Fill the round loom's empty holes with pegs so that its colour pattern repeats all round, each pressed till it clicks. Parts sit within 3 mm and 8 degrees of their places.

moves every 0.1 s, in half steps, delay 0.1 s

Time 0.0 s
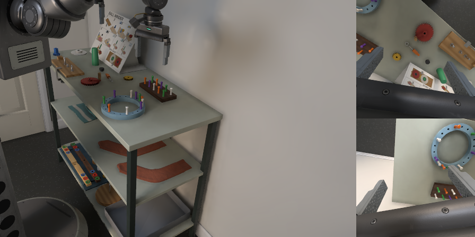C530 R483588503500600500413500549110e484493446 L408578587500600500413500549110e346481568

hold
B500500497
B500500490
B500500479
B500500469
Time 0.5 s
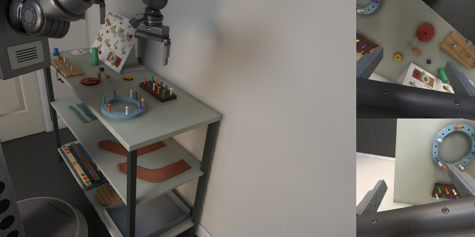C530 R484588500500600500414500551110e483493442 L411578585500600500414500551110e349481568

R501500496 B500500459
B500500450
R501500496 L502500497 B500500442
B500500435
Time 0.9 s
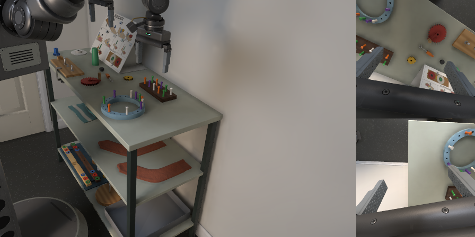C530 R486588479500600500422500563110e477493423 L426578575500600500422500563110e362482567

B500500429
B500500424
L500498497 B500500422
R498500499 B500500420
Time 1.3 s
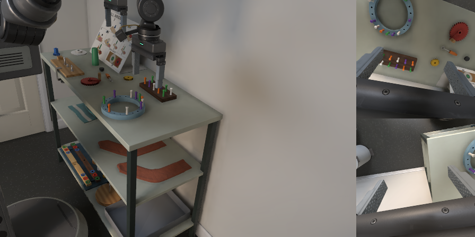C530 R482588448500600500438500579110e461493395 L445578554500600500438500579110e381482561

B500500419
B500500418
B500500421
B500500426
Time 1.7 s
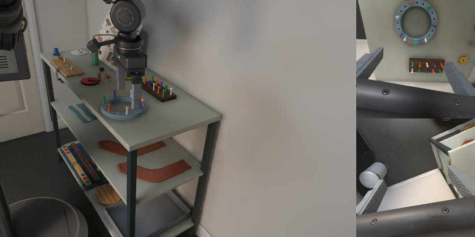C530 R471589416500600500459500591110e438493369 L460578528500600500459500591110e400482550

B500500431
B500500436
B500500443
B500500453
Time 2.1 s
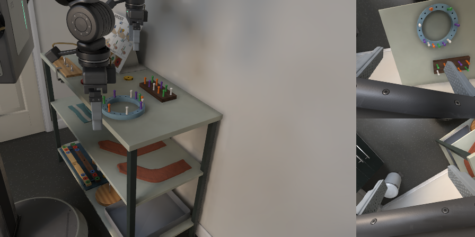C530 R457589393500600500477500597110e415493354 L468578505500600500477500597110e413482538

L499500504 B500500462
B500500470
R502498504 B500500481
B500500491
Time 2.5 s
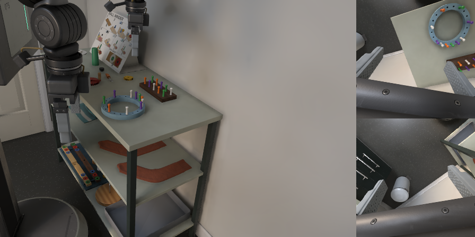C530 R448589383500600500486500599110e403493348 L469578493500600500486500599110e418482531

R502500504 L499500504
hold
hold
hold
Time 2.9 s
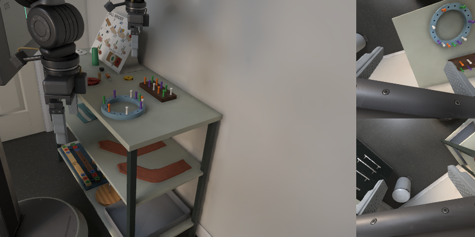C530 R448589383500600500487500599110e403493348 L470578494500600500487500599110e418481531

hold
L506516522500490500460
L513532548500480500460
L521550574500472500460
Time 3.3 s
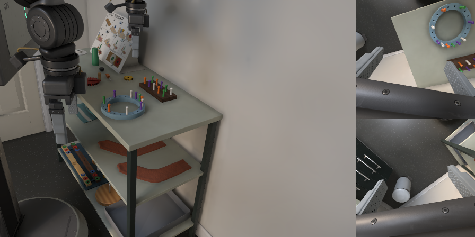C530 R448589382500600500487500599110e403493348 L470580497500600500481500598103e420483534

L523558588500468500460e539534568
L524564594500464500460e547546584
L524564594500464500460e546554588
L524564594500462500464e541560587
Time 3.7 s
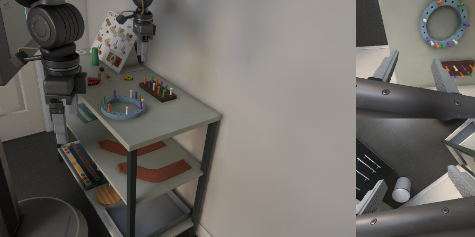C530 R448588383500600500487500599110e403493348 L475593515500600500458500591046e428491549

L525564592500460500500e536566588
L525562592501458498500e531568584
L524564594501458498500e525572582
L524564594500460500500e520570576
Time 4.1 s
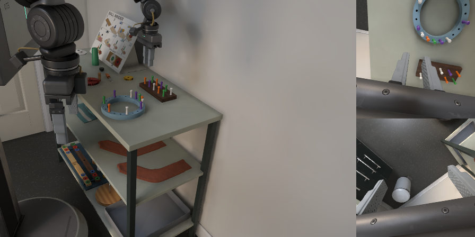C530 R448589383500600500487500599110e403493348 L480605534500600500435500576024e434504566

L525564592500460500500e515574572
L525562592500460500500e511568561
L523564591501458498500e506570558
L523564591501460498500e504574554
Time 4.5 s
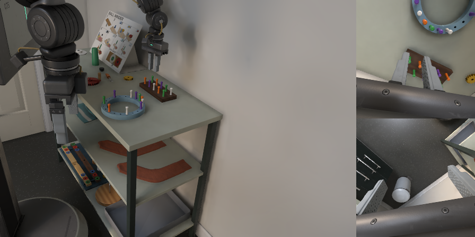C530 R448589383500600500487500599110e403493348 L485618552500600500416500555024e436518579

L523566588500462500500
L521574581500466500500
L519582570501466498500
L513582545501470498500
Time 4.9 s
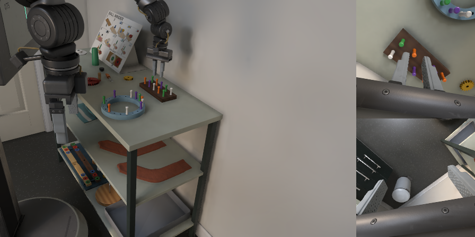C530 R448588383500600500487500599110e403493348 L489633568500600500405500532024e437532586

L507572523501474498500e507566508
L502544507500484500500e504546505
Le501524506
L500500500
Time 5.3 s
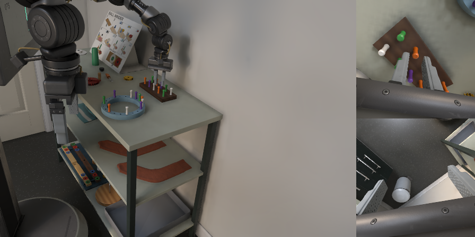C530 R448589383500600500487500599110e403493348 L490642571500600500402500520024e438542587

hold
hold
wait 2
L501498498
hold
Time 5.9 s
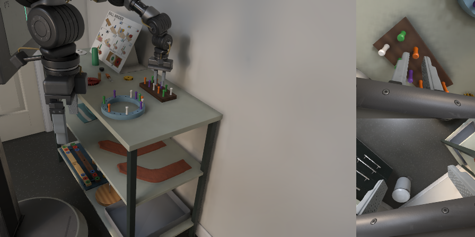C530 R448589383500600500487500599110e404492348 L490643571500600500402500520024e438542588

hold
hold
L498518499
L498536499
L497548500
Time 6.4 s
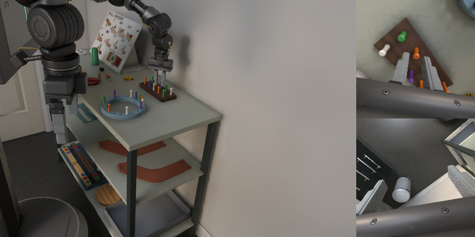C530 R448589383500600500487500599110e404492348 L490644571500600500402500520024e439544587

L500544500
L500534500
L500520500
L500508500
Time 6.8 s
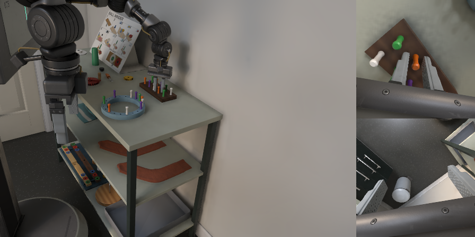C530 R448589383500600500487500599110e404492348 L490652571500600500402500520024e440549586

hold
hold
L500500500500500500476
hold
hold
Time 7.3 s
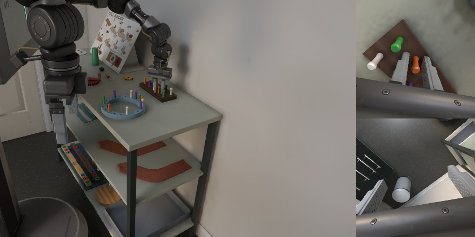C530 R448589383500600500487500599110e404492348 L490653571500600500402500520024e440550586

hold
hold
hold
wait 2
L500470500
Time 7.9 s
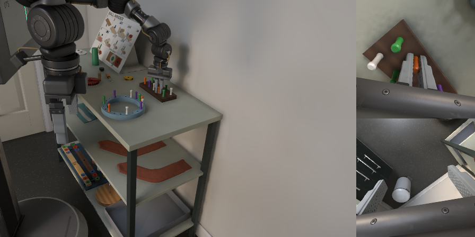C530 R448589383500600500487500599110e404492348 L490653571500600500402500520010e440550586

L497436498
L492412481500502500500
L480414457500504500500
L468440427500508500500
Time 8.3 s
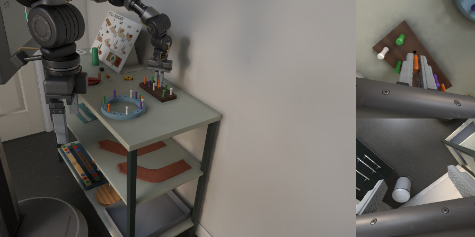C530 R448589383500600500487500599110e404492348 L488639567500600500402500521010e438539588

L459470403500512500500
L453492391500514503500
L453498388499516502500
L451500387500516500500
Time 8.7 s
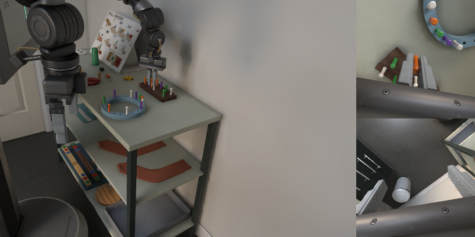C530 R448589383500600500487500599110e404492348 L480635547500600500405500530010e440535583

L449500385500516500500e521494440
L451502387500516500500e522498431
L453504391499514502500e521500430
L459514406499510502500
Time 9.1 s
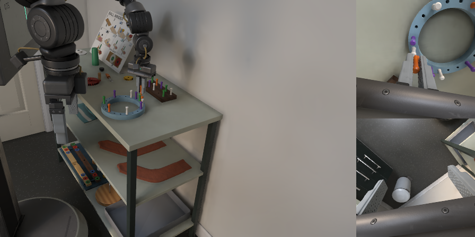C530 R448588383500600500487500599110e403493348 L470635525500600500408500540010e444535570

L469522428500506500500
L480520460500504500500
hold
hold
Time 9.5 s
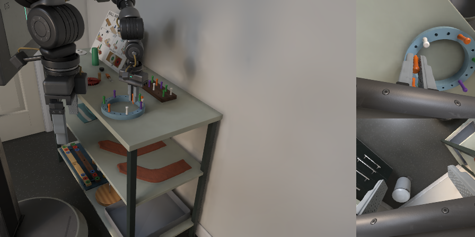C530 R448589383500600500487500599110e403493348 L466638515500600501410500543010e446537563

hold
L500500500
hold
L501510498
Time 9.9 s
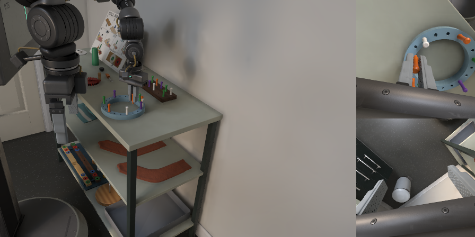C530 R448589383500600500487500599110e403493348 L466638515500600500410500543010e446537563

L500528500
L500542500
L500546500
L500538500
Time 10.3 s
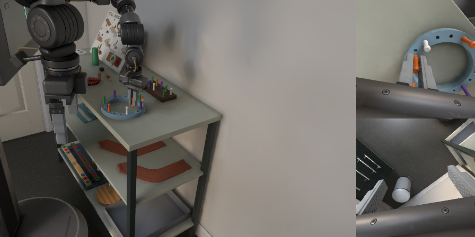C530 R448589383500600500487500599110e403493348 L466645515500600500410500543010e447542562

L500528500
L500520500
L498516499
L499512502
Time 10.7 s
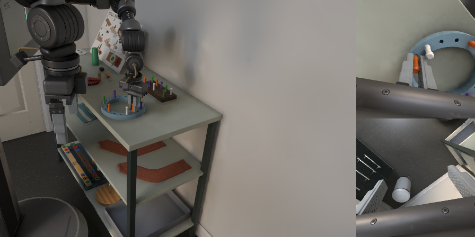C530 R448589383500600500487500599110e403493348 L466650515500600501410500543010e447546561

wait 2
L500504500
hold
L500506500
L500512500
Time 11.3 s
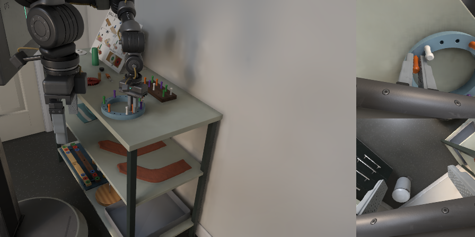C530 R448589383500600500487500599110e403493348 L466650515500600501410500543010e447547561

L500520500
L500524500
L500528500
L500526500
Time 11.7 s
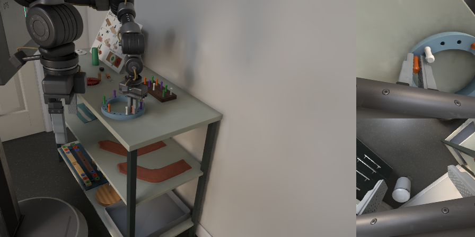C530 R448588383500600500487500599110e403493348 L466653515500600501410500543010e447548561

hold
hold
hold
L500508500
L500498500
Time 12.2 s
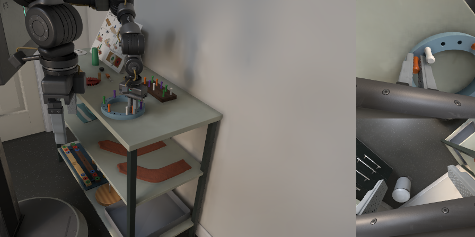C530 R448589383500600500487500599110e403493348 L466653515500600501410500543010e447548561

L500496500
hold
hold
L498496499
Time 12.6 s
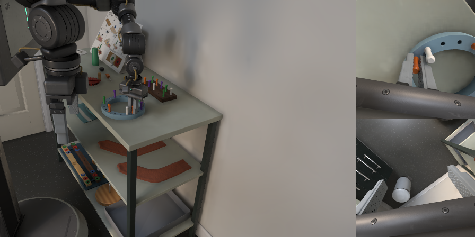C530 R448589383500600500487500599110e403493348 L466652515500600500410500543010e447548561

hold
hold
L500502500
L500502500500500500514
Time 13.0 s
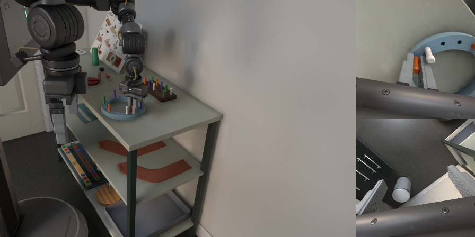C530 R448589383500600500487500599110e403493348 L466652515500600500410500543010e447548561

hold
hold
hold
hold
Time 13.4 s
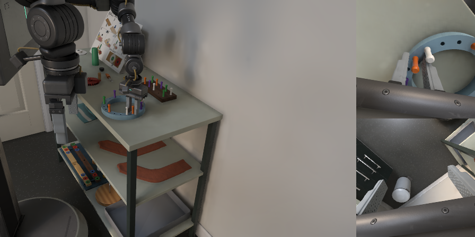C530 R448589383500600500487500599110e403493348 L466652515500600500410500543024e447548561

hold
hold
hold
L499502502
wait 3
L499472502
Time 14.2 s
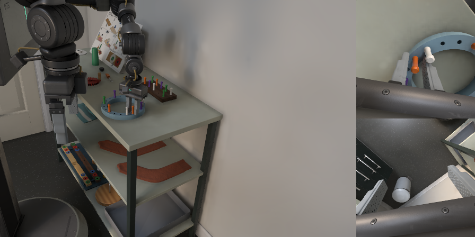C530 R448589383500600500487500599110e403493348 L466653515500600500410500543024e447548561

L500442503
L511420516
L520422536
L538448562500498500500
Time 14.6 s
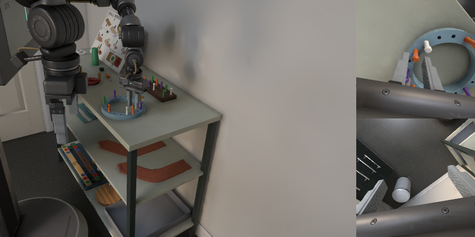C530 R448589383500600500487500599110e403493348 L467641517500600500410500543024e446538565

L554478584500494500500
L561500598499488502500
L564504600500484500500
L561508598500482500500
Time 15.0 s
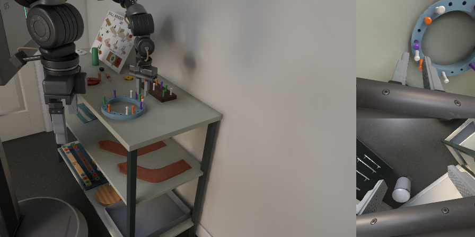C530 R448589383500600500487500599110e403493348 L478637533500600500408500538024e443537575

L561506595500480500500
L560508596500480500500
L559512594501484498500
L551522582501488498500
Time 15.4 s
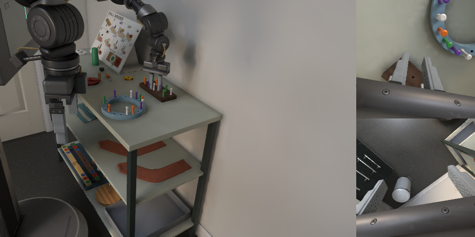C530 R448589383500600500487500599110e403493348 L490638552499600500403500526024e442540579

L539526560501490498500
L521520531
L509508512
hold
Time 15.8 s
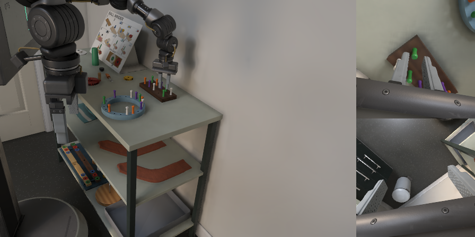C530 R448589383500600500487500599110e403493348 L496643563500600500402500520024e443544578

L498498499500500500500
hold
hold
L500520500
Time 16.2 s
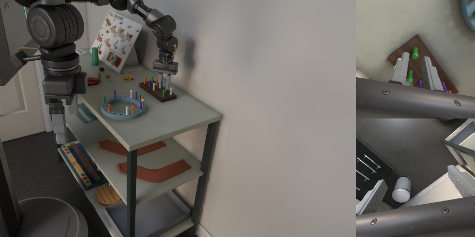C530 R448589383500600500487500599110e403493348 L496642563500600500402500520024e443544578

L500538500
L498548499
L500542500
L500534500
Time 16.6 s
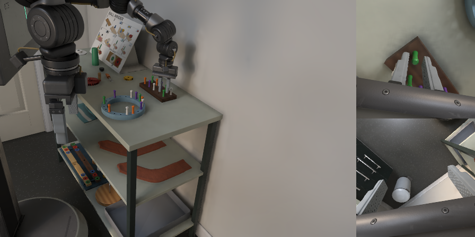C530 R448589383500600500487500599110e403493348 L496649563500600500402500520024e443550576

L499520502
L499510502
hold
hold
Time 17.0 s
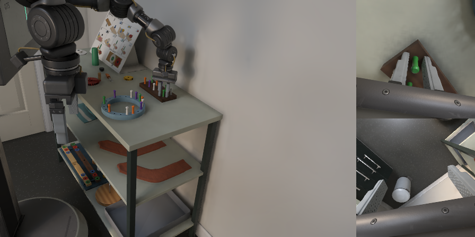C530 R448589383500600500487500599110e403493348 L496653563500600500402500520024e444552576

L500500500500500500476
hold
hold
hold
hold
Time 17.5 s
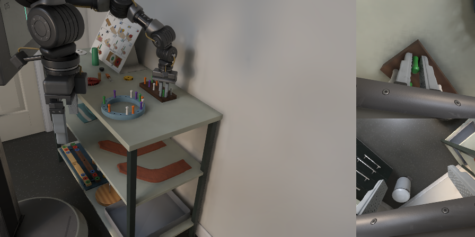C530 R448589383500600500487500599110e403493348 L496653563500600500402500520011e444552576

hold
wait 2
L500474500
L500446497
L495420491
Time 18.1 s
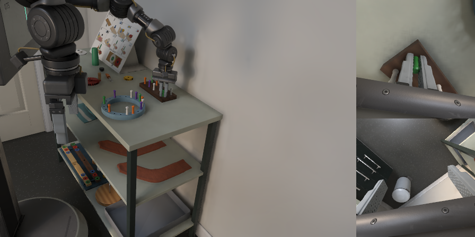C530 R448589383500600500487500599110e403493348 L497650563500600500402500520010e443549577

L484416478500498500500
L471434452
L456462429500496500500
L446486413
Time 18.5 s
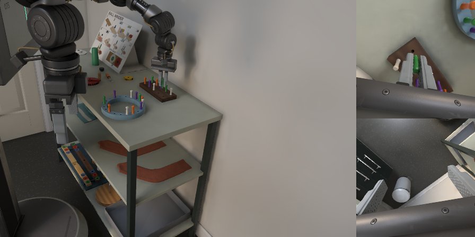C530 R448589383500600500487500599110e403493348 L493636556501600500402500519010e442539579

L445496410499496502500
L445500407499496502500
L445500407499494502500
L442502408e512496461
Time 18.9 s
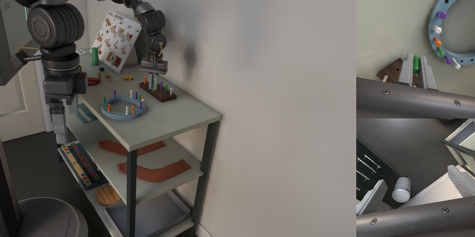C530 R448589383500600500487500599110e403493348 L482635538500600500401500516010e443538576

L444506412500496500500
L453514426
L466522446
L482518471499498502500
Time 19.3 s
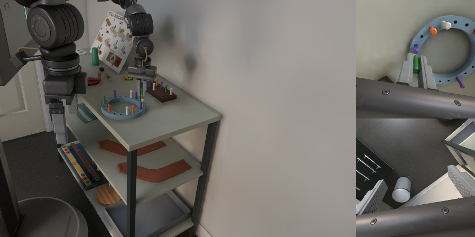C530 R448589383500600500487500599110e403493348 L472637522501600500401501514010e445539568

hold
hold
hold
L500500500
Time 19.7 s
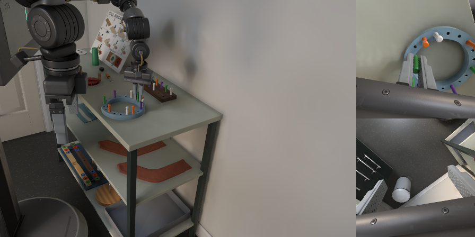C530 R448589383500600500487500599110e403493348 L471639520500600500401500513010e445540567

L501510498
L501530498
L501544498
L500546500
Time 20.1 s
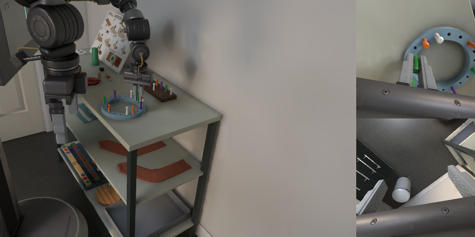C530 R448589383500600500487500599110e403493348 L471642520500600500401500513010e446544566

L501538498
L500528500
L500520500
L499516502
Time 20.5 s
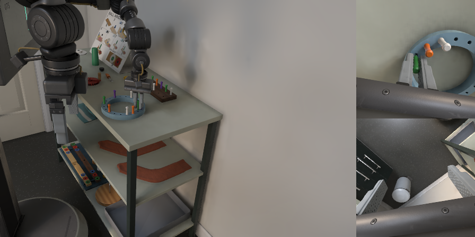C530 R448589383500600500487500599110e403493348 L471649520500600500401500513010e446548566

L500512500
hold
L500506500
hold
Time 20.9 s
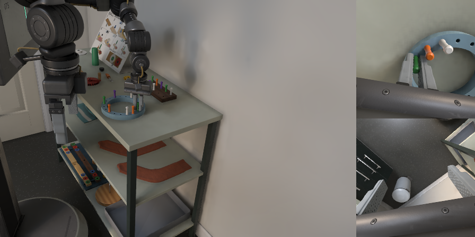C530 R448589383500600500487500599110e403493348 L471651520500600500401500513010e446549565

hold
L500514500
L500522500
L500526500
L500530500
L500530500
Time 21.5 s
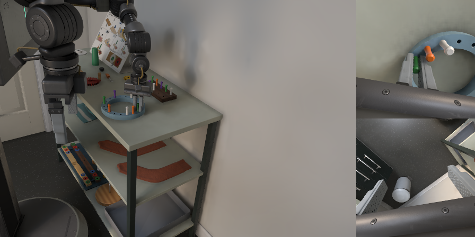C530 R447588383500600500487500599110e403493348 L471652520500600500401500513010e447551565

hold
hold
L500510500
L500498500
L500496500
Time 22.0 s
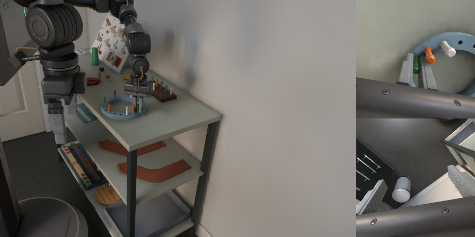C530 R448589383500600500487500599110e403493348 L471653520500600500401500513010e447551565

hold
hold
hold
hold
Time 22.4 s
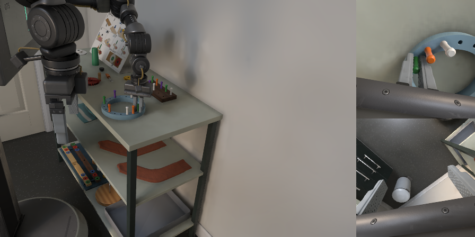C530 R448588383500600500487500599110e403493348 L471653519500600500401500513010e447550565

hold
L500502500
L499502502500500500514
L499502502
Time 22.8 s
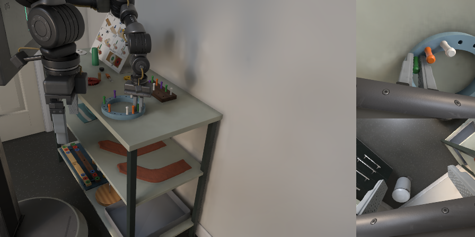C530 R448589383500600500487500599110e403493348 L471653519500600500401500513013e447550565

hold
hold
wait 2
L498474499
L499444502
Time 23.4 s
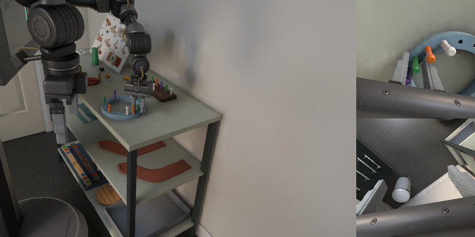C530 R448589383500600500487500599110e403493348 L471653520500600500401500513024e446550565

L503420515
L506422538
L514444567500496500500
L518474595502492501500
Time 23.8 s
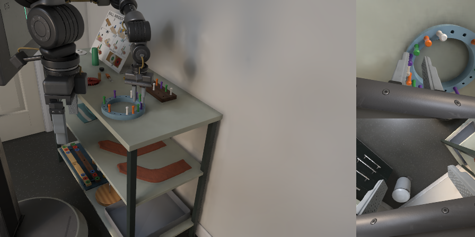C530 R448589383500600500487500599110e403493348 L472638524500600500401500513024e444539573

L521496607500484500500
L523502611500478500500
L523504611500470500500
L521504610500466500500
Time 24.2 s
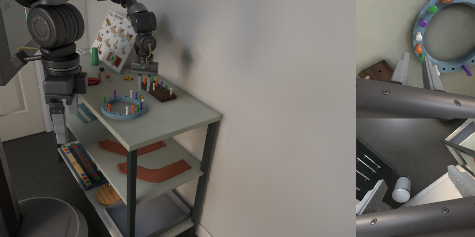C530 R448589383500600500487500599110e403493348 L476637545500600500400500501024e438539586

L521504610500464500500
L521504610500464500500
L521506610500464500500e477506540
L523506608500464500500e480506533
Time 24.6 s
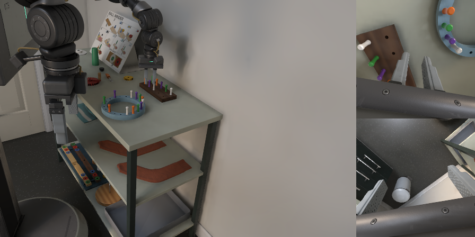C530 R448589383500600500487500599110e403493348 L480638567500600500403500476024e433541597

L523506608501468498500e485506523
L522508605503472500500e488514519
L519516590503480500500e494520511
L513524568500486500500e499524504
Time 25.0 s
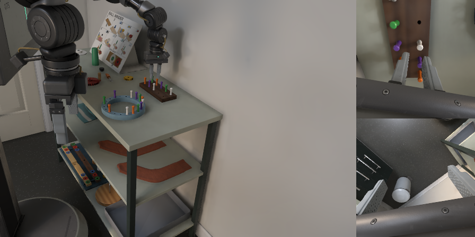C530 R448589383500600500487500599110e403493348 L485639588500600500410500456024e431543600

L506520538
L505508514
hold
hold
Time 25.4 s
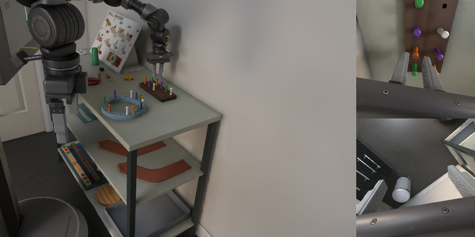C530 R448589383500600500487500599110e403493348 L486643595500600500412500453024e431545600

hold
hold
L500518500
L500536500
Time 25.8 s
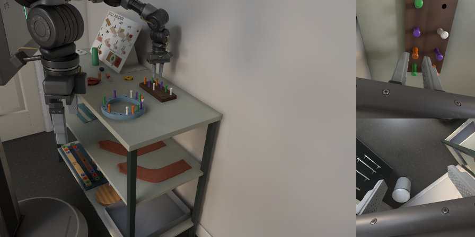C530 R448589383500600500487500599110e403493348 L486643595500600500412500453024e431546600

L500548500
L503544500
L500534500
L500520500
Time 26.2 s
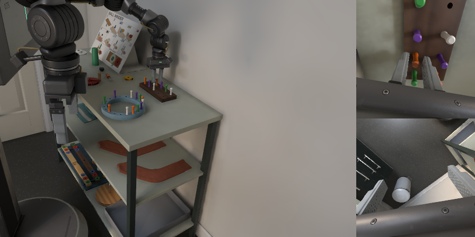C530 R448589383500600500487500599110e403493348 L486651595500600500412500453024e432552598

hold
L500502500
L500500500
L500500500500500500476
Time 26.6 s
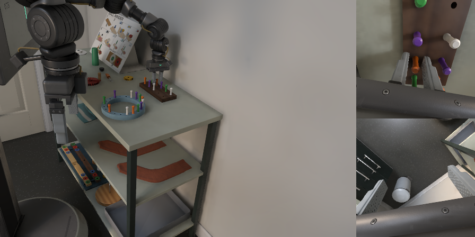C530 R448589383500600500487500599110e403493348 L486653595500600500412500453024e432553598

hold
hold
hold
hold
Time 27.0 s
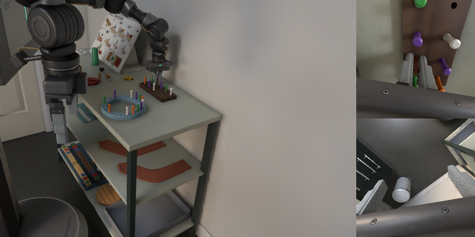C530 R448589383500600500487500599110e403493348 L486653595500600500412500453010e432553598

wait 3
L500474500
L498444499500498500500
L491418488500492500500
L477414475500486500500
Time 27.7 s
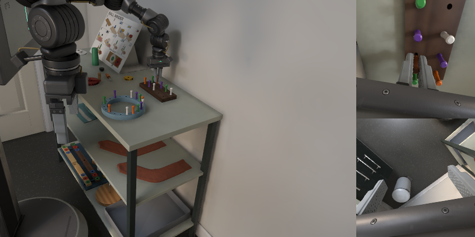C530 R448589383500600500487500599110e403493348 L486644594500600500413500451010e431547601

L459434451500478500500
L441464429500470500500
L432488415499464502500
L430496414499462502500
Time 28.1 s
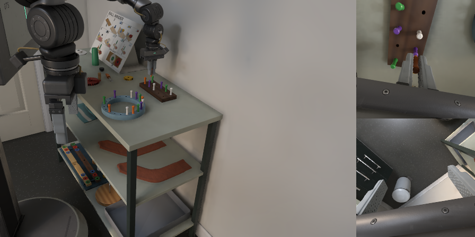C530 R448589383500600500487500599110e403493348 L476635581501600500424501435010e425541607

L430502414499460502500
L429502412499460502500e504504495
L428504410499462502500
L430506414499466502500
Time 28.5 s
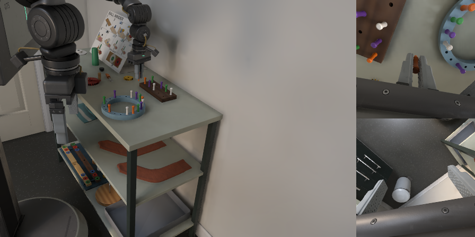C530 R448589383500600500487500599110e403493348 L462635564501600500444500417010e426542606

L442514431499472502500
L457522447500480500500
L476518472500488500500
L491508488
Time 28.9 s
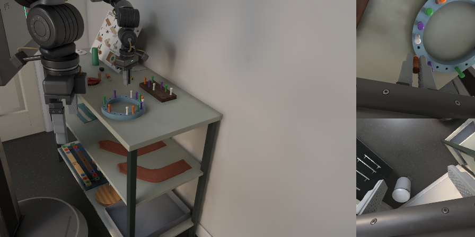C530 R448589383500600500487500599110e403493348 L453638553501600500456501410010e429545603

L498502499
hold
hold
L500518500
L501538498
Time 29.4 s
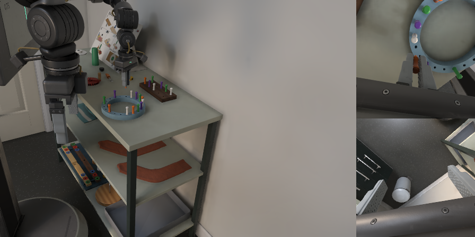C530 R448589383500600500487500599110e403493348 L453639553500600500457500410010e429546603

L501548498
L502544501
L500534500
L500524500
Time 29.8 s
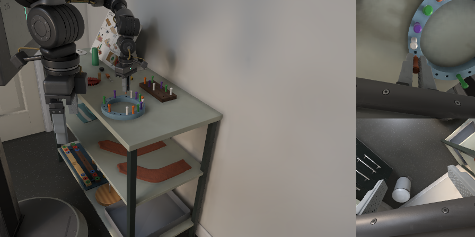C530 R448589383500600500487500599110e403493348 L453648553500600500457500410010e430552602

L500516500
L500514500
L500510500
hold
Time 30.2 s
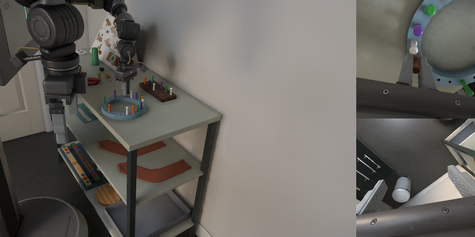C530 R448589383500600500487500599110e403493348 L453650552500600500457500410010e430554601

hold
L500512500
L500522500
L500528500
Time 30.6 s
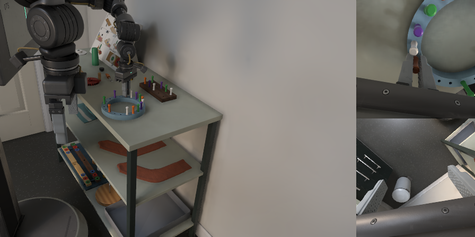C530 R448589383500600500487500599110e403493348 L453652552500600500457500410010e430555601

L500530500
L500528500
hold
hold
L500510500e502498497
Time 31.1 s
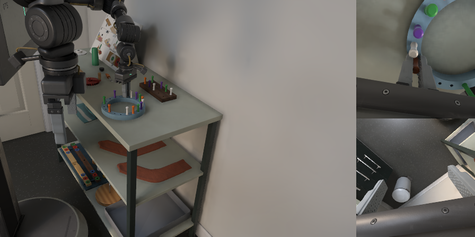C530 R447589383500600500487500599110e403493348 L453653552501600500457501410010e430556601

L500498500
L500496500
hold
hold
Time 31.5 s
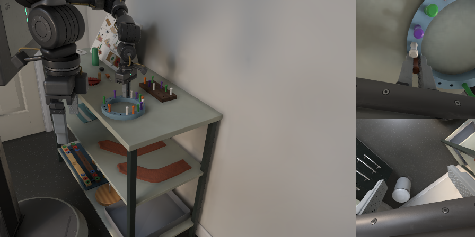C530 R448589383500600500487500599110e403493348 L453653553500600500457500410010e430554601

hold
hold
hold
hold
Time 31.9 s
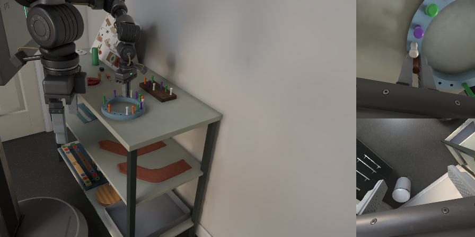C530 R448588383500600500487500599110e403493348 L453652552500600500457500410010e430554601

hold
L500498500
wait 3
L500502500
L500504500500500500514
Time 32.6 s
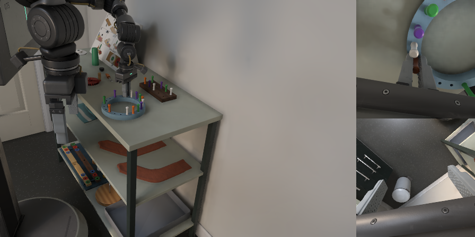C530 R448589383500600500487500599110e403493348 L453652552500600500457500410010e430554601

hold
hold
hold
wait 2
L500472500
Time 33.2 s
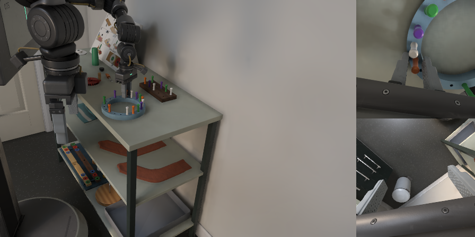C530 R448589383500600500487500599110e403493348 L453653552500600500457500410024e431555601

L500442503
L509420517
L518422536
L534446567
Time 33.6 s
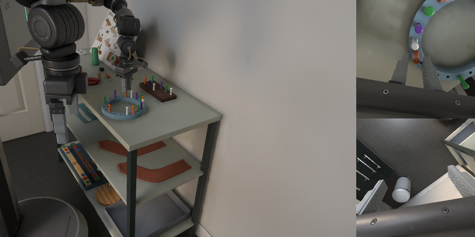C530 R448589383500600500487500599110e403493348 L454641554500600500457500410024e428546604

L546478588499502502500
L553500601
L556506604500504500500e479492521
L555506603501506498500e486492515
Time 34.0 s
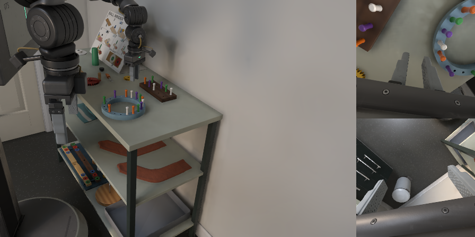C530 R448589383500600500487500599110e403493348 L463637572500600499456499410024e422543610

L556506601501506498500e493500510
L555506603501506498500
L552516600
L545522585500504500500
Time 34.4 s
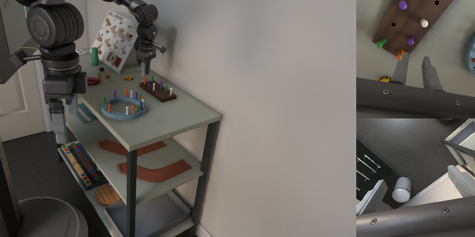C530 R448589383500600500487500599110e404492347 L474638592500600500452500412024e422544611

L534528564
L519520535503502500500
hold
hold
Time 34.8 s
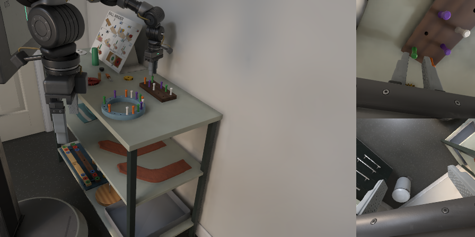C530 R448589383500600500487500599110e404492348 L480642603500600500451500413024e425547608

hold
L500500500
L500512500
L500530500
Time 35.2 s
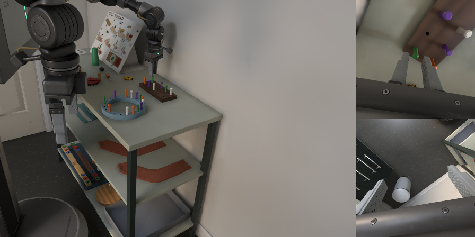C530 R448589383500600500487500599110e404492348 L480642603500600500451500413024e425547608

L500542500
L500544500
L500538500
L500528500
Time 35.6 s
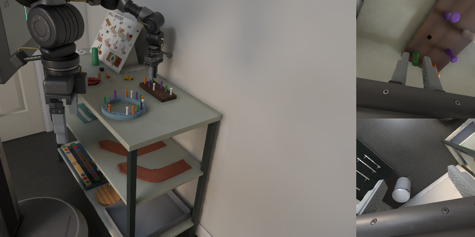C530 R448589383500600500487500599110e404492348 L480650603500600501451500413024e426552607

L500516500
hold
hold
L498498499500500500476
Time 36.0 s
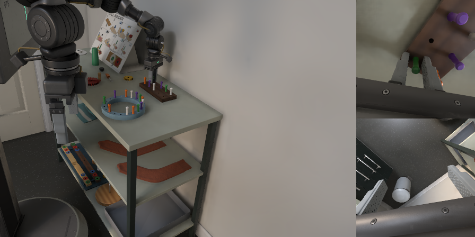C530 R448589383500600500487500599110e404492348 L480653603500600501451500413024e426554606

hold
L500500500
hold
hold
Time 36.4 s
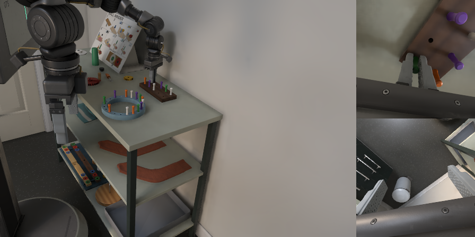C530 R448589383500600500487500599110e404492348 L480653603500600501451500413010e426554606

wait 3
L500468500
L497436498
L488412483498496499500
L472416461499492502500
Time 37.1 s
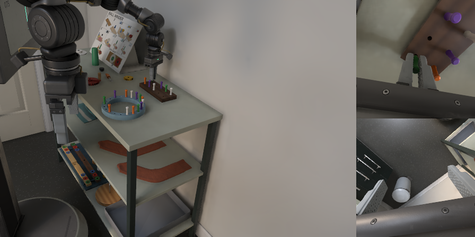C530 R448589383500600500487500599110e404492348 L480645603500600501451501413010e424547609

L456438433499488502500
L443470411499484502500
L434492399500478500500
L432500395500474500500e499496502
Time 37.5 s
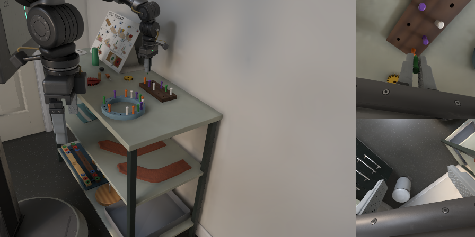C530 R448589383500600500487500599110e404492348 L471635588500600500459500409010e420543613

L431500396499474502500e512484484
L430502394499474502500e521482476
L431502396499476502500e525500474
L434504399499478502500e532508464
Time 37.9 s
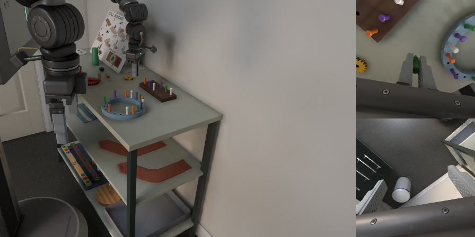C530 R448589383500600500487500599110e404492348 L457635568501600501476501403010e423541610

L443516413499484502500
L456526433499488502500
L476518462
hold
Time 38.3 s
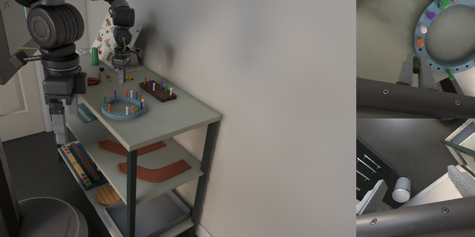C530 R448589383500600500487500599110e404492348 L447638552500600500487500401010e429544603

hold
hold
hold
L502518501
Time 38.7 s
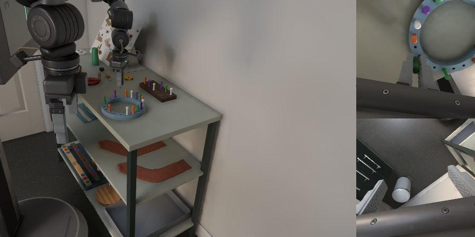C530 R448588383500600500487500599110e404492348 L446638551500600500487500401010e429544603

L502538501
L502548501
L502544501
L500534500
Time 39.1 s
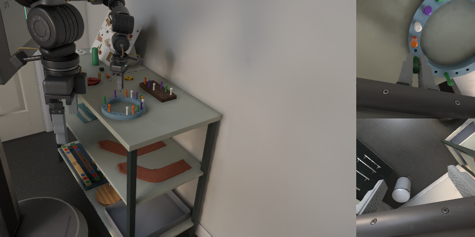C530 R448589383500600500487500599110e404492348 L447645551500600500487500401010e429550603

L500524500
L498516499
L500514500
L500510500
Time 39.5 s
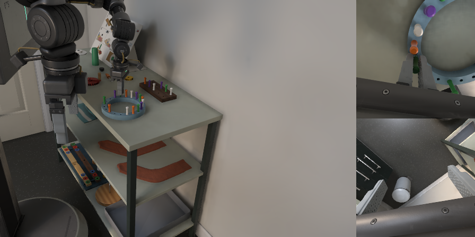C530 R448589383500600500487500599110e404492348 L447650551500600500487500401010e429553602

hold
hold
hold
L500510500
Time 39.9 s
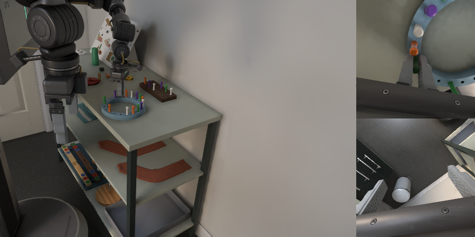C530 R448589383500600500487500599110e404492348 L447651551500600500487500401010e429554602

L500518500
L500524500
L500528500
hold
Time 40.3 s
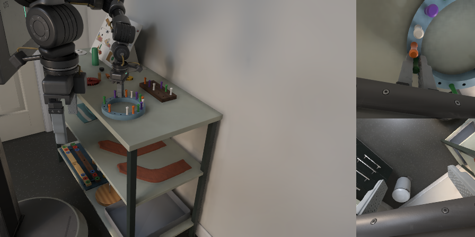C530 R448588383500600500487500599110e404492348 L447653551500600500487500401010e430555602

hold
hold
L500510500
L500498500
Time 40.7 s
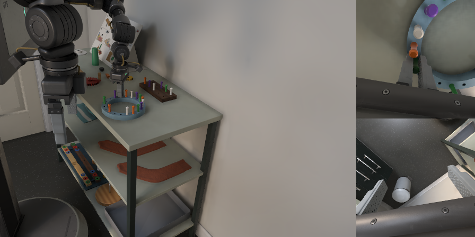C530 R448589383500600500487500599110e404492348 L447653551500600500487500401010e430555602

L500496500
hold
hold
hold
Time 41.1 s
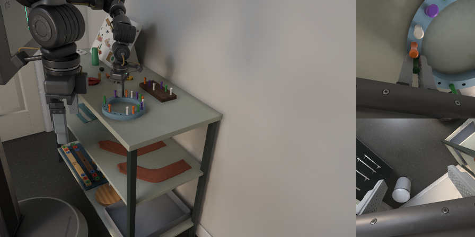C530 R448589383500600500487500599110e403492348 L447652551500600500487500401010e430555602

hold
hold
hold
L499502502500500500514
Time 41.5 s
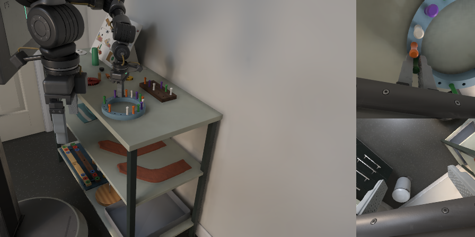C530 R448589383500600500487500599110e403492348 L447652551500600500487500401010e429555602

hold
hold
L500500500
hold
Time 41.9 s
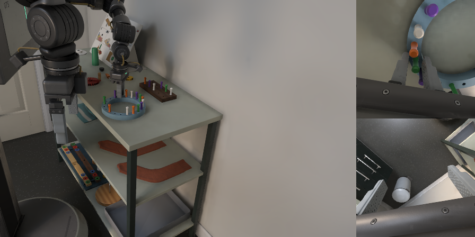C530 R448589383500600500487500599110e404492348 L447652551500600500487500401024e429555602

hold
L500482500e502482497
L500462500e500464503
L500438500
L505428504500502500500
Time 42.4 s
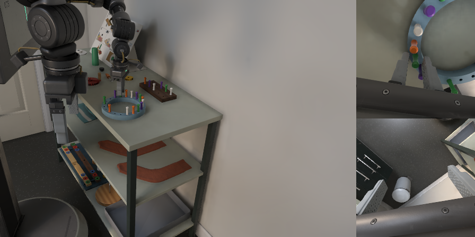C530 R448589383500600500487500599110e403493348 L447646551500600500487500401024e429549603

L527436518500514500500
L548460537500526500500
L565482550500534500500
L570496554500538500500
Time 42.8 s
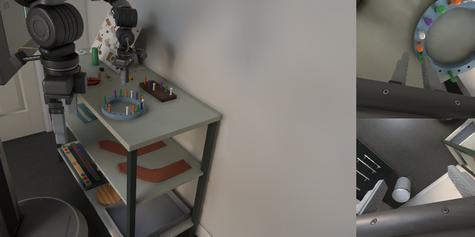C530 R448589383500600500487500599110e403492348 L455637557500600500472500404024e427542605

L570504554500540500500
L569506551500542500500
L569506551501542498500e512492484
L571506552501542498500
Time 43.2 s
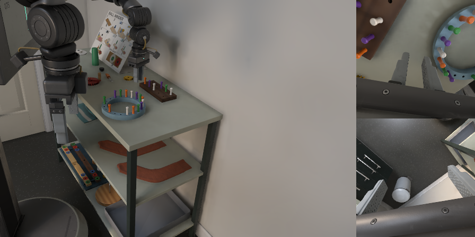C530 R448588383500600500487500599110e403492348 L469638568500600500447499415024e428542604

L570510554501542498500
L565516550500540500500
L552520540500538500500
L538522526501534498500
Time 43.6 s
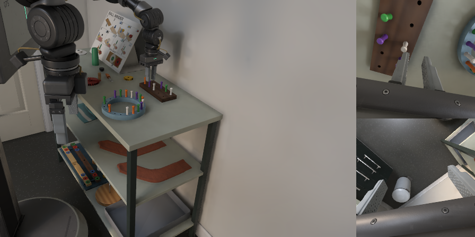C530 R448589383500600500487500599110e404492347 L481640577499600500426499433024e432543599

L519516515501522498500
L506506505
hold
hold
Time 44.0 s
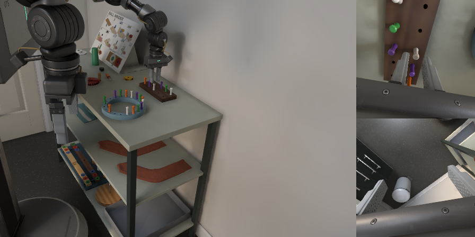C530 R448589383500600500487500599110e404492347 L484642579500600500420500441024e433544597

hold
hold
L498500499
hold
hold
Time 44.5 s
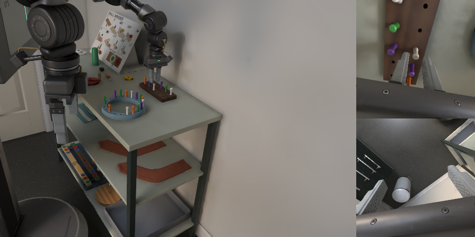C530 R448589383500600500487500599110e404492347 L484642579500600500420500440024e433544598

hold
L499520502
L499538502
L499548502
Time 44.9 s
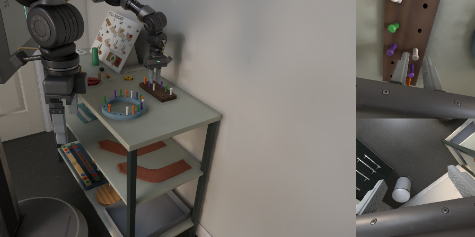C530 R448589383500600500487500599110e404492347 L483646579500600500420500440024e433546597

L503542500
L500532500
L500520500
L500510500
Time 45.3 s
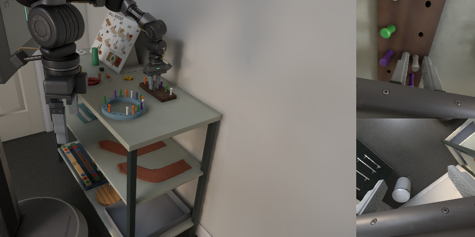C530 R448589383500600500487500599110e404492347 L484653579500600500420500440024e434551596

hold
hold
L500500500500502500476
hold
L500498500500500500500
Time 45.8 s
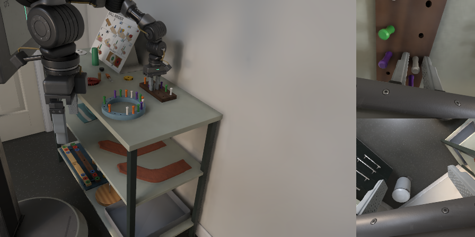C530 R448589383500600500487500599110e404492347 L484653579500600500419500441024e434551596

hold
hold
hold
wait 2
L500470500
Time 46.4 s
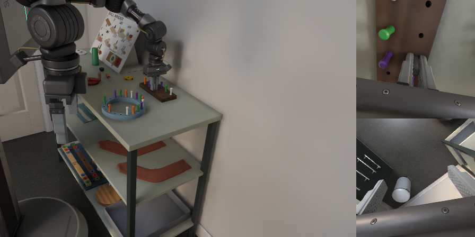C530 R448589383500600500487500599110e404492347 L484653579500600500420500441010e434551596

L497438498500502500500
L484414488500512500500
L462416474500524500500
L437438454500532500500
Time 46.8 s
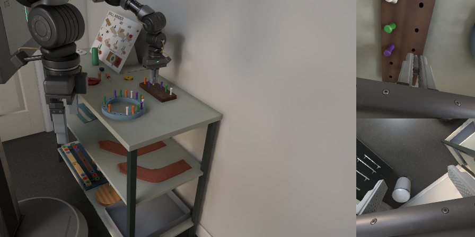C530 R448589383500600500487500599110e404492347 L481639577501600500415501447010e431541600

L416468438499536502500
L405492430500540503500e486480515
L404498428499542502500e492486507
L402502427499542502500e500490497
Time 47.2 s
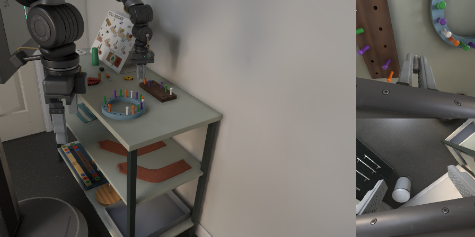C530 R448588383500600500487500599110e404492347 L463635564501600501404501471010e428536603

L402502424499542502500
L403502426499540502500
L405504430499538502500
L418516439499534502500
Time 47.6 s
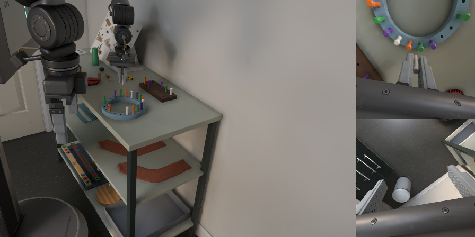C530 R448589383500600500487500599110e404492348 L444635550501600500400501498010e430535600

L437524451500532500500
L465520473500520500500
hold
hold
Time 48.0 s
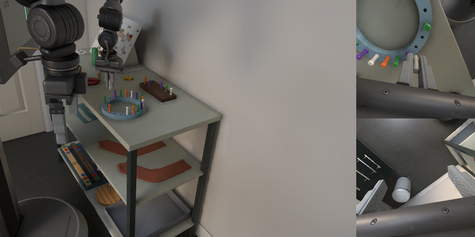C530 R448589383500600500487500599110e404492348 L436639543501600500401501513010e433539596

hold
hold
L500518500
L501538498e506528495
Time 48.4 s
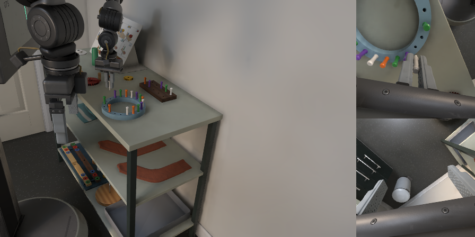C530 R448589383500600500487500599110e404492348 L436640543500600500401500513010e433540596

L500548500e509534489
L500544500
L500532500500500500500
L499522502
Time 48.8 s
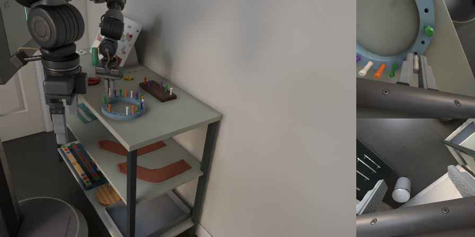C530 R448589383500600500487500599110e404492348 L436648543500600500401500513010e435546594

L499518502
L500516500
L500510500
hold
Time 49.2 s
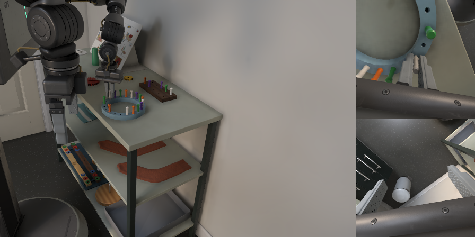C530 R448589383500600500487500599110e404492348 L436651543500600500401500513010e435548594

hold
hold
L500510500
L500518500
L500524500
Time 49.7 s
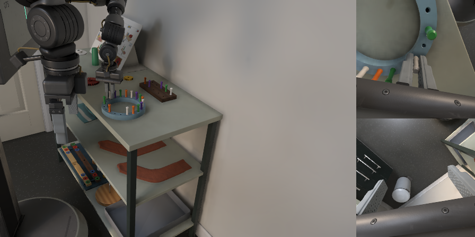C530 R448589383500600500487500599110e404492348 L436652543500600500401500513010e435549594

L500526500
L500522500
hold
hold
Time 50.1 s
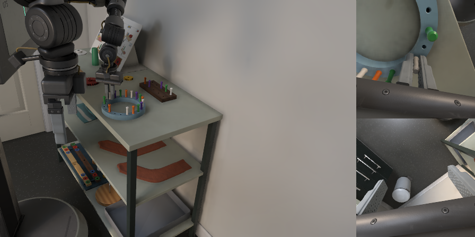C530 R448589383500600500487500599110e404492348 L436653543501600500401501513010e435550594

L500510500
L500498500
L500496500
hold
hold
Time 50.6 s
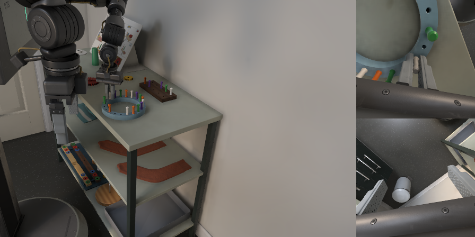C530 R448589383500600500487500599110e404492348 L436653543500600500401500513010e435550594

hold
hold
hold
L500502500
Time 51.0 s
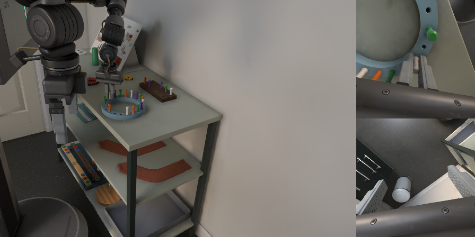C530 R448588383500600500487500599110e404492348 L436652543500600500401500513010e435550594

L497504500500500500514
hold
L500500500
hold
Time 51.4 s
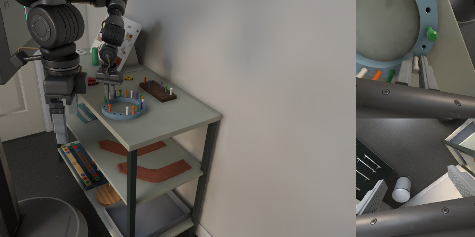C530 R448589383500600500487500599110e404492348 L436653543500600500401500513024e435550594

hold
hold
L500474500
L499446502
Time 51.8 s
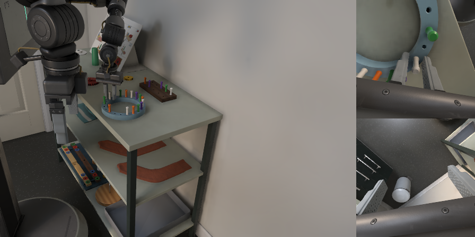C530 R448589383500600500487500599110e404492348 L436653543500600500401500513024e435549594

L506424512
L515422527
L535442552e464444543
L550472576
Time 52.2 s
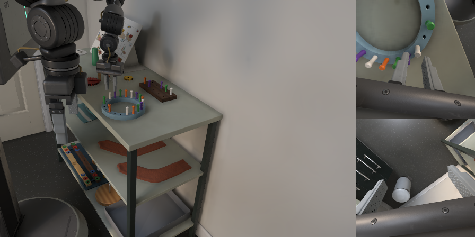C530 R448589383500600500487500599110e404492348 L438638546500600500401500513024e430537600

L559496591500498500500
L559504594500496500500
L562506593500494500500
L560504589
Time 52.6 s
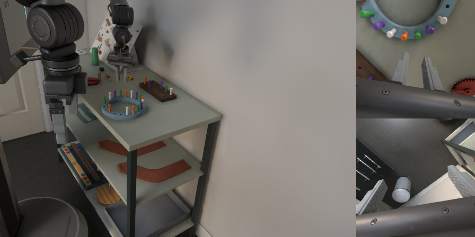C530 R448589383500600500487500599110e404492347 L449637564500600500401500512024e422537610

L560504589500496500500
L560504589501496498500
L559508591501494498500e496504505
L557512589e501502498
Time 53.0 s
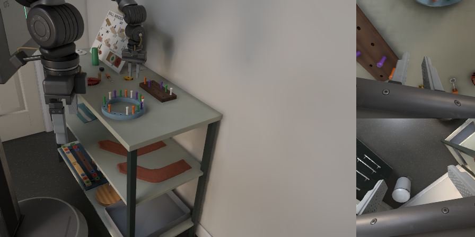C530 R448589383500600500487500599110e404492347 L461638582500600500400500509024e419538613

L548520575500496500500e506510495
L537524554e512522491
L519516527
hold
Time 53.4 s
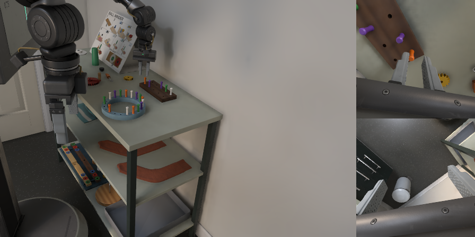C530 R448588383500600500487500599110e404492347 L470642595499600499400499506024e421540612

hold
L498500499
hold
Re493508502 L500510500
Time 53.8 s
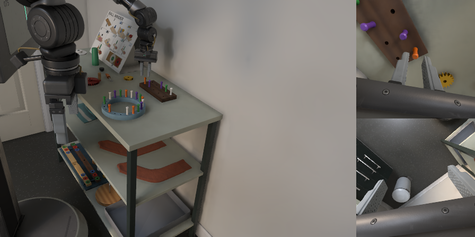C530 R448589383500600500487500599110e404492347 L470642596500600500400500506024e421541612

L500528500
L500542500
L502544501
L500540500
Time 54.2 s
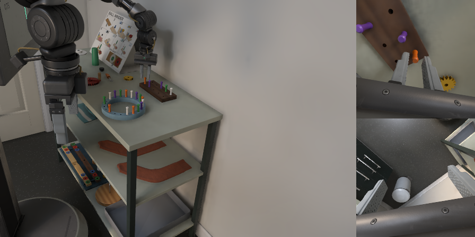C530 R448588383500600500487500599110e403493348 L471648596500600500400500506024e422546611

L500528500
L500514500
hold
hold
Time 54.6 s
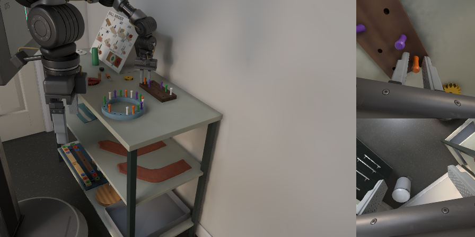C530 R448589383500600500487500599110e403493348 L471653596500600500400500506024e422548611

L498500499500500500476
hold
hold
hold
hold
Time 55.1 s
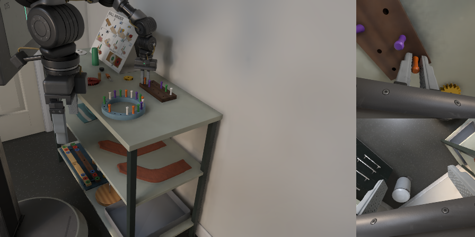C530 R448589383500600500487500599110e403493348 L471653596500600500400500506011e422548611

hold
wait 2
L500470500
L498440499
L491416485
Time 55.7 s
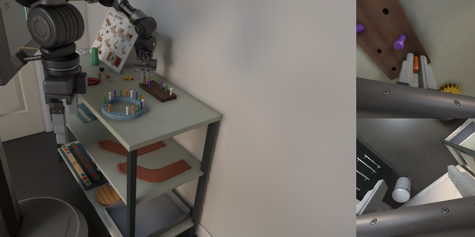C530 R448589383500600500487500599110e403493348 L471650596500600500400500506010e421545612

L478416466
L460438437500498500500
L445468417
L438490404500496500500
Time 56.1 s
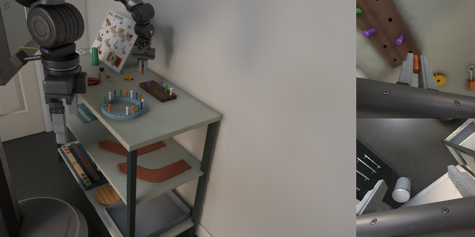C530 R448589383500600500487500599110e403493348 L465636587500600500400500505010e418537614

L436498403e514496485
L436502400499496502500e523496477
L436502400499496502500e531496466
L437500398499496502500
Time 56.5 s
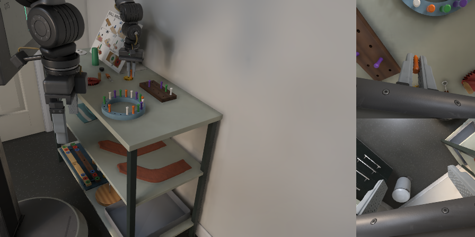C530 R448589383500600500487500599110e403493348 L453635568500600500400500503010e422536610

L436500400500496500500
L436502400500496500500
L439506405499496502500
L448514420
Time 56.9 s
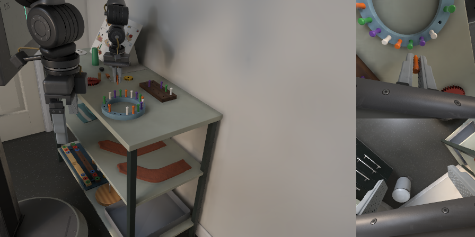C530 R448589383500600500487500599110e403493348 L440635548501600501400501500010e431537598

L459522438
L477518465
hold
hold
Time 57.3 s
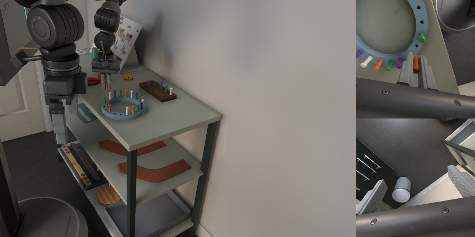C530 R448589383500600500487500599110e403493348 L433639537500600500400500500010e437540590

hold
hold
L500518500
L501538498
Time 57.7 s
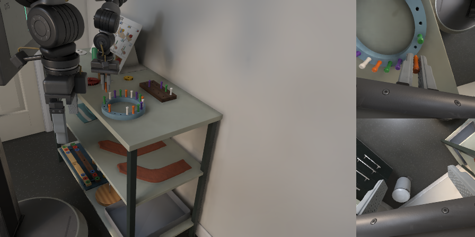C530 R448589383500600500487500599110e403493348 L433639537500600500400500500010e437541591

L500548500
L499544502e505534494
L499534502e504524495
L500524500
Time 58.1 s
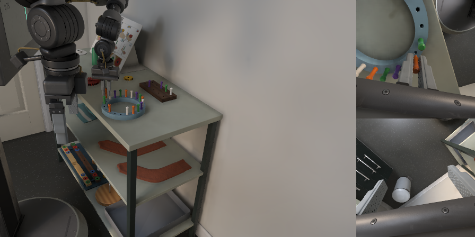C530 R448589383500600500487500599110e403493348 L433648537500600500400500500010e438548590

L498518499
L500516500
hold
hold
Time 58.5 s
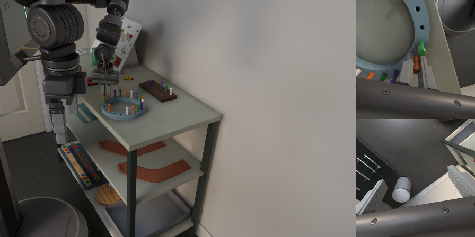C530 R448589383500600500487500599110e403493348 L433651537500600500400500500010e438551589

hold
L500512500
L500520500
L500526500
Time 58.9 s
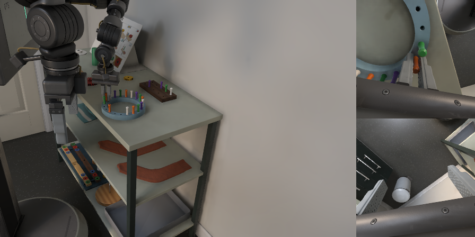C530 R448589383500600500487500599110e403493348 L433652537500600500400500500010e438552589

L500528500
L499524502
hold
hold
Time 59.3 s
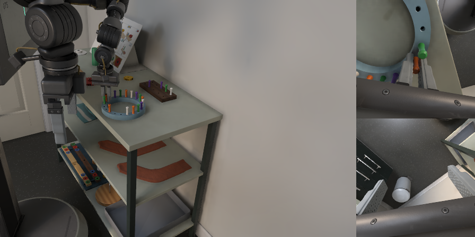C530 R447589382500600500487500599110e403493348 L433653537500600500400500500010e438553589

hold
hold
L499510502
L499498502
L499496502
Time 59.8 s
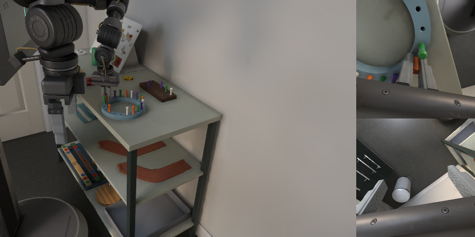C530 R448589383500600500487500599110e403493348 L433653537500600500400500500010e438553589

hold
hold
hold
hold
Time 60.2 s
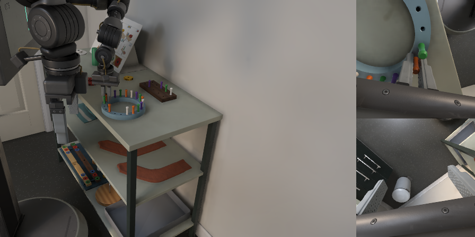C530 R448588383500600500487500599110e403493348 L433653537500600500400500500010e438552590

hold
L501502498
L500502500500500500514
L500502500
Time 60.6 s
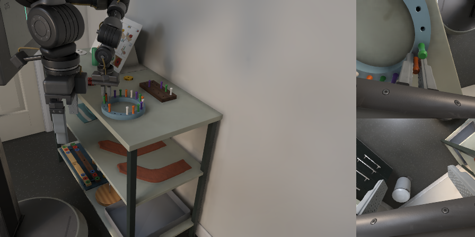C530 R448589383500600500487500599110e403493348 L433653537500600500400500500010e438552589

hold
hold
hold
hold
L498472499
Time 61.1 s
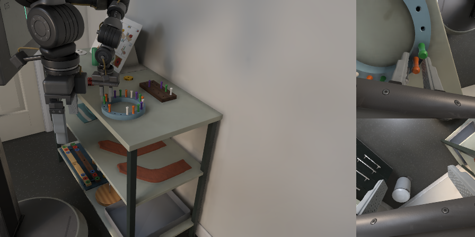C530 R448589383500600500487500599110e403493348 L433653537500600500400500500024e438553589

L500444503
L512422514
L525422530e477424530
L545444553500498500500
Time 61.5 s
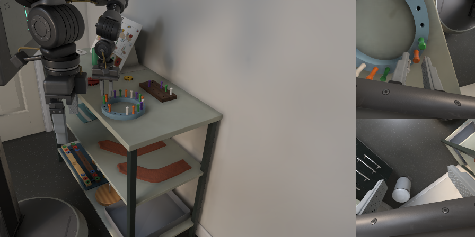C530 R448589383500600500487500599110e403493348 L434642539500600500400500500024e435541593

L565474573500496500500
L573498586500494500500
L576504589500494500500
L574506584500492500500
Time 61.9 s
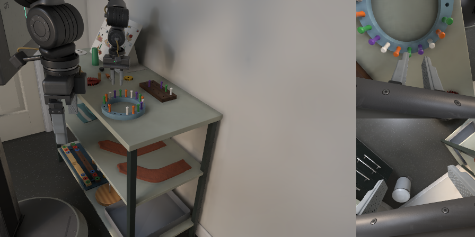C530 R448589383500600500487500599110e403493348 L447637553500600500400500497024e427538604

L575506583501492498500
L575506583501490498500
L575506586501490498500
L574506587500492500500
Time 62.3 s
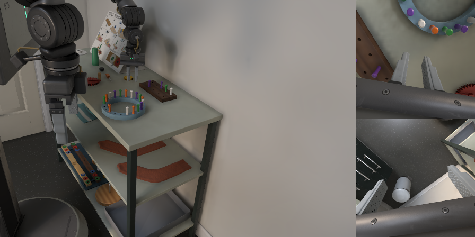C530 R448589383500600500487500599110e403493348 L462638570500600500400500491024e424539608

L572510583500494500500e507504490
L562518570501494498500
L548524552
L524518528
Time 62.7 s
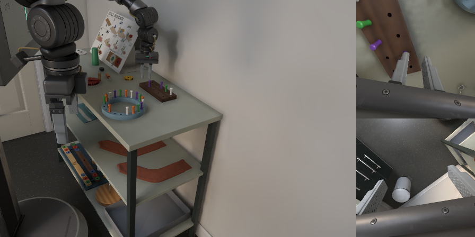C530 R448589383500600500487500599110e403493348 L475641585500600500401500486024e426542606

hold
hold
L498500499500498500500
hold
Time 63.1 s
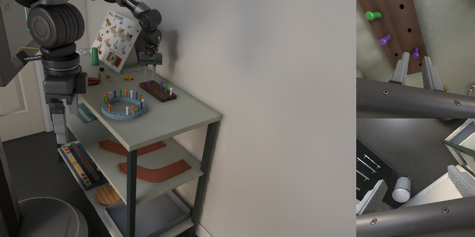C530 R448588383500600500487500599110e403493348 L477642588500600500401500486024e426542606

hold
L500518500
L500536500
L500546500
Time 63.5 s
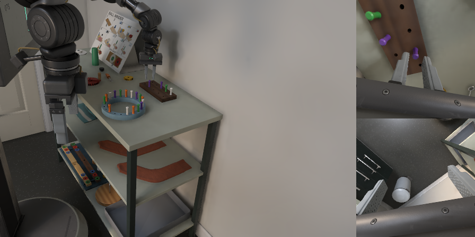C530 R448589383500600500487500599110e403493348 L477645587500600500401500485024e427545605

L502542501
L500534500
L500522500
L500510500
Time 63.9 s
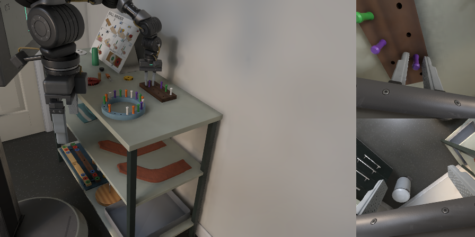C530 R448589383500600500487500599110e403493348 L477652588500600500401500485024e428549604

hold
hold
L498500499500500500476
hold
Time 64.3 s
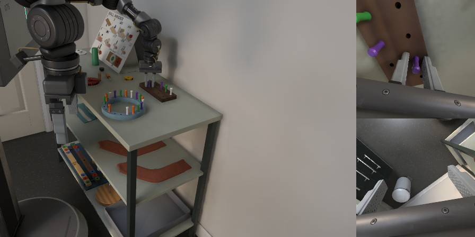C530 R448589383500600500487500599110e403493348 L477653588500600500401500485024e428550604

hold
hold
hold
hold
L500472500
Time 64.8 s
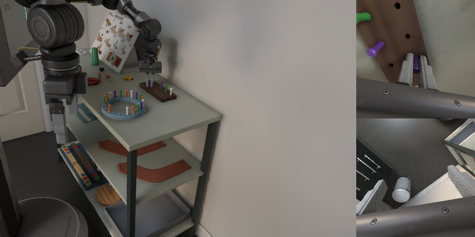C530 R448589383500600500487500599110e403493348 L477653587500600500401500485010e428550604

L498442499
L491418488
L479416471
L461436445500498500500
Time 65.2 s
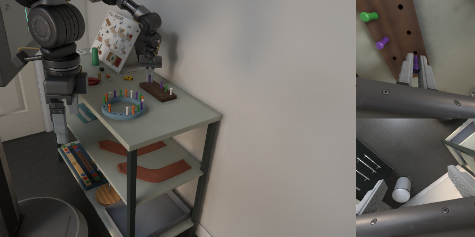C530 R448589383500600500487500599110e403493348 L476642586500600500401500485010e425541606

L447464424502496501500
L439488412500494503500
L436496406499494502500
L434502406499494502500e515496484
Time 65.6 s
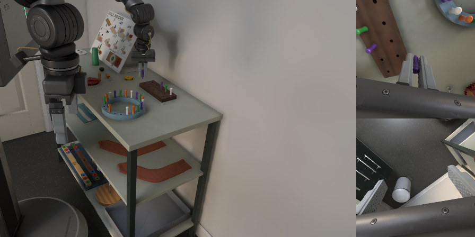C530 R448589383500600500487500599110e403493348 L466635571500600500402500482010e425538606

L435502407500492500500
L436500406500492500500
L435500404499492502500
L435500407499494502500
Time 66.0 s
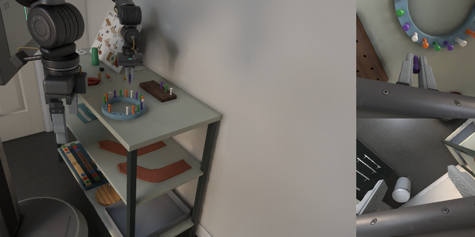C530 R448589383500600500487500599110e403493348 L453635552500600501403501477010e431538599

L437500408499494502500
L437502408500494500500
L438506410500494500500e544504420
L446516423e539510424
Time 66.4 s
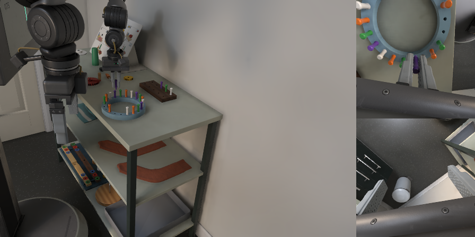C530 R448589383500600500487500599110e403493348 L440635534500600500404500473010e439539585

L460522444
L477516467
hold
hold
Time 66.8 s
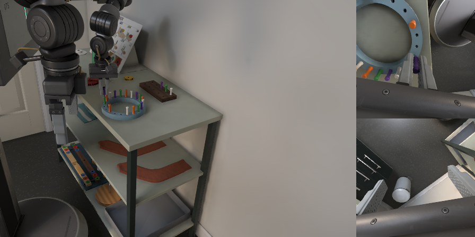C530 R448589382500600500487500599110e403493348 L433639524500600501404500472010e443542577

hold
hold
L501520498
L501538498
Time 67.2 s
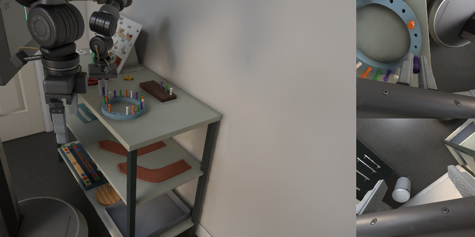C530 R448589383500600500487500599110e403493348 L433639524500600500404500472010e443543577

L500548500
L500544503
L499534502
L500524500
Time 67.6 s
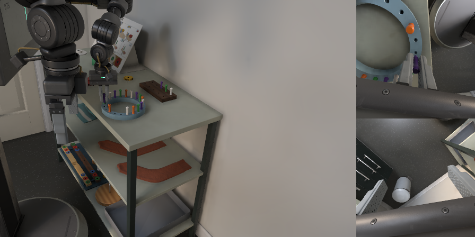C530 R448589383500600500487500599110e403493348 L434648524500600500404500472010e443551576

L500518500
L500514500
L499510502
L499506502
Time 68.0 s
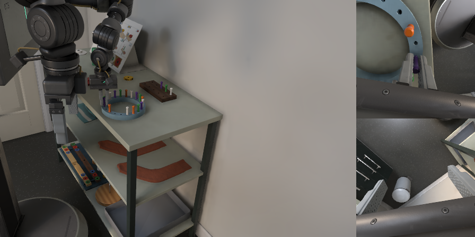C530 R448589383500600500487500599110e403493348 L434651524500600500404500472010e443553576

hold
hold
L500510500500498500500
L500518500
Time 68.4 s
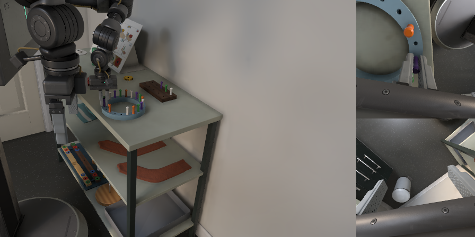C530 R448589383500600500487500599110e403493348 L434651524500600500404500472010e443553576

L500524500
L500528500
L500524500
hold
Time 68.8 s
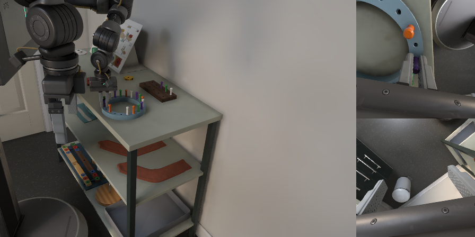C530 R448588383500600500487500599110e403493348 L434653524501600500404501472010e443555576

hold
hold
L499510502
L499498502
L500496500
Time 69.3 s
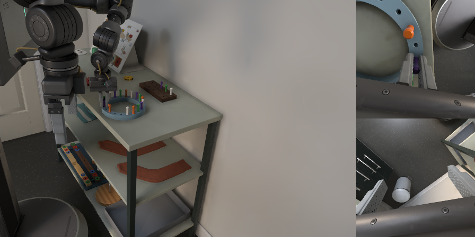C530 R448589383500600500487500599110e403493348 L434653524501600500404501472010e443555576

hold
hold
hold
hold
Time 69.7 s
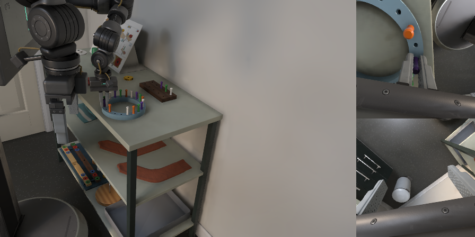C530 R448588383500600500487500599110e403493348 L434653524500600500404500471010e443555576

hold
hold
L499502502500500500514
hold
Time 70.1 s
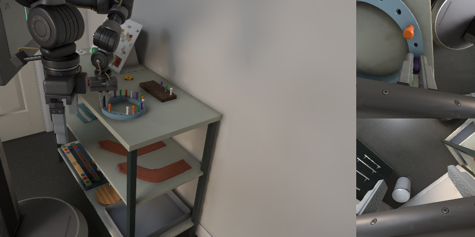C530 R448589383500600500487500599110e403493348 L434653524500600500404500471010e443555576

hold
hold
hold
hold
L500470500
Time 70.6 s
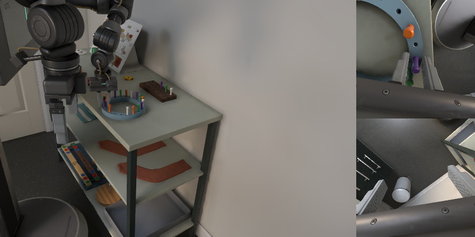C530 R448589383500600500487500599110e403493348 L434653524500600500404500471024e443555576

Re502500501 L503438502e500442503
L520418513e492422517
L540422526e483424535
L569450545
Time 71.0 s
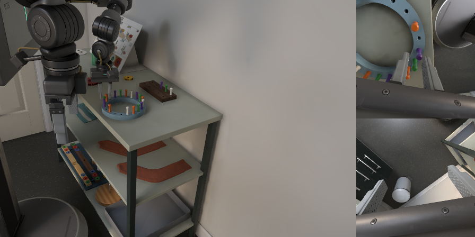C530 R448589383500600500487500599110e403493348 L437639526500600500404500471024e442542580

L592480558
L603500566500496500500
L603504566500494500500
L601504565500492500500
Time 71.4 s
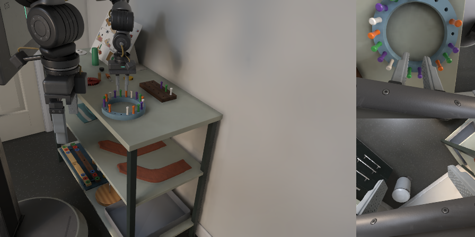C530 R448589383500600500487500599110e403493348 L456637538500600500405500469024e437540589

L602504564500492500500
L601504565501492498500
L603504566501492498500e507502488
L604504565501492498500e515502471
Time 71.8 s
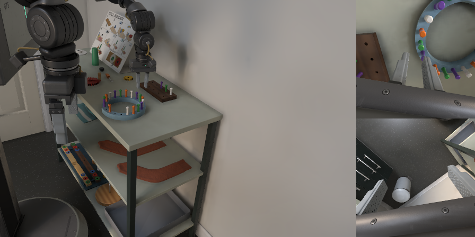C530 R448589383500600500487500599110e403493348 L476638551499600500407499464024e437541589

L606504566501492498500
L602506564501494498500
L599510561500494500500
L585520553
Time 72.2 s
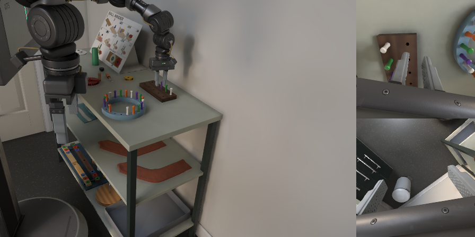C530 R448588383500600500487500599110e403493348 L497639564499600500408499460024e442544579

L568526540501498498500
L539522522e514548445
Le504526475
hold
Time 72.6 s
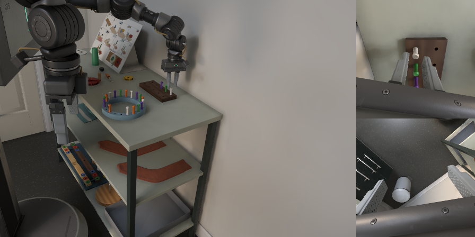C530 R448589383500600500487500599110e403493348 L506643570499600500409499459024e446553568

hold
hold
hold
hold
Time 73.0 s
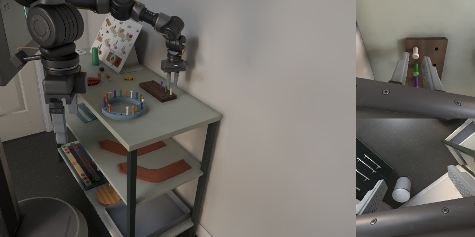C530 R448589383500600500487500599110e403493348 L506642570500600500409500459024e446553568

hold
L500500500
hold
hold
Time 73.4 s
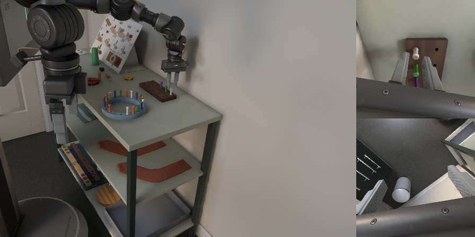C530 R448589383500600500487500599110e403493348 L506642570500600500409500459024e446553567

hold
L500518500
L498536499
L498548499
L500544500
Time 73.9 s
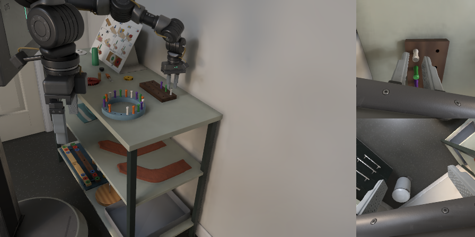C530 R448589383500600500487500599110e403493348 L506647570500600500409500459024e446558566

L502532501
L500522500
hold
hold
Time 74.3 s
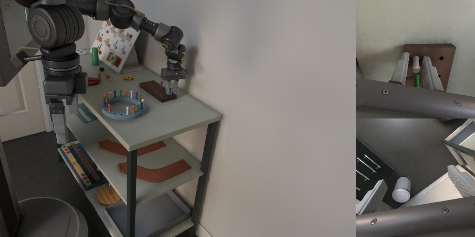C530 R448589383500600500487500599110e403493348 L506653570500600500409500459024e446562564

hold
L500500500500500500476
hold
L500500500
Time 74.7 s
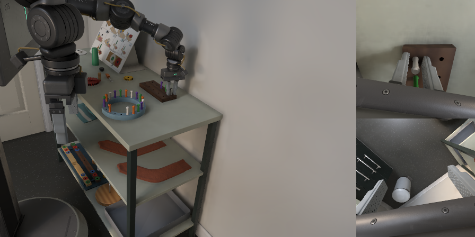C530 R448589383500600500487500599110e403493348 L506653570500600500409500459011e446562564

hold
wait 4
L499498502
hold
hold
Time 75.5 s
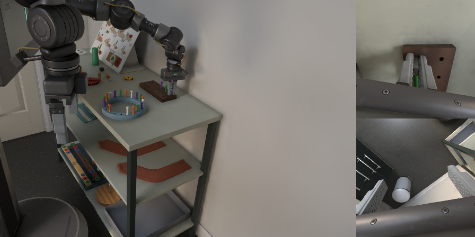C530 R448589383500600500487500599110e403493348 L506653570500600500409500459010e446562564

hold
L500470500
L497438498
L481412488500498500500
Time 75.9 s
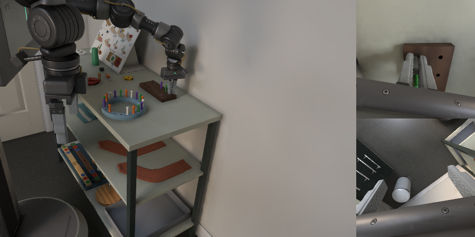C530 R448589383500600500487500599110e403493348 L506647570500600500409500459010e446556567

L460414474
L434438454500496500500
L413470436
L402492427499494502500
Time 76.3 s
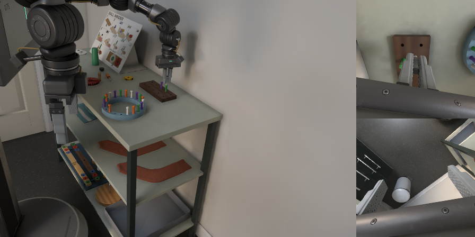C530 R448589383500600500487500599110e403493348 L494635561500600501410501457010e441543582

L400496426497494500500
L399500425499492502500e486492527
L399502425499492502500e493486512
L399502425499492502500
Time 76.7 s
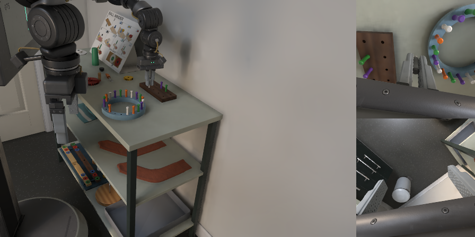C530 R448588383500600500487500599110e403493348 L475634547501600500412501453010e438541588

L397504424499494502500
L400502426499494502500
L400502426499494502500e516502467
L399502425500494503500e523484444
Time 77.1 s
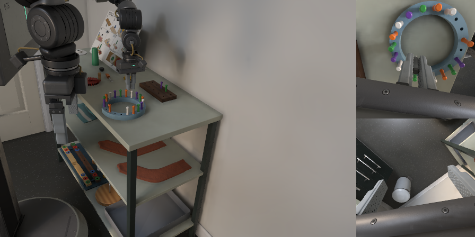C530 R448589383500600500487500599110e403493348 L455635532501600500414501449010e439541585

L402504427500494503500e525484431
L416514438e523500437
L435524453e518520453
L462520474
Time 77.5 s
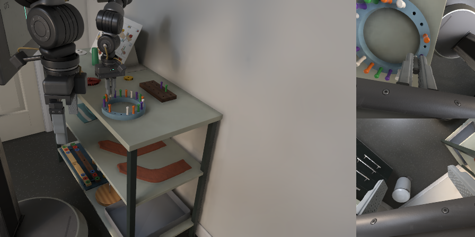C530 R448589382500600500487500599110e403493348 L439637519500600500415500447010e444541573

L486510492500498500500
hold
hold
hold
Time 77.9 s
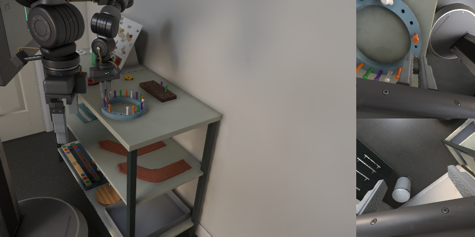C530 R448588383500600500487500599110e403493348 L437638518500600500416500446010e444542572

L501518498
L502538497
L502548497
L501544498
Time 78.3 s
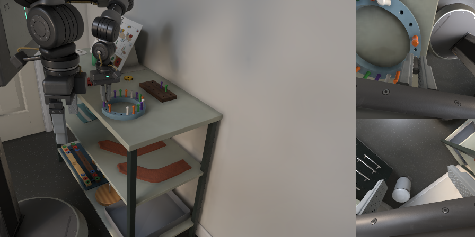C530 R448589383500600500487500599110e403493348 L437644518500600501416500446010e445547571

L500534500
L499524502
L499518502
L500514500
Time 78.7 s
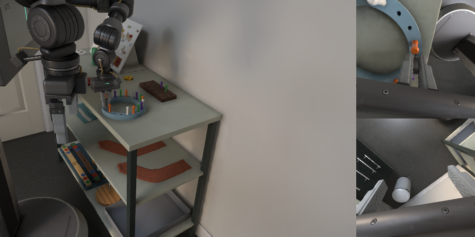C530 R448589383500600500487500599110e403493348 L437650518500600500416500446010e445552570

L500508500
L500504500
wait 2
L500512500
L500520500
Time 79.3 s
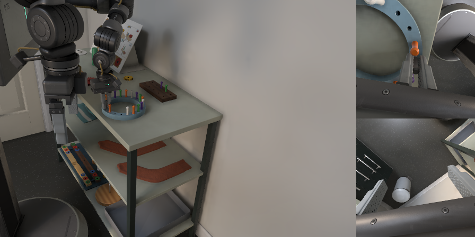C530 R448589383500600500487500599110e403493348 L437651518500600500416500446010e445553570

L500524500
L500528500
hold
hold
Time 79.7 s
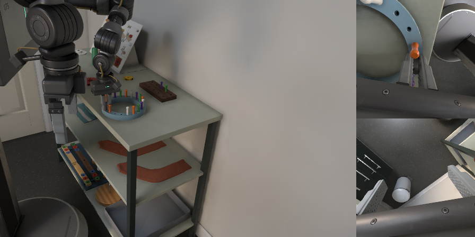C530 R448588383500600500487500599110e403493348 L437653518500600501416501446010e445555570

hold
L500508500
L500498500
L500496500
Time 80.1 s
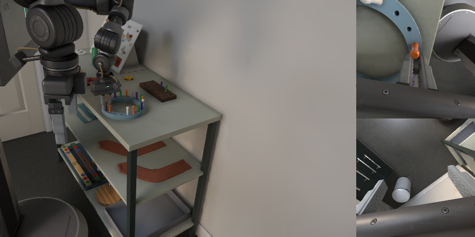C530 R448589383500600500487500599110e403493348 L437653518500600500416500446010e445555570

hold
hold
hold
hold
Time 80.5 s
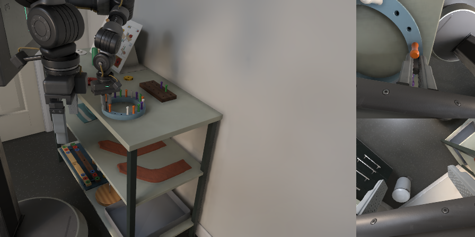C530 R448588383500600500487500599110e403493348 L437652518500600500416500446010e445554570

L500498500
L500500500
L500502500
L500502500500500500514
hold
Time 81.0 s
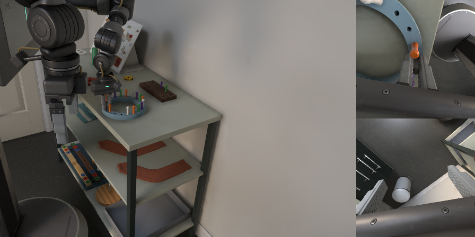C530 R448589383500600500487500599110e403493348 L437653518500600500416500446010e445555570

hold
hold
hold
hold
L499470502
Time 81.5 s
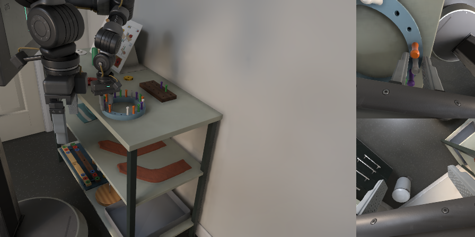C530 R448589383500600500487500599110e403493348 L437653518500600500416500446024e445555570

L502438504
L518418516
L536424535e484426541
L560450559
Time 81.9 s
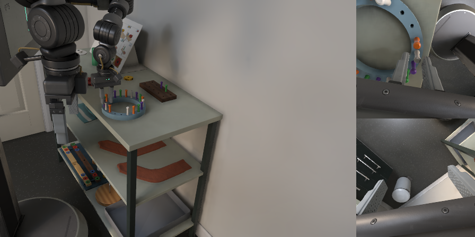C530 R448589383500600500487500599110e403493348 L439641520500600500416500446024e444543575

L579478578500498500500
L585500586
L589504588500496500500
L590504587500494500500
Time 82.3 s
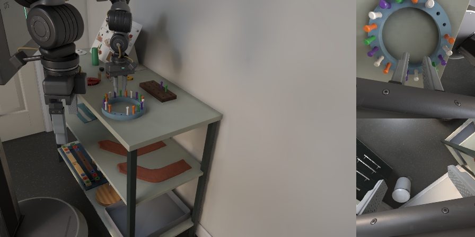C530 R448589383500600500487500599110e403493348 L454637535500600500416500445024e438540587

L587504584500492500500
L588504585501492498500
L588506585501492498500
L590504587501492498500
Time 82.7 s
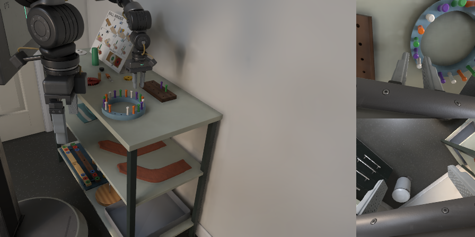C530 R448589383500600500487500599110e403493348 L472637552500600500419500441024e436541592

L590506587500492500500
L588506585501492498500
L585510580501494498500
L573518569501494498500
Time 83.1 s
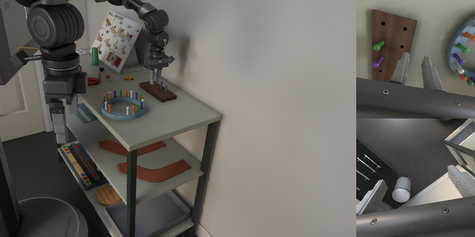C530 R448589383500600500487500599110e403493348 L489639569499600500423499437024e438544588

L557524554
L532520530
hold
hold
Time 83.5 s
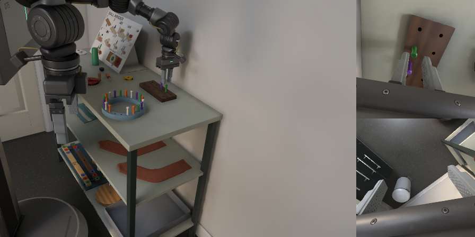C530 R448589383500600500487500599110e403493348 L499642578499600500424499435024e442549581

hold
hold
L500520500
L500538500
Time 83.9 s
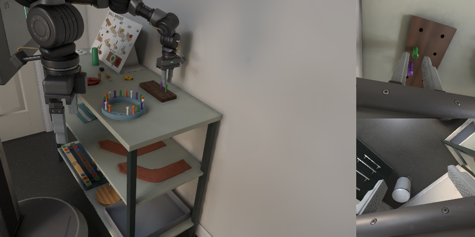C530 R448589383500600500487500599110e403493348 L499642578500600500424500435024e442549581

L500550500
L500544500
L498532499
L500520500
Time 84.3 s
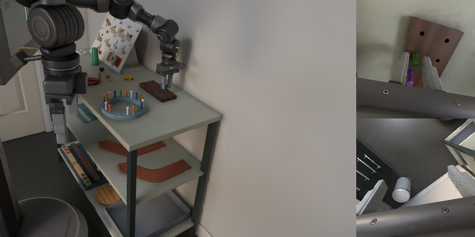C530 R448589383500600500487500599110e403493348 L499651578500600500424500435024e442556579

L500510500
hold
hold
L500500500500500500476
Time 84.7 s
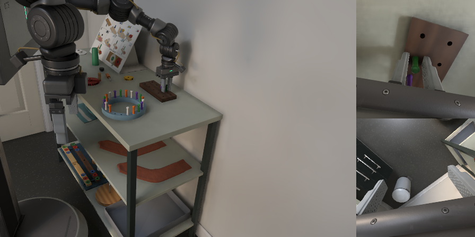C530 R448589383500600500487500599110e403493348 L499653578500600500424500435024e442557579

hold
hold
hold
hold
hold
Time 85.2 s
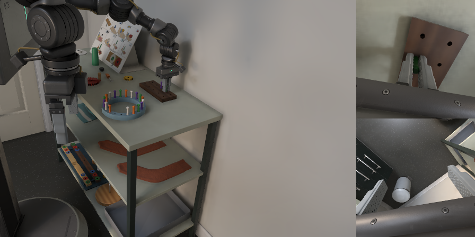C530 R448589383500600500487500599110e403493348 L499653578500600500424500435010e442557578

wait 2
L500468500
L497436498
L487414485
L470418464500498500500
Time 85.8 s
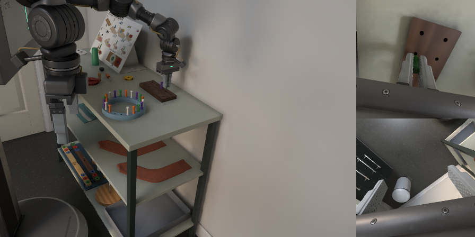C530 R448589383500600500487500599110e403493348 L498643577500600500424500435010e441549582

L452440438500496500500
L436470416499496502500
L428492404499496502500
L426498403499494502500
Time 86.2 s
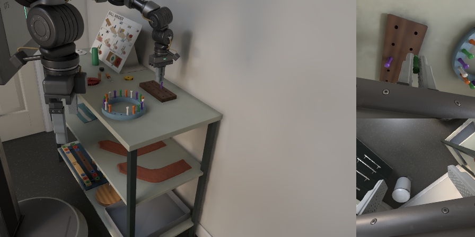C530 R448589383500600500487500599110e403493348 L487635562500600501426501433010e438542589

L426500403499492502500
L426500403499492502500
L424500401500494500500e512494474
L424502401500494500500e516490467
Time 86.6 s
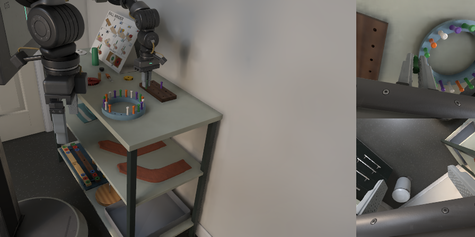C530 R448589383500600500487500599110e403493348 L472635543500600500429501430010e439542587

L425500404499492502500e519492456
L425500404499492502500e521504446
L426500403499494502500
L428506407499496502500
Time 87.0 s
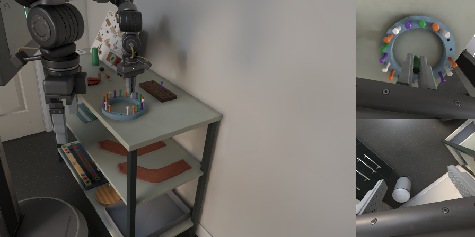C530 R448589383500600500487500599110e403493348 L458635524500600500432500426010e443541577

L440516421
L454524439500498500500
L474518465500498500500
L488508486
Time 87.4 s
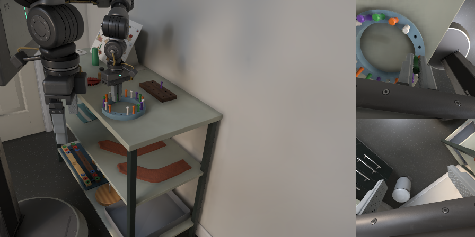C530 R448589383500600500487500599110e403493348 L448639511500600500433500425010e446545566

hold
hold
hold
L500518500
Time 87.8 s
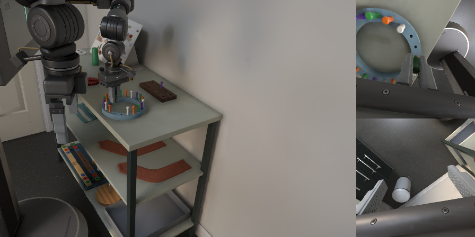C530 R448589383500600500487500599110e403493348 L448639511500600500434500425010e446546566

L501538498
L500548500
L502544501
L502532501
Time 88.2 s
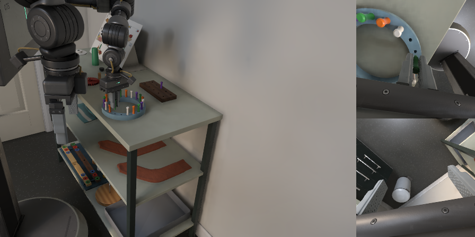C530 R448589383500600500487500599110e403493348 L448647511500600500434500425010e447552565

L500524500
L500518500
L497514500
L499508502
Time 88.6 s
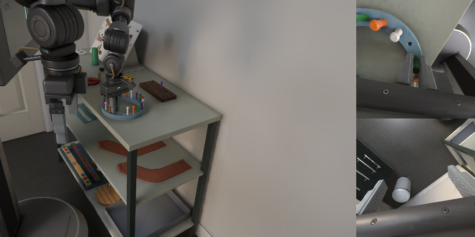C530 R448589383500600500487500599110e403493348 L448651511500600500434500425010e446555565

L499506502
hold
hold
hold
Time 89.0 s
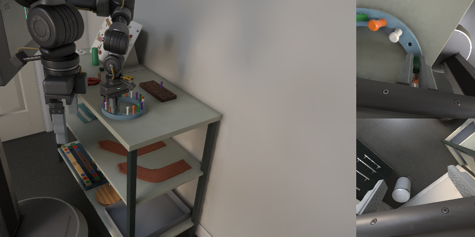C530 R448589383500600500487500599110e403493348 L448651511500600500434500425010e446555565

L500510500
L500518500
L500526500
L500530500
L500524500
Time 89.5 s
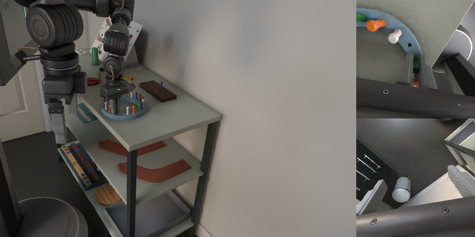C530 R448588383500600500487500599110e403493348 L448653511500600500434500425011e446557564

hold
hold
hold
L499510502
L499498502
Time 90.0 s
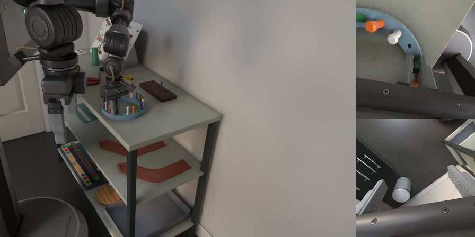C530 R448589383500600500487500599110e403493348 L448653511501600500434500425010e446557565

L499496502
hold
hold
hold
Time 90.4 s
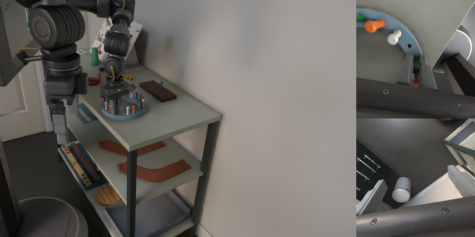C530 R448589383500600500487500599110e403493348 L448653511500600500434500425010e446557565

hold
hold
L501500498
L500502500500500500514
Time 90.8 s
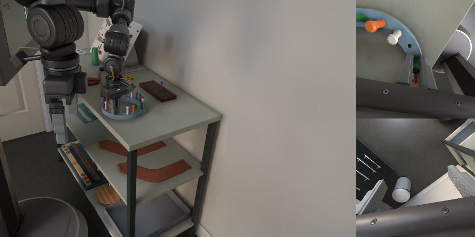C530 R448589383500600500487500599110e403493348 L448653511500600500434500425010e446556565

hold
hold
hold
hold
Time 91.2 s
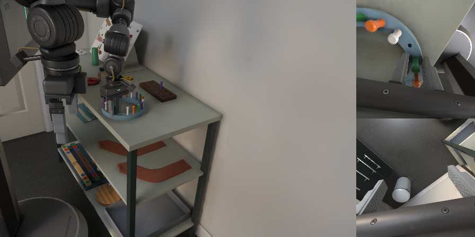C530 R448589383500600500487500599110e403493348 L448653511500600500434500425024e446557565

hold
L500474500
L500446503e502452504
L507422513
L517420531
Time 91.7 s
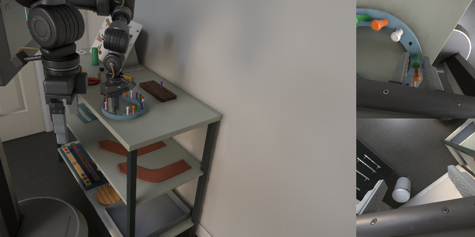C530 R448589383500600500487500599110e403493348 L448646511500600500434500425024e446549566

L533444558
L548474582
L556496598500498500500
L559504601500496500500
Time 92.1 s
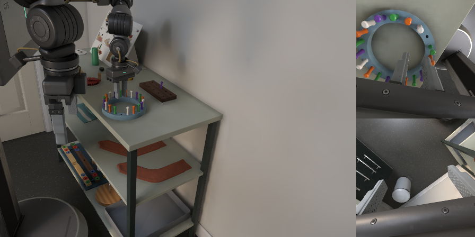C530 R448589383500600500487500599110e403493348 L455636523500600500434500425024e442543579

L558504598500496500500
L558504595500496500500
L556504594500494500500
L557504597501494498500
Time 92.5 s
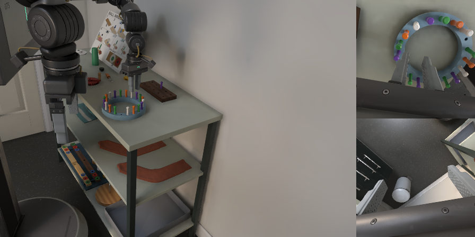C530 R448589383500600500487500599110e403493348 L467637543500600500436499423024e437543590

L557504597501494498500e482492529
L556504598501494498500
L557502597500494500500
L555504595
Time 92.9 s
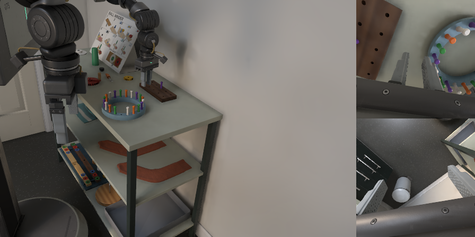C530 R448589383500600500487500599110e403493348 L478638562500600500439500421024e434542595

L555506595500496500500
L555510593501496498500
L546518578
L535524560
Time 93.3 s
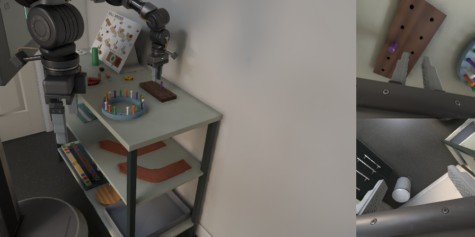C530 R448589383500600500487500599110e403493348 L489639580500600499441499419024e435545594

L521518531
L509508512
hold
hold
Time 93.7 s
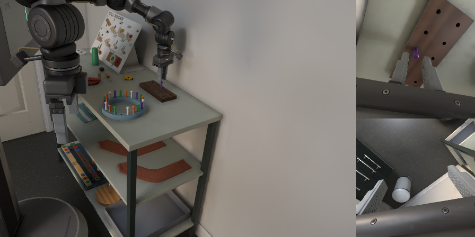C530 R448589383500600500487500599110e403493348 L493642587500600500441500419024e436548592

L498500499500498500500
L500500500
hold
L500510500
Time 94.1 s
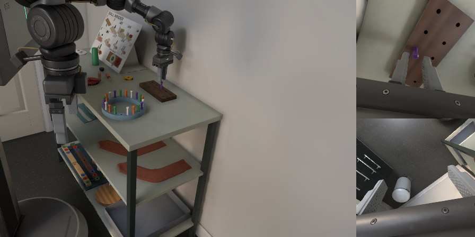C530 R448589383500600500487500599110e403493348 L493642586500600500442500419024e436548592

L500526500
L500542500
L500546500
L500540500
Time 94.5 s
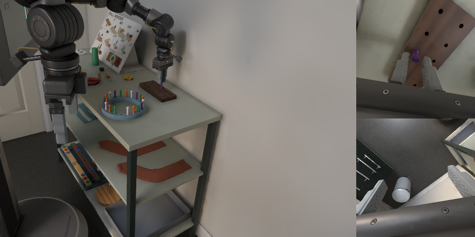C530 R448589383500600500487500599110e403493348 L493648586500600500442500419024e437552591

L500528500
L500514500
hold
hold
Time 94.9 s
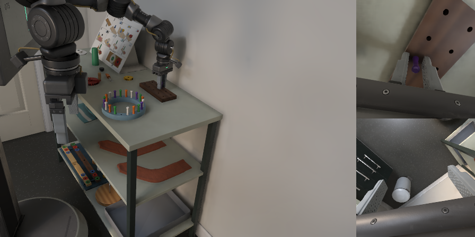C530 R448589383500600500487500599110e403493348 L493653586500600500442500419024e437555590

L500500500500500500476
hold
hold
hold
hold
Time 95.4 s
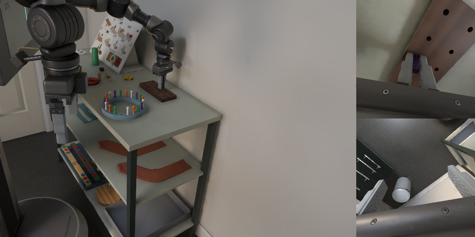C530 R448589383500600500487500599110e403493348 L493653586500600500442500419011e437555590

hold
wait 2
L500468500
L497436498
L491414483
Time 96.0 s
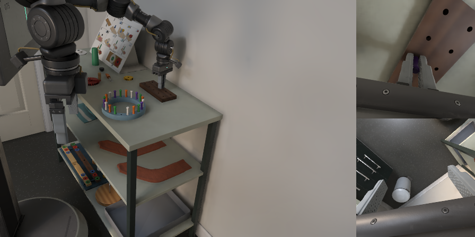C530 R448589383500600500487500599110e403493348 L493649586500600500442500419010e437551591

L477416457500498500500
L463440426500496500500
L452470405499496502500
L446492393500494503500
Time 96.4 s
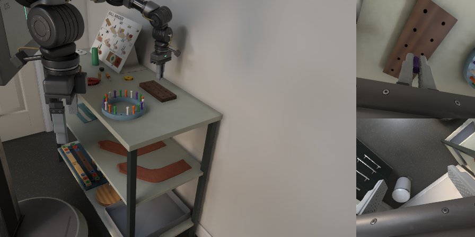C530 R448589383500600500487500599110e403493348 L488636576501600500443501418010e434542595

L446498390499492502500
L444502389499492502500e514496475
L443502391499492502500e518500471
L444500389500490500500e522504461
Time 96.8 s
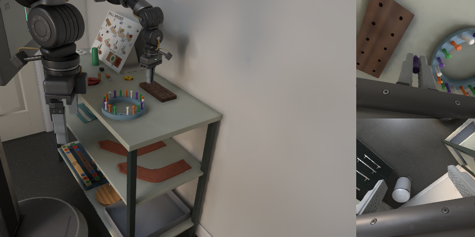C530 R448589383500600500487500599110e403493348 L477635555500600500448500415010e436542591

L446500390500490500500e525496451
L444500389500492500500e528482438
L446498390499492502500
L444502392499492502500
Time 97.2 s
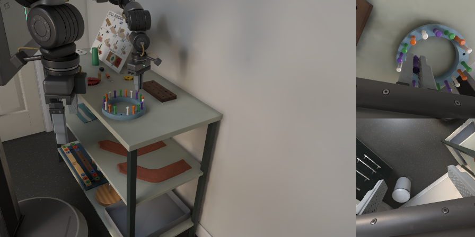C530 R448589383500600500487500599110e403493348 L466635533501600500453501412010e441540580

L448504394499494502500
L454514409500496500500
L464522429
L479520461500498500500
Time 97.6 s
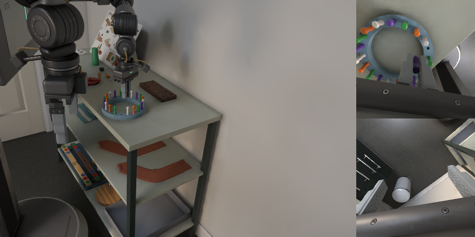C530 R448589383500600500487500599110e403493348 L456637513500600500456500410010e446543566

L491510485
hold
hold
hold
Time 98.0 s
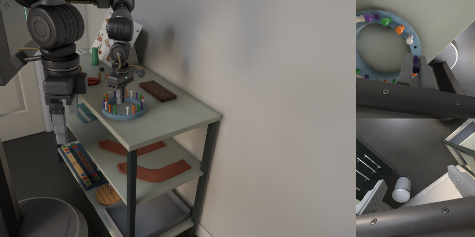C530 R448589383500600500487500599110e403493348 L454639510500600500457500410010e447545564

hold
L501518498
L503536500
L500548500
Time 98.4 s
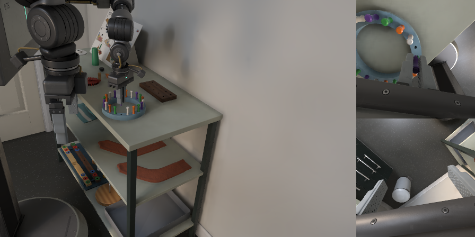C530 R448589383500600500487500599110e403493348 L455641510500600500457500410010e447547564

L500544500
L500534500
L499524502
L499516502
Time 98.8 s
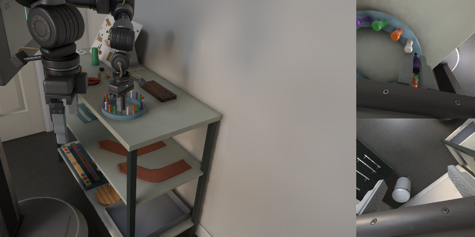C530 R448589383500600500487500599110e403493348 L455649510500600500457500410010e447553563

L500514500
L500510500
L500506500
hold
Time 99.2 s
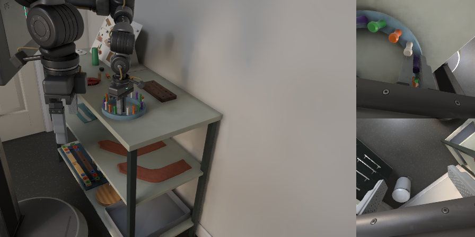C530 R448589383500600500487500599110e403493348 L455651510500600500457500410010e447554563

hold
L500514500
L500522500
L500528500e500516493
L500532500e500514493
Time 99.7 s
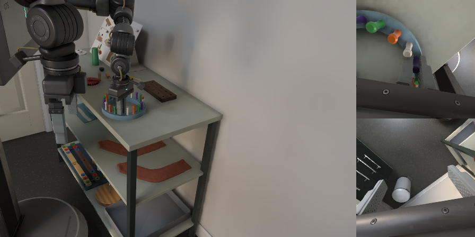C530 R448588383500600500487500599110e403493348 L455652510500600500457501410010e447555563

L500530500e500514497
Le500516497
hold
hold
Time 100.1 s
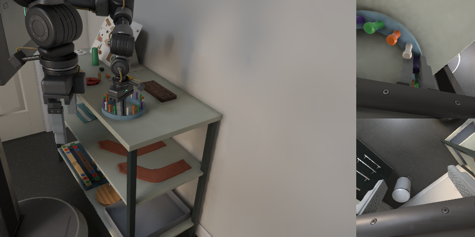C530 R448588383500600500487500599110e403493348 L455653510501600500457501410010e447555562

hold
L500510500
L500498500
L500496500
hold
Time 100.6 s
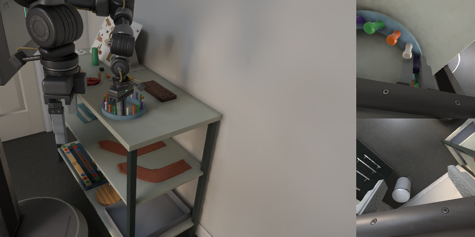C530 R448589383500600500487500599110e403493348 L455653510500600500457500410010e447555563

L497496500
hold
hold
hold
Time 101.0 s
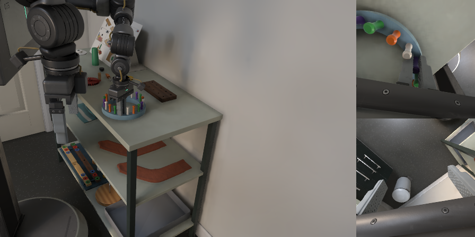C530 R448588383500600500487500599110e403493348 L455652510500600500457500410010e447554563

hold
L500502500
L500502500500500500514
hold
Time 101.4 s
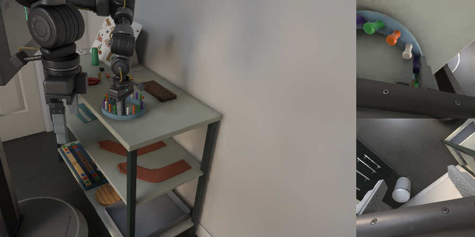C530 R448589383500600500487500599110e403493348 L455653510500600500457500410010e447555562

hold
hold
hold
hold
L497478500
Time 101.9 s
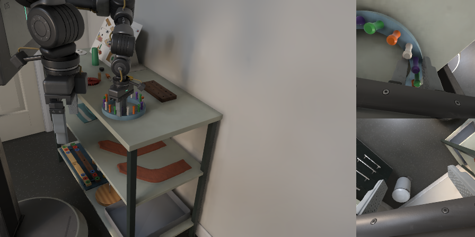C530 R448589383500600500487500599110e403493348 L455653510500600500457500410024e447555562

L499452502
L500424503
L502410507500500500540
L507408523500500500540e489416524
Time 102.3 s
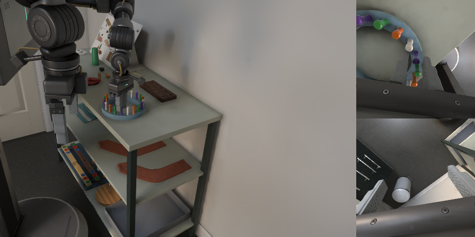C530 R448589383500600500487500599110e403493348 L455642510500600500457500410024e446545565

L514412541500500500540e481406531
L519426560500500500540e474416550
L522436570500500500540e471444561
L522450567499500502540e473462555
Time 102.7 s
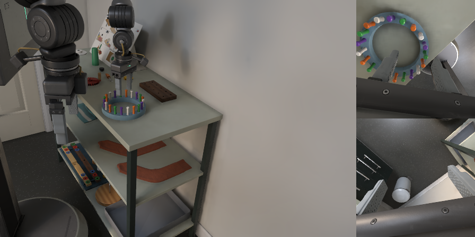C530 R448589383500600500487500599110e403493348 L458626519501600500457500410074e442530574

L517462553500500503528e478474541
L510480530502500501500
L504492511
hold
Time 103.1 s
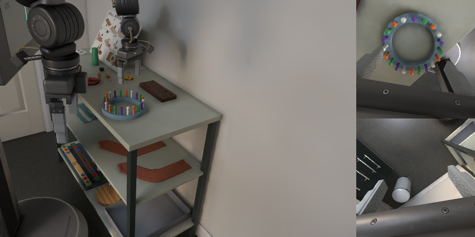C530 R448588383500600500487500599110e403493348 L460619528500600500457500410110e439526580

hold
hold
hold
hold
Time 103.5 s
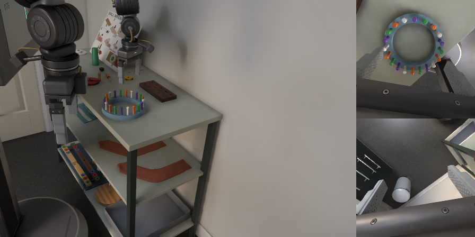C530 R448589383500600500487500599110e403493348 L461619528500600500457500410110e439526579

hold
hold
hold
hold
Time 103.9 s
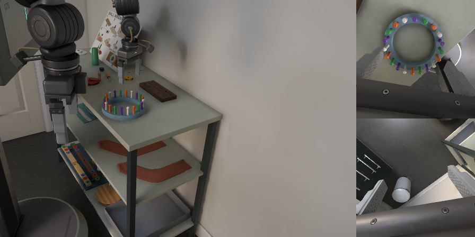C530 R448589383500600500487500599110e403493348 L461619528500600500457500410110e439526579

hold
hold
hold
hold
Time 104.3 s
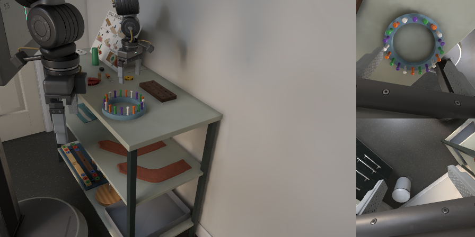C530 R448589383500600500487500599110e403493348 L461619528500600500457500410110e439526579

done
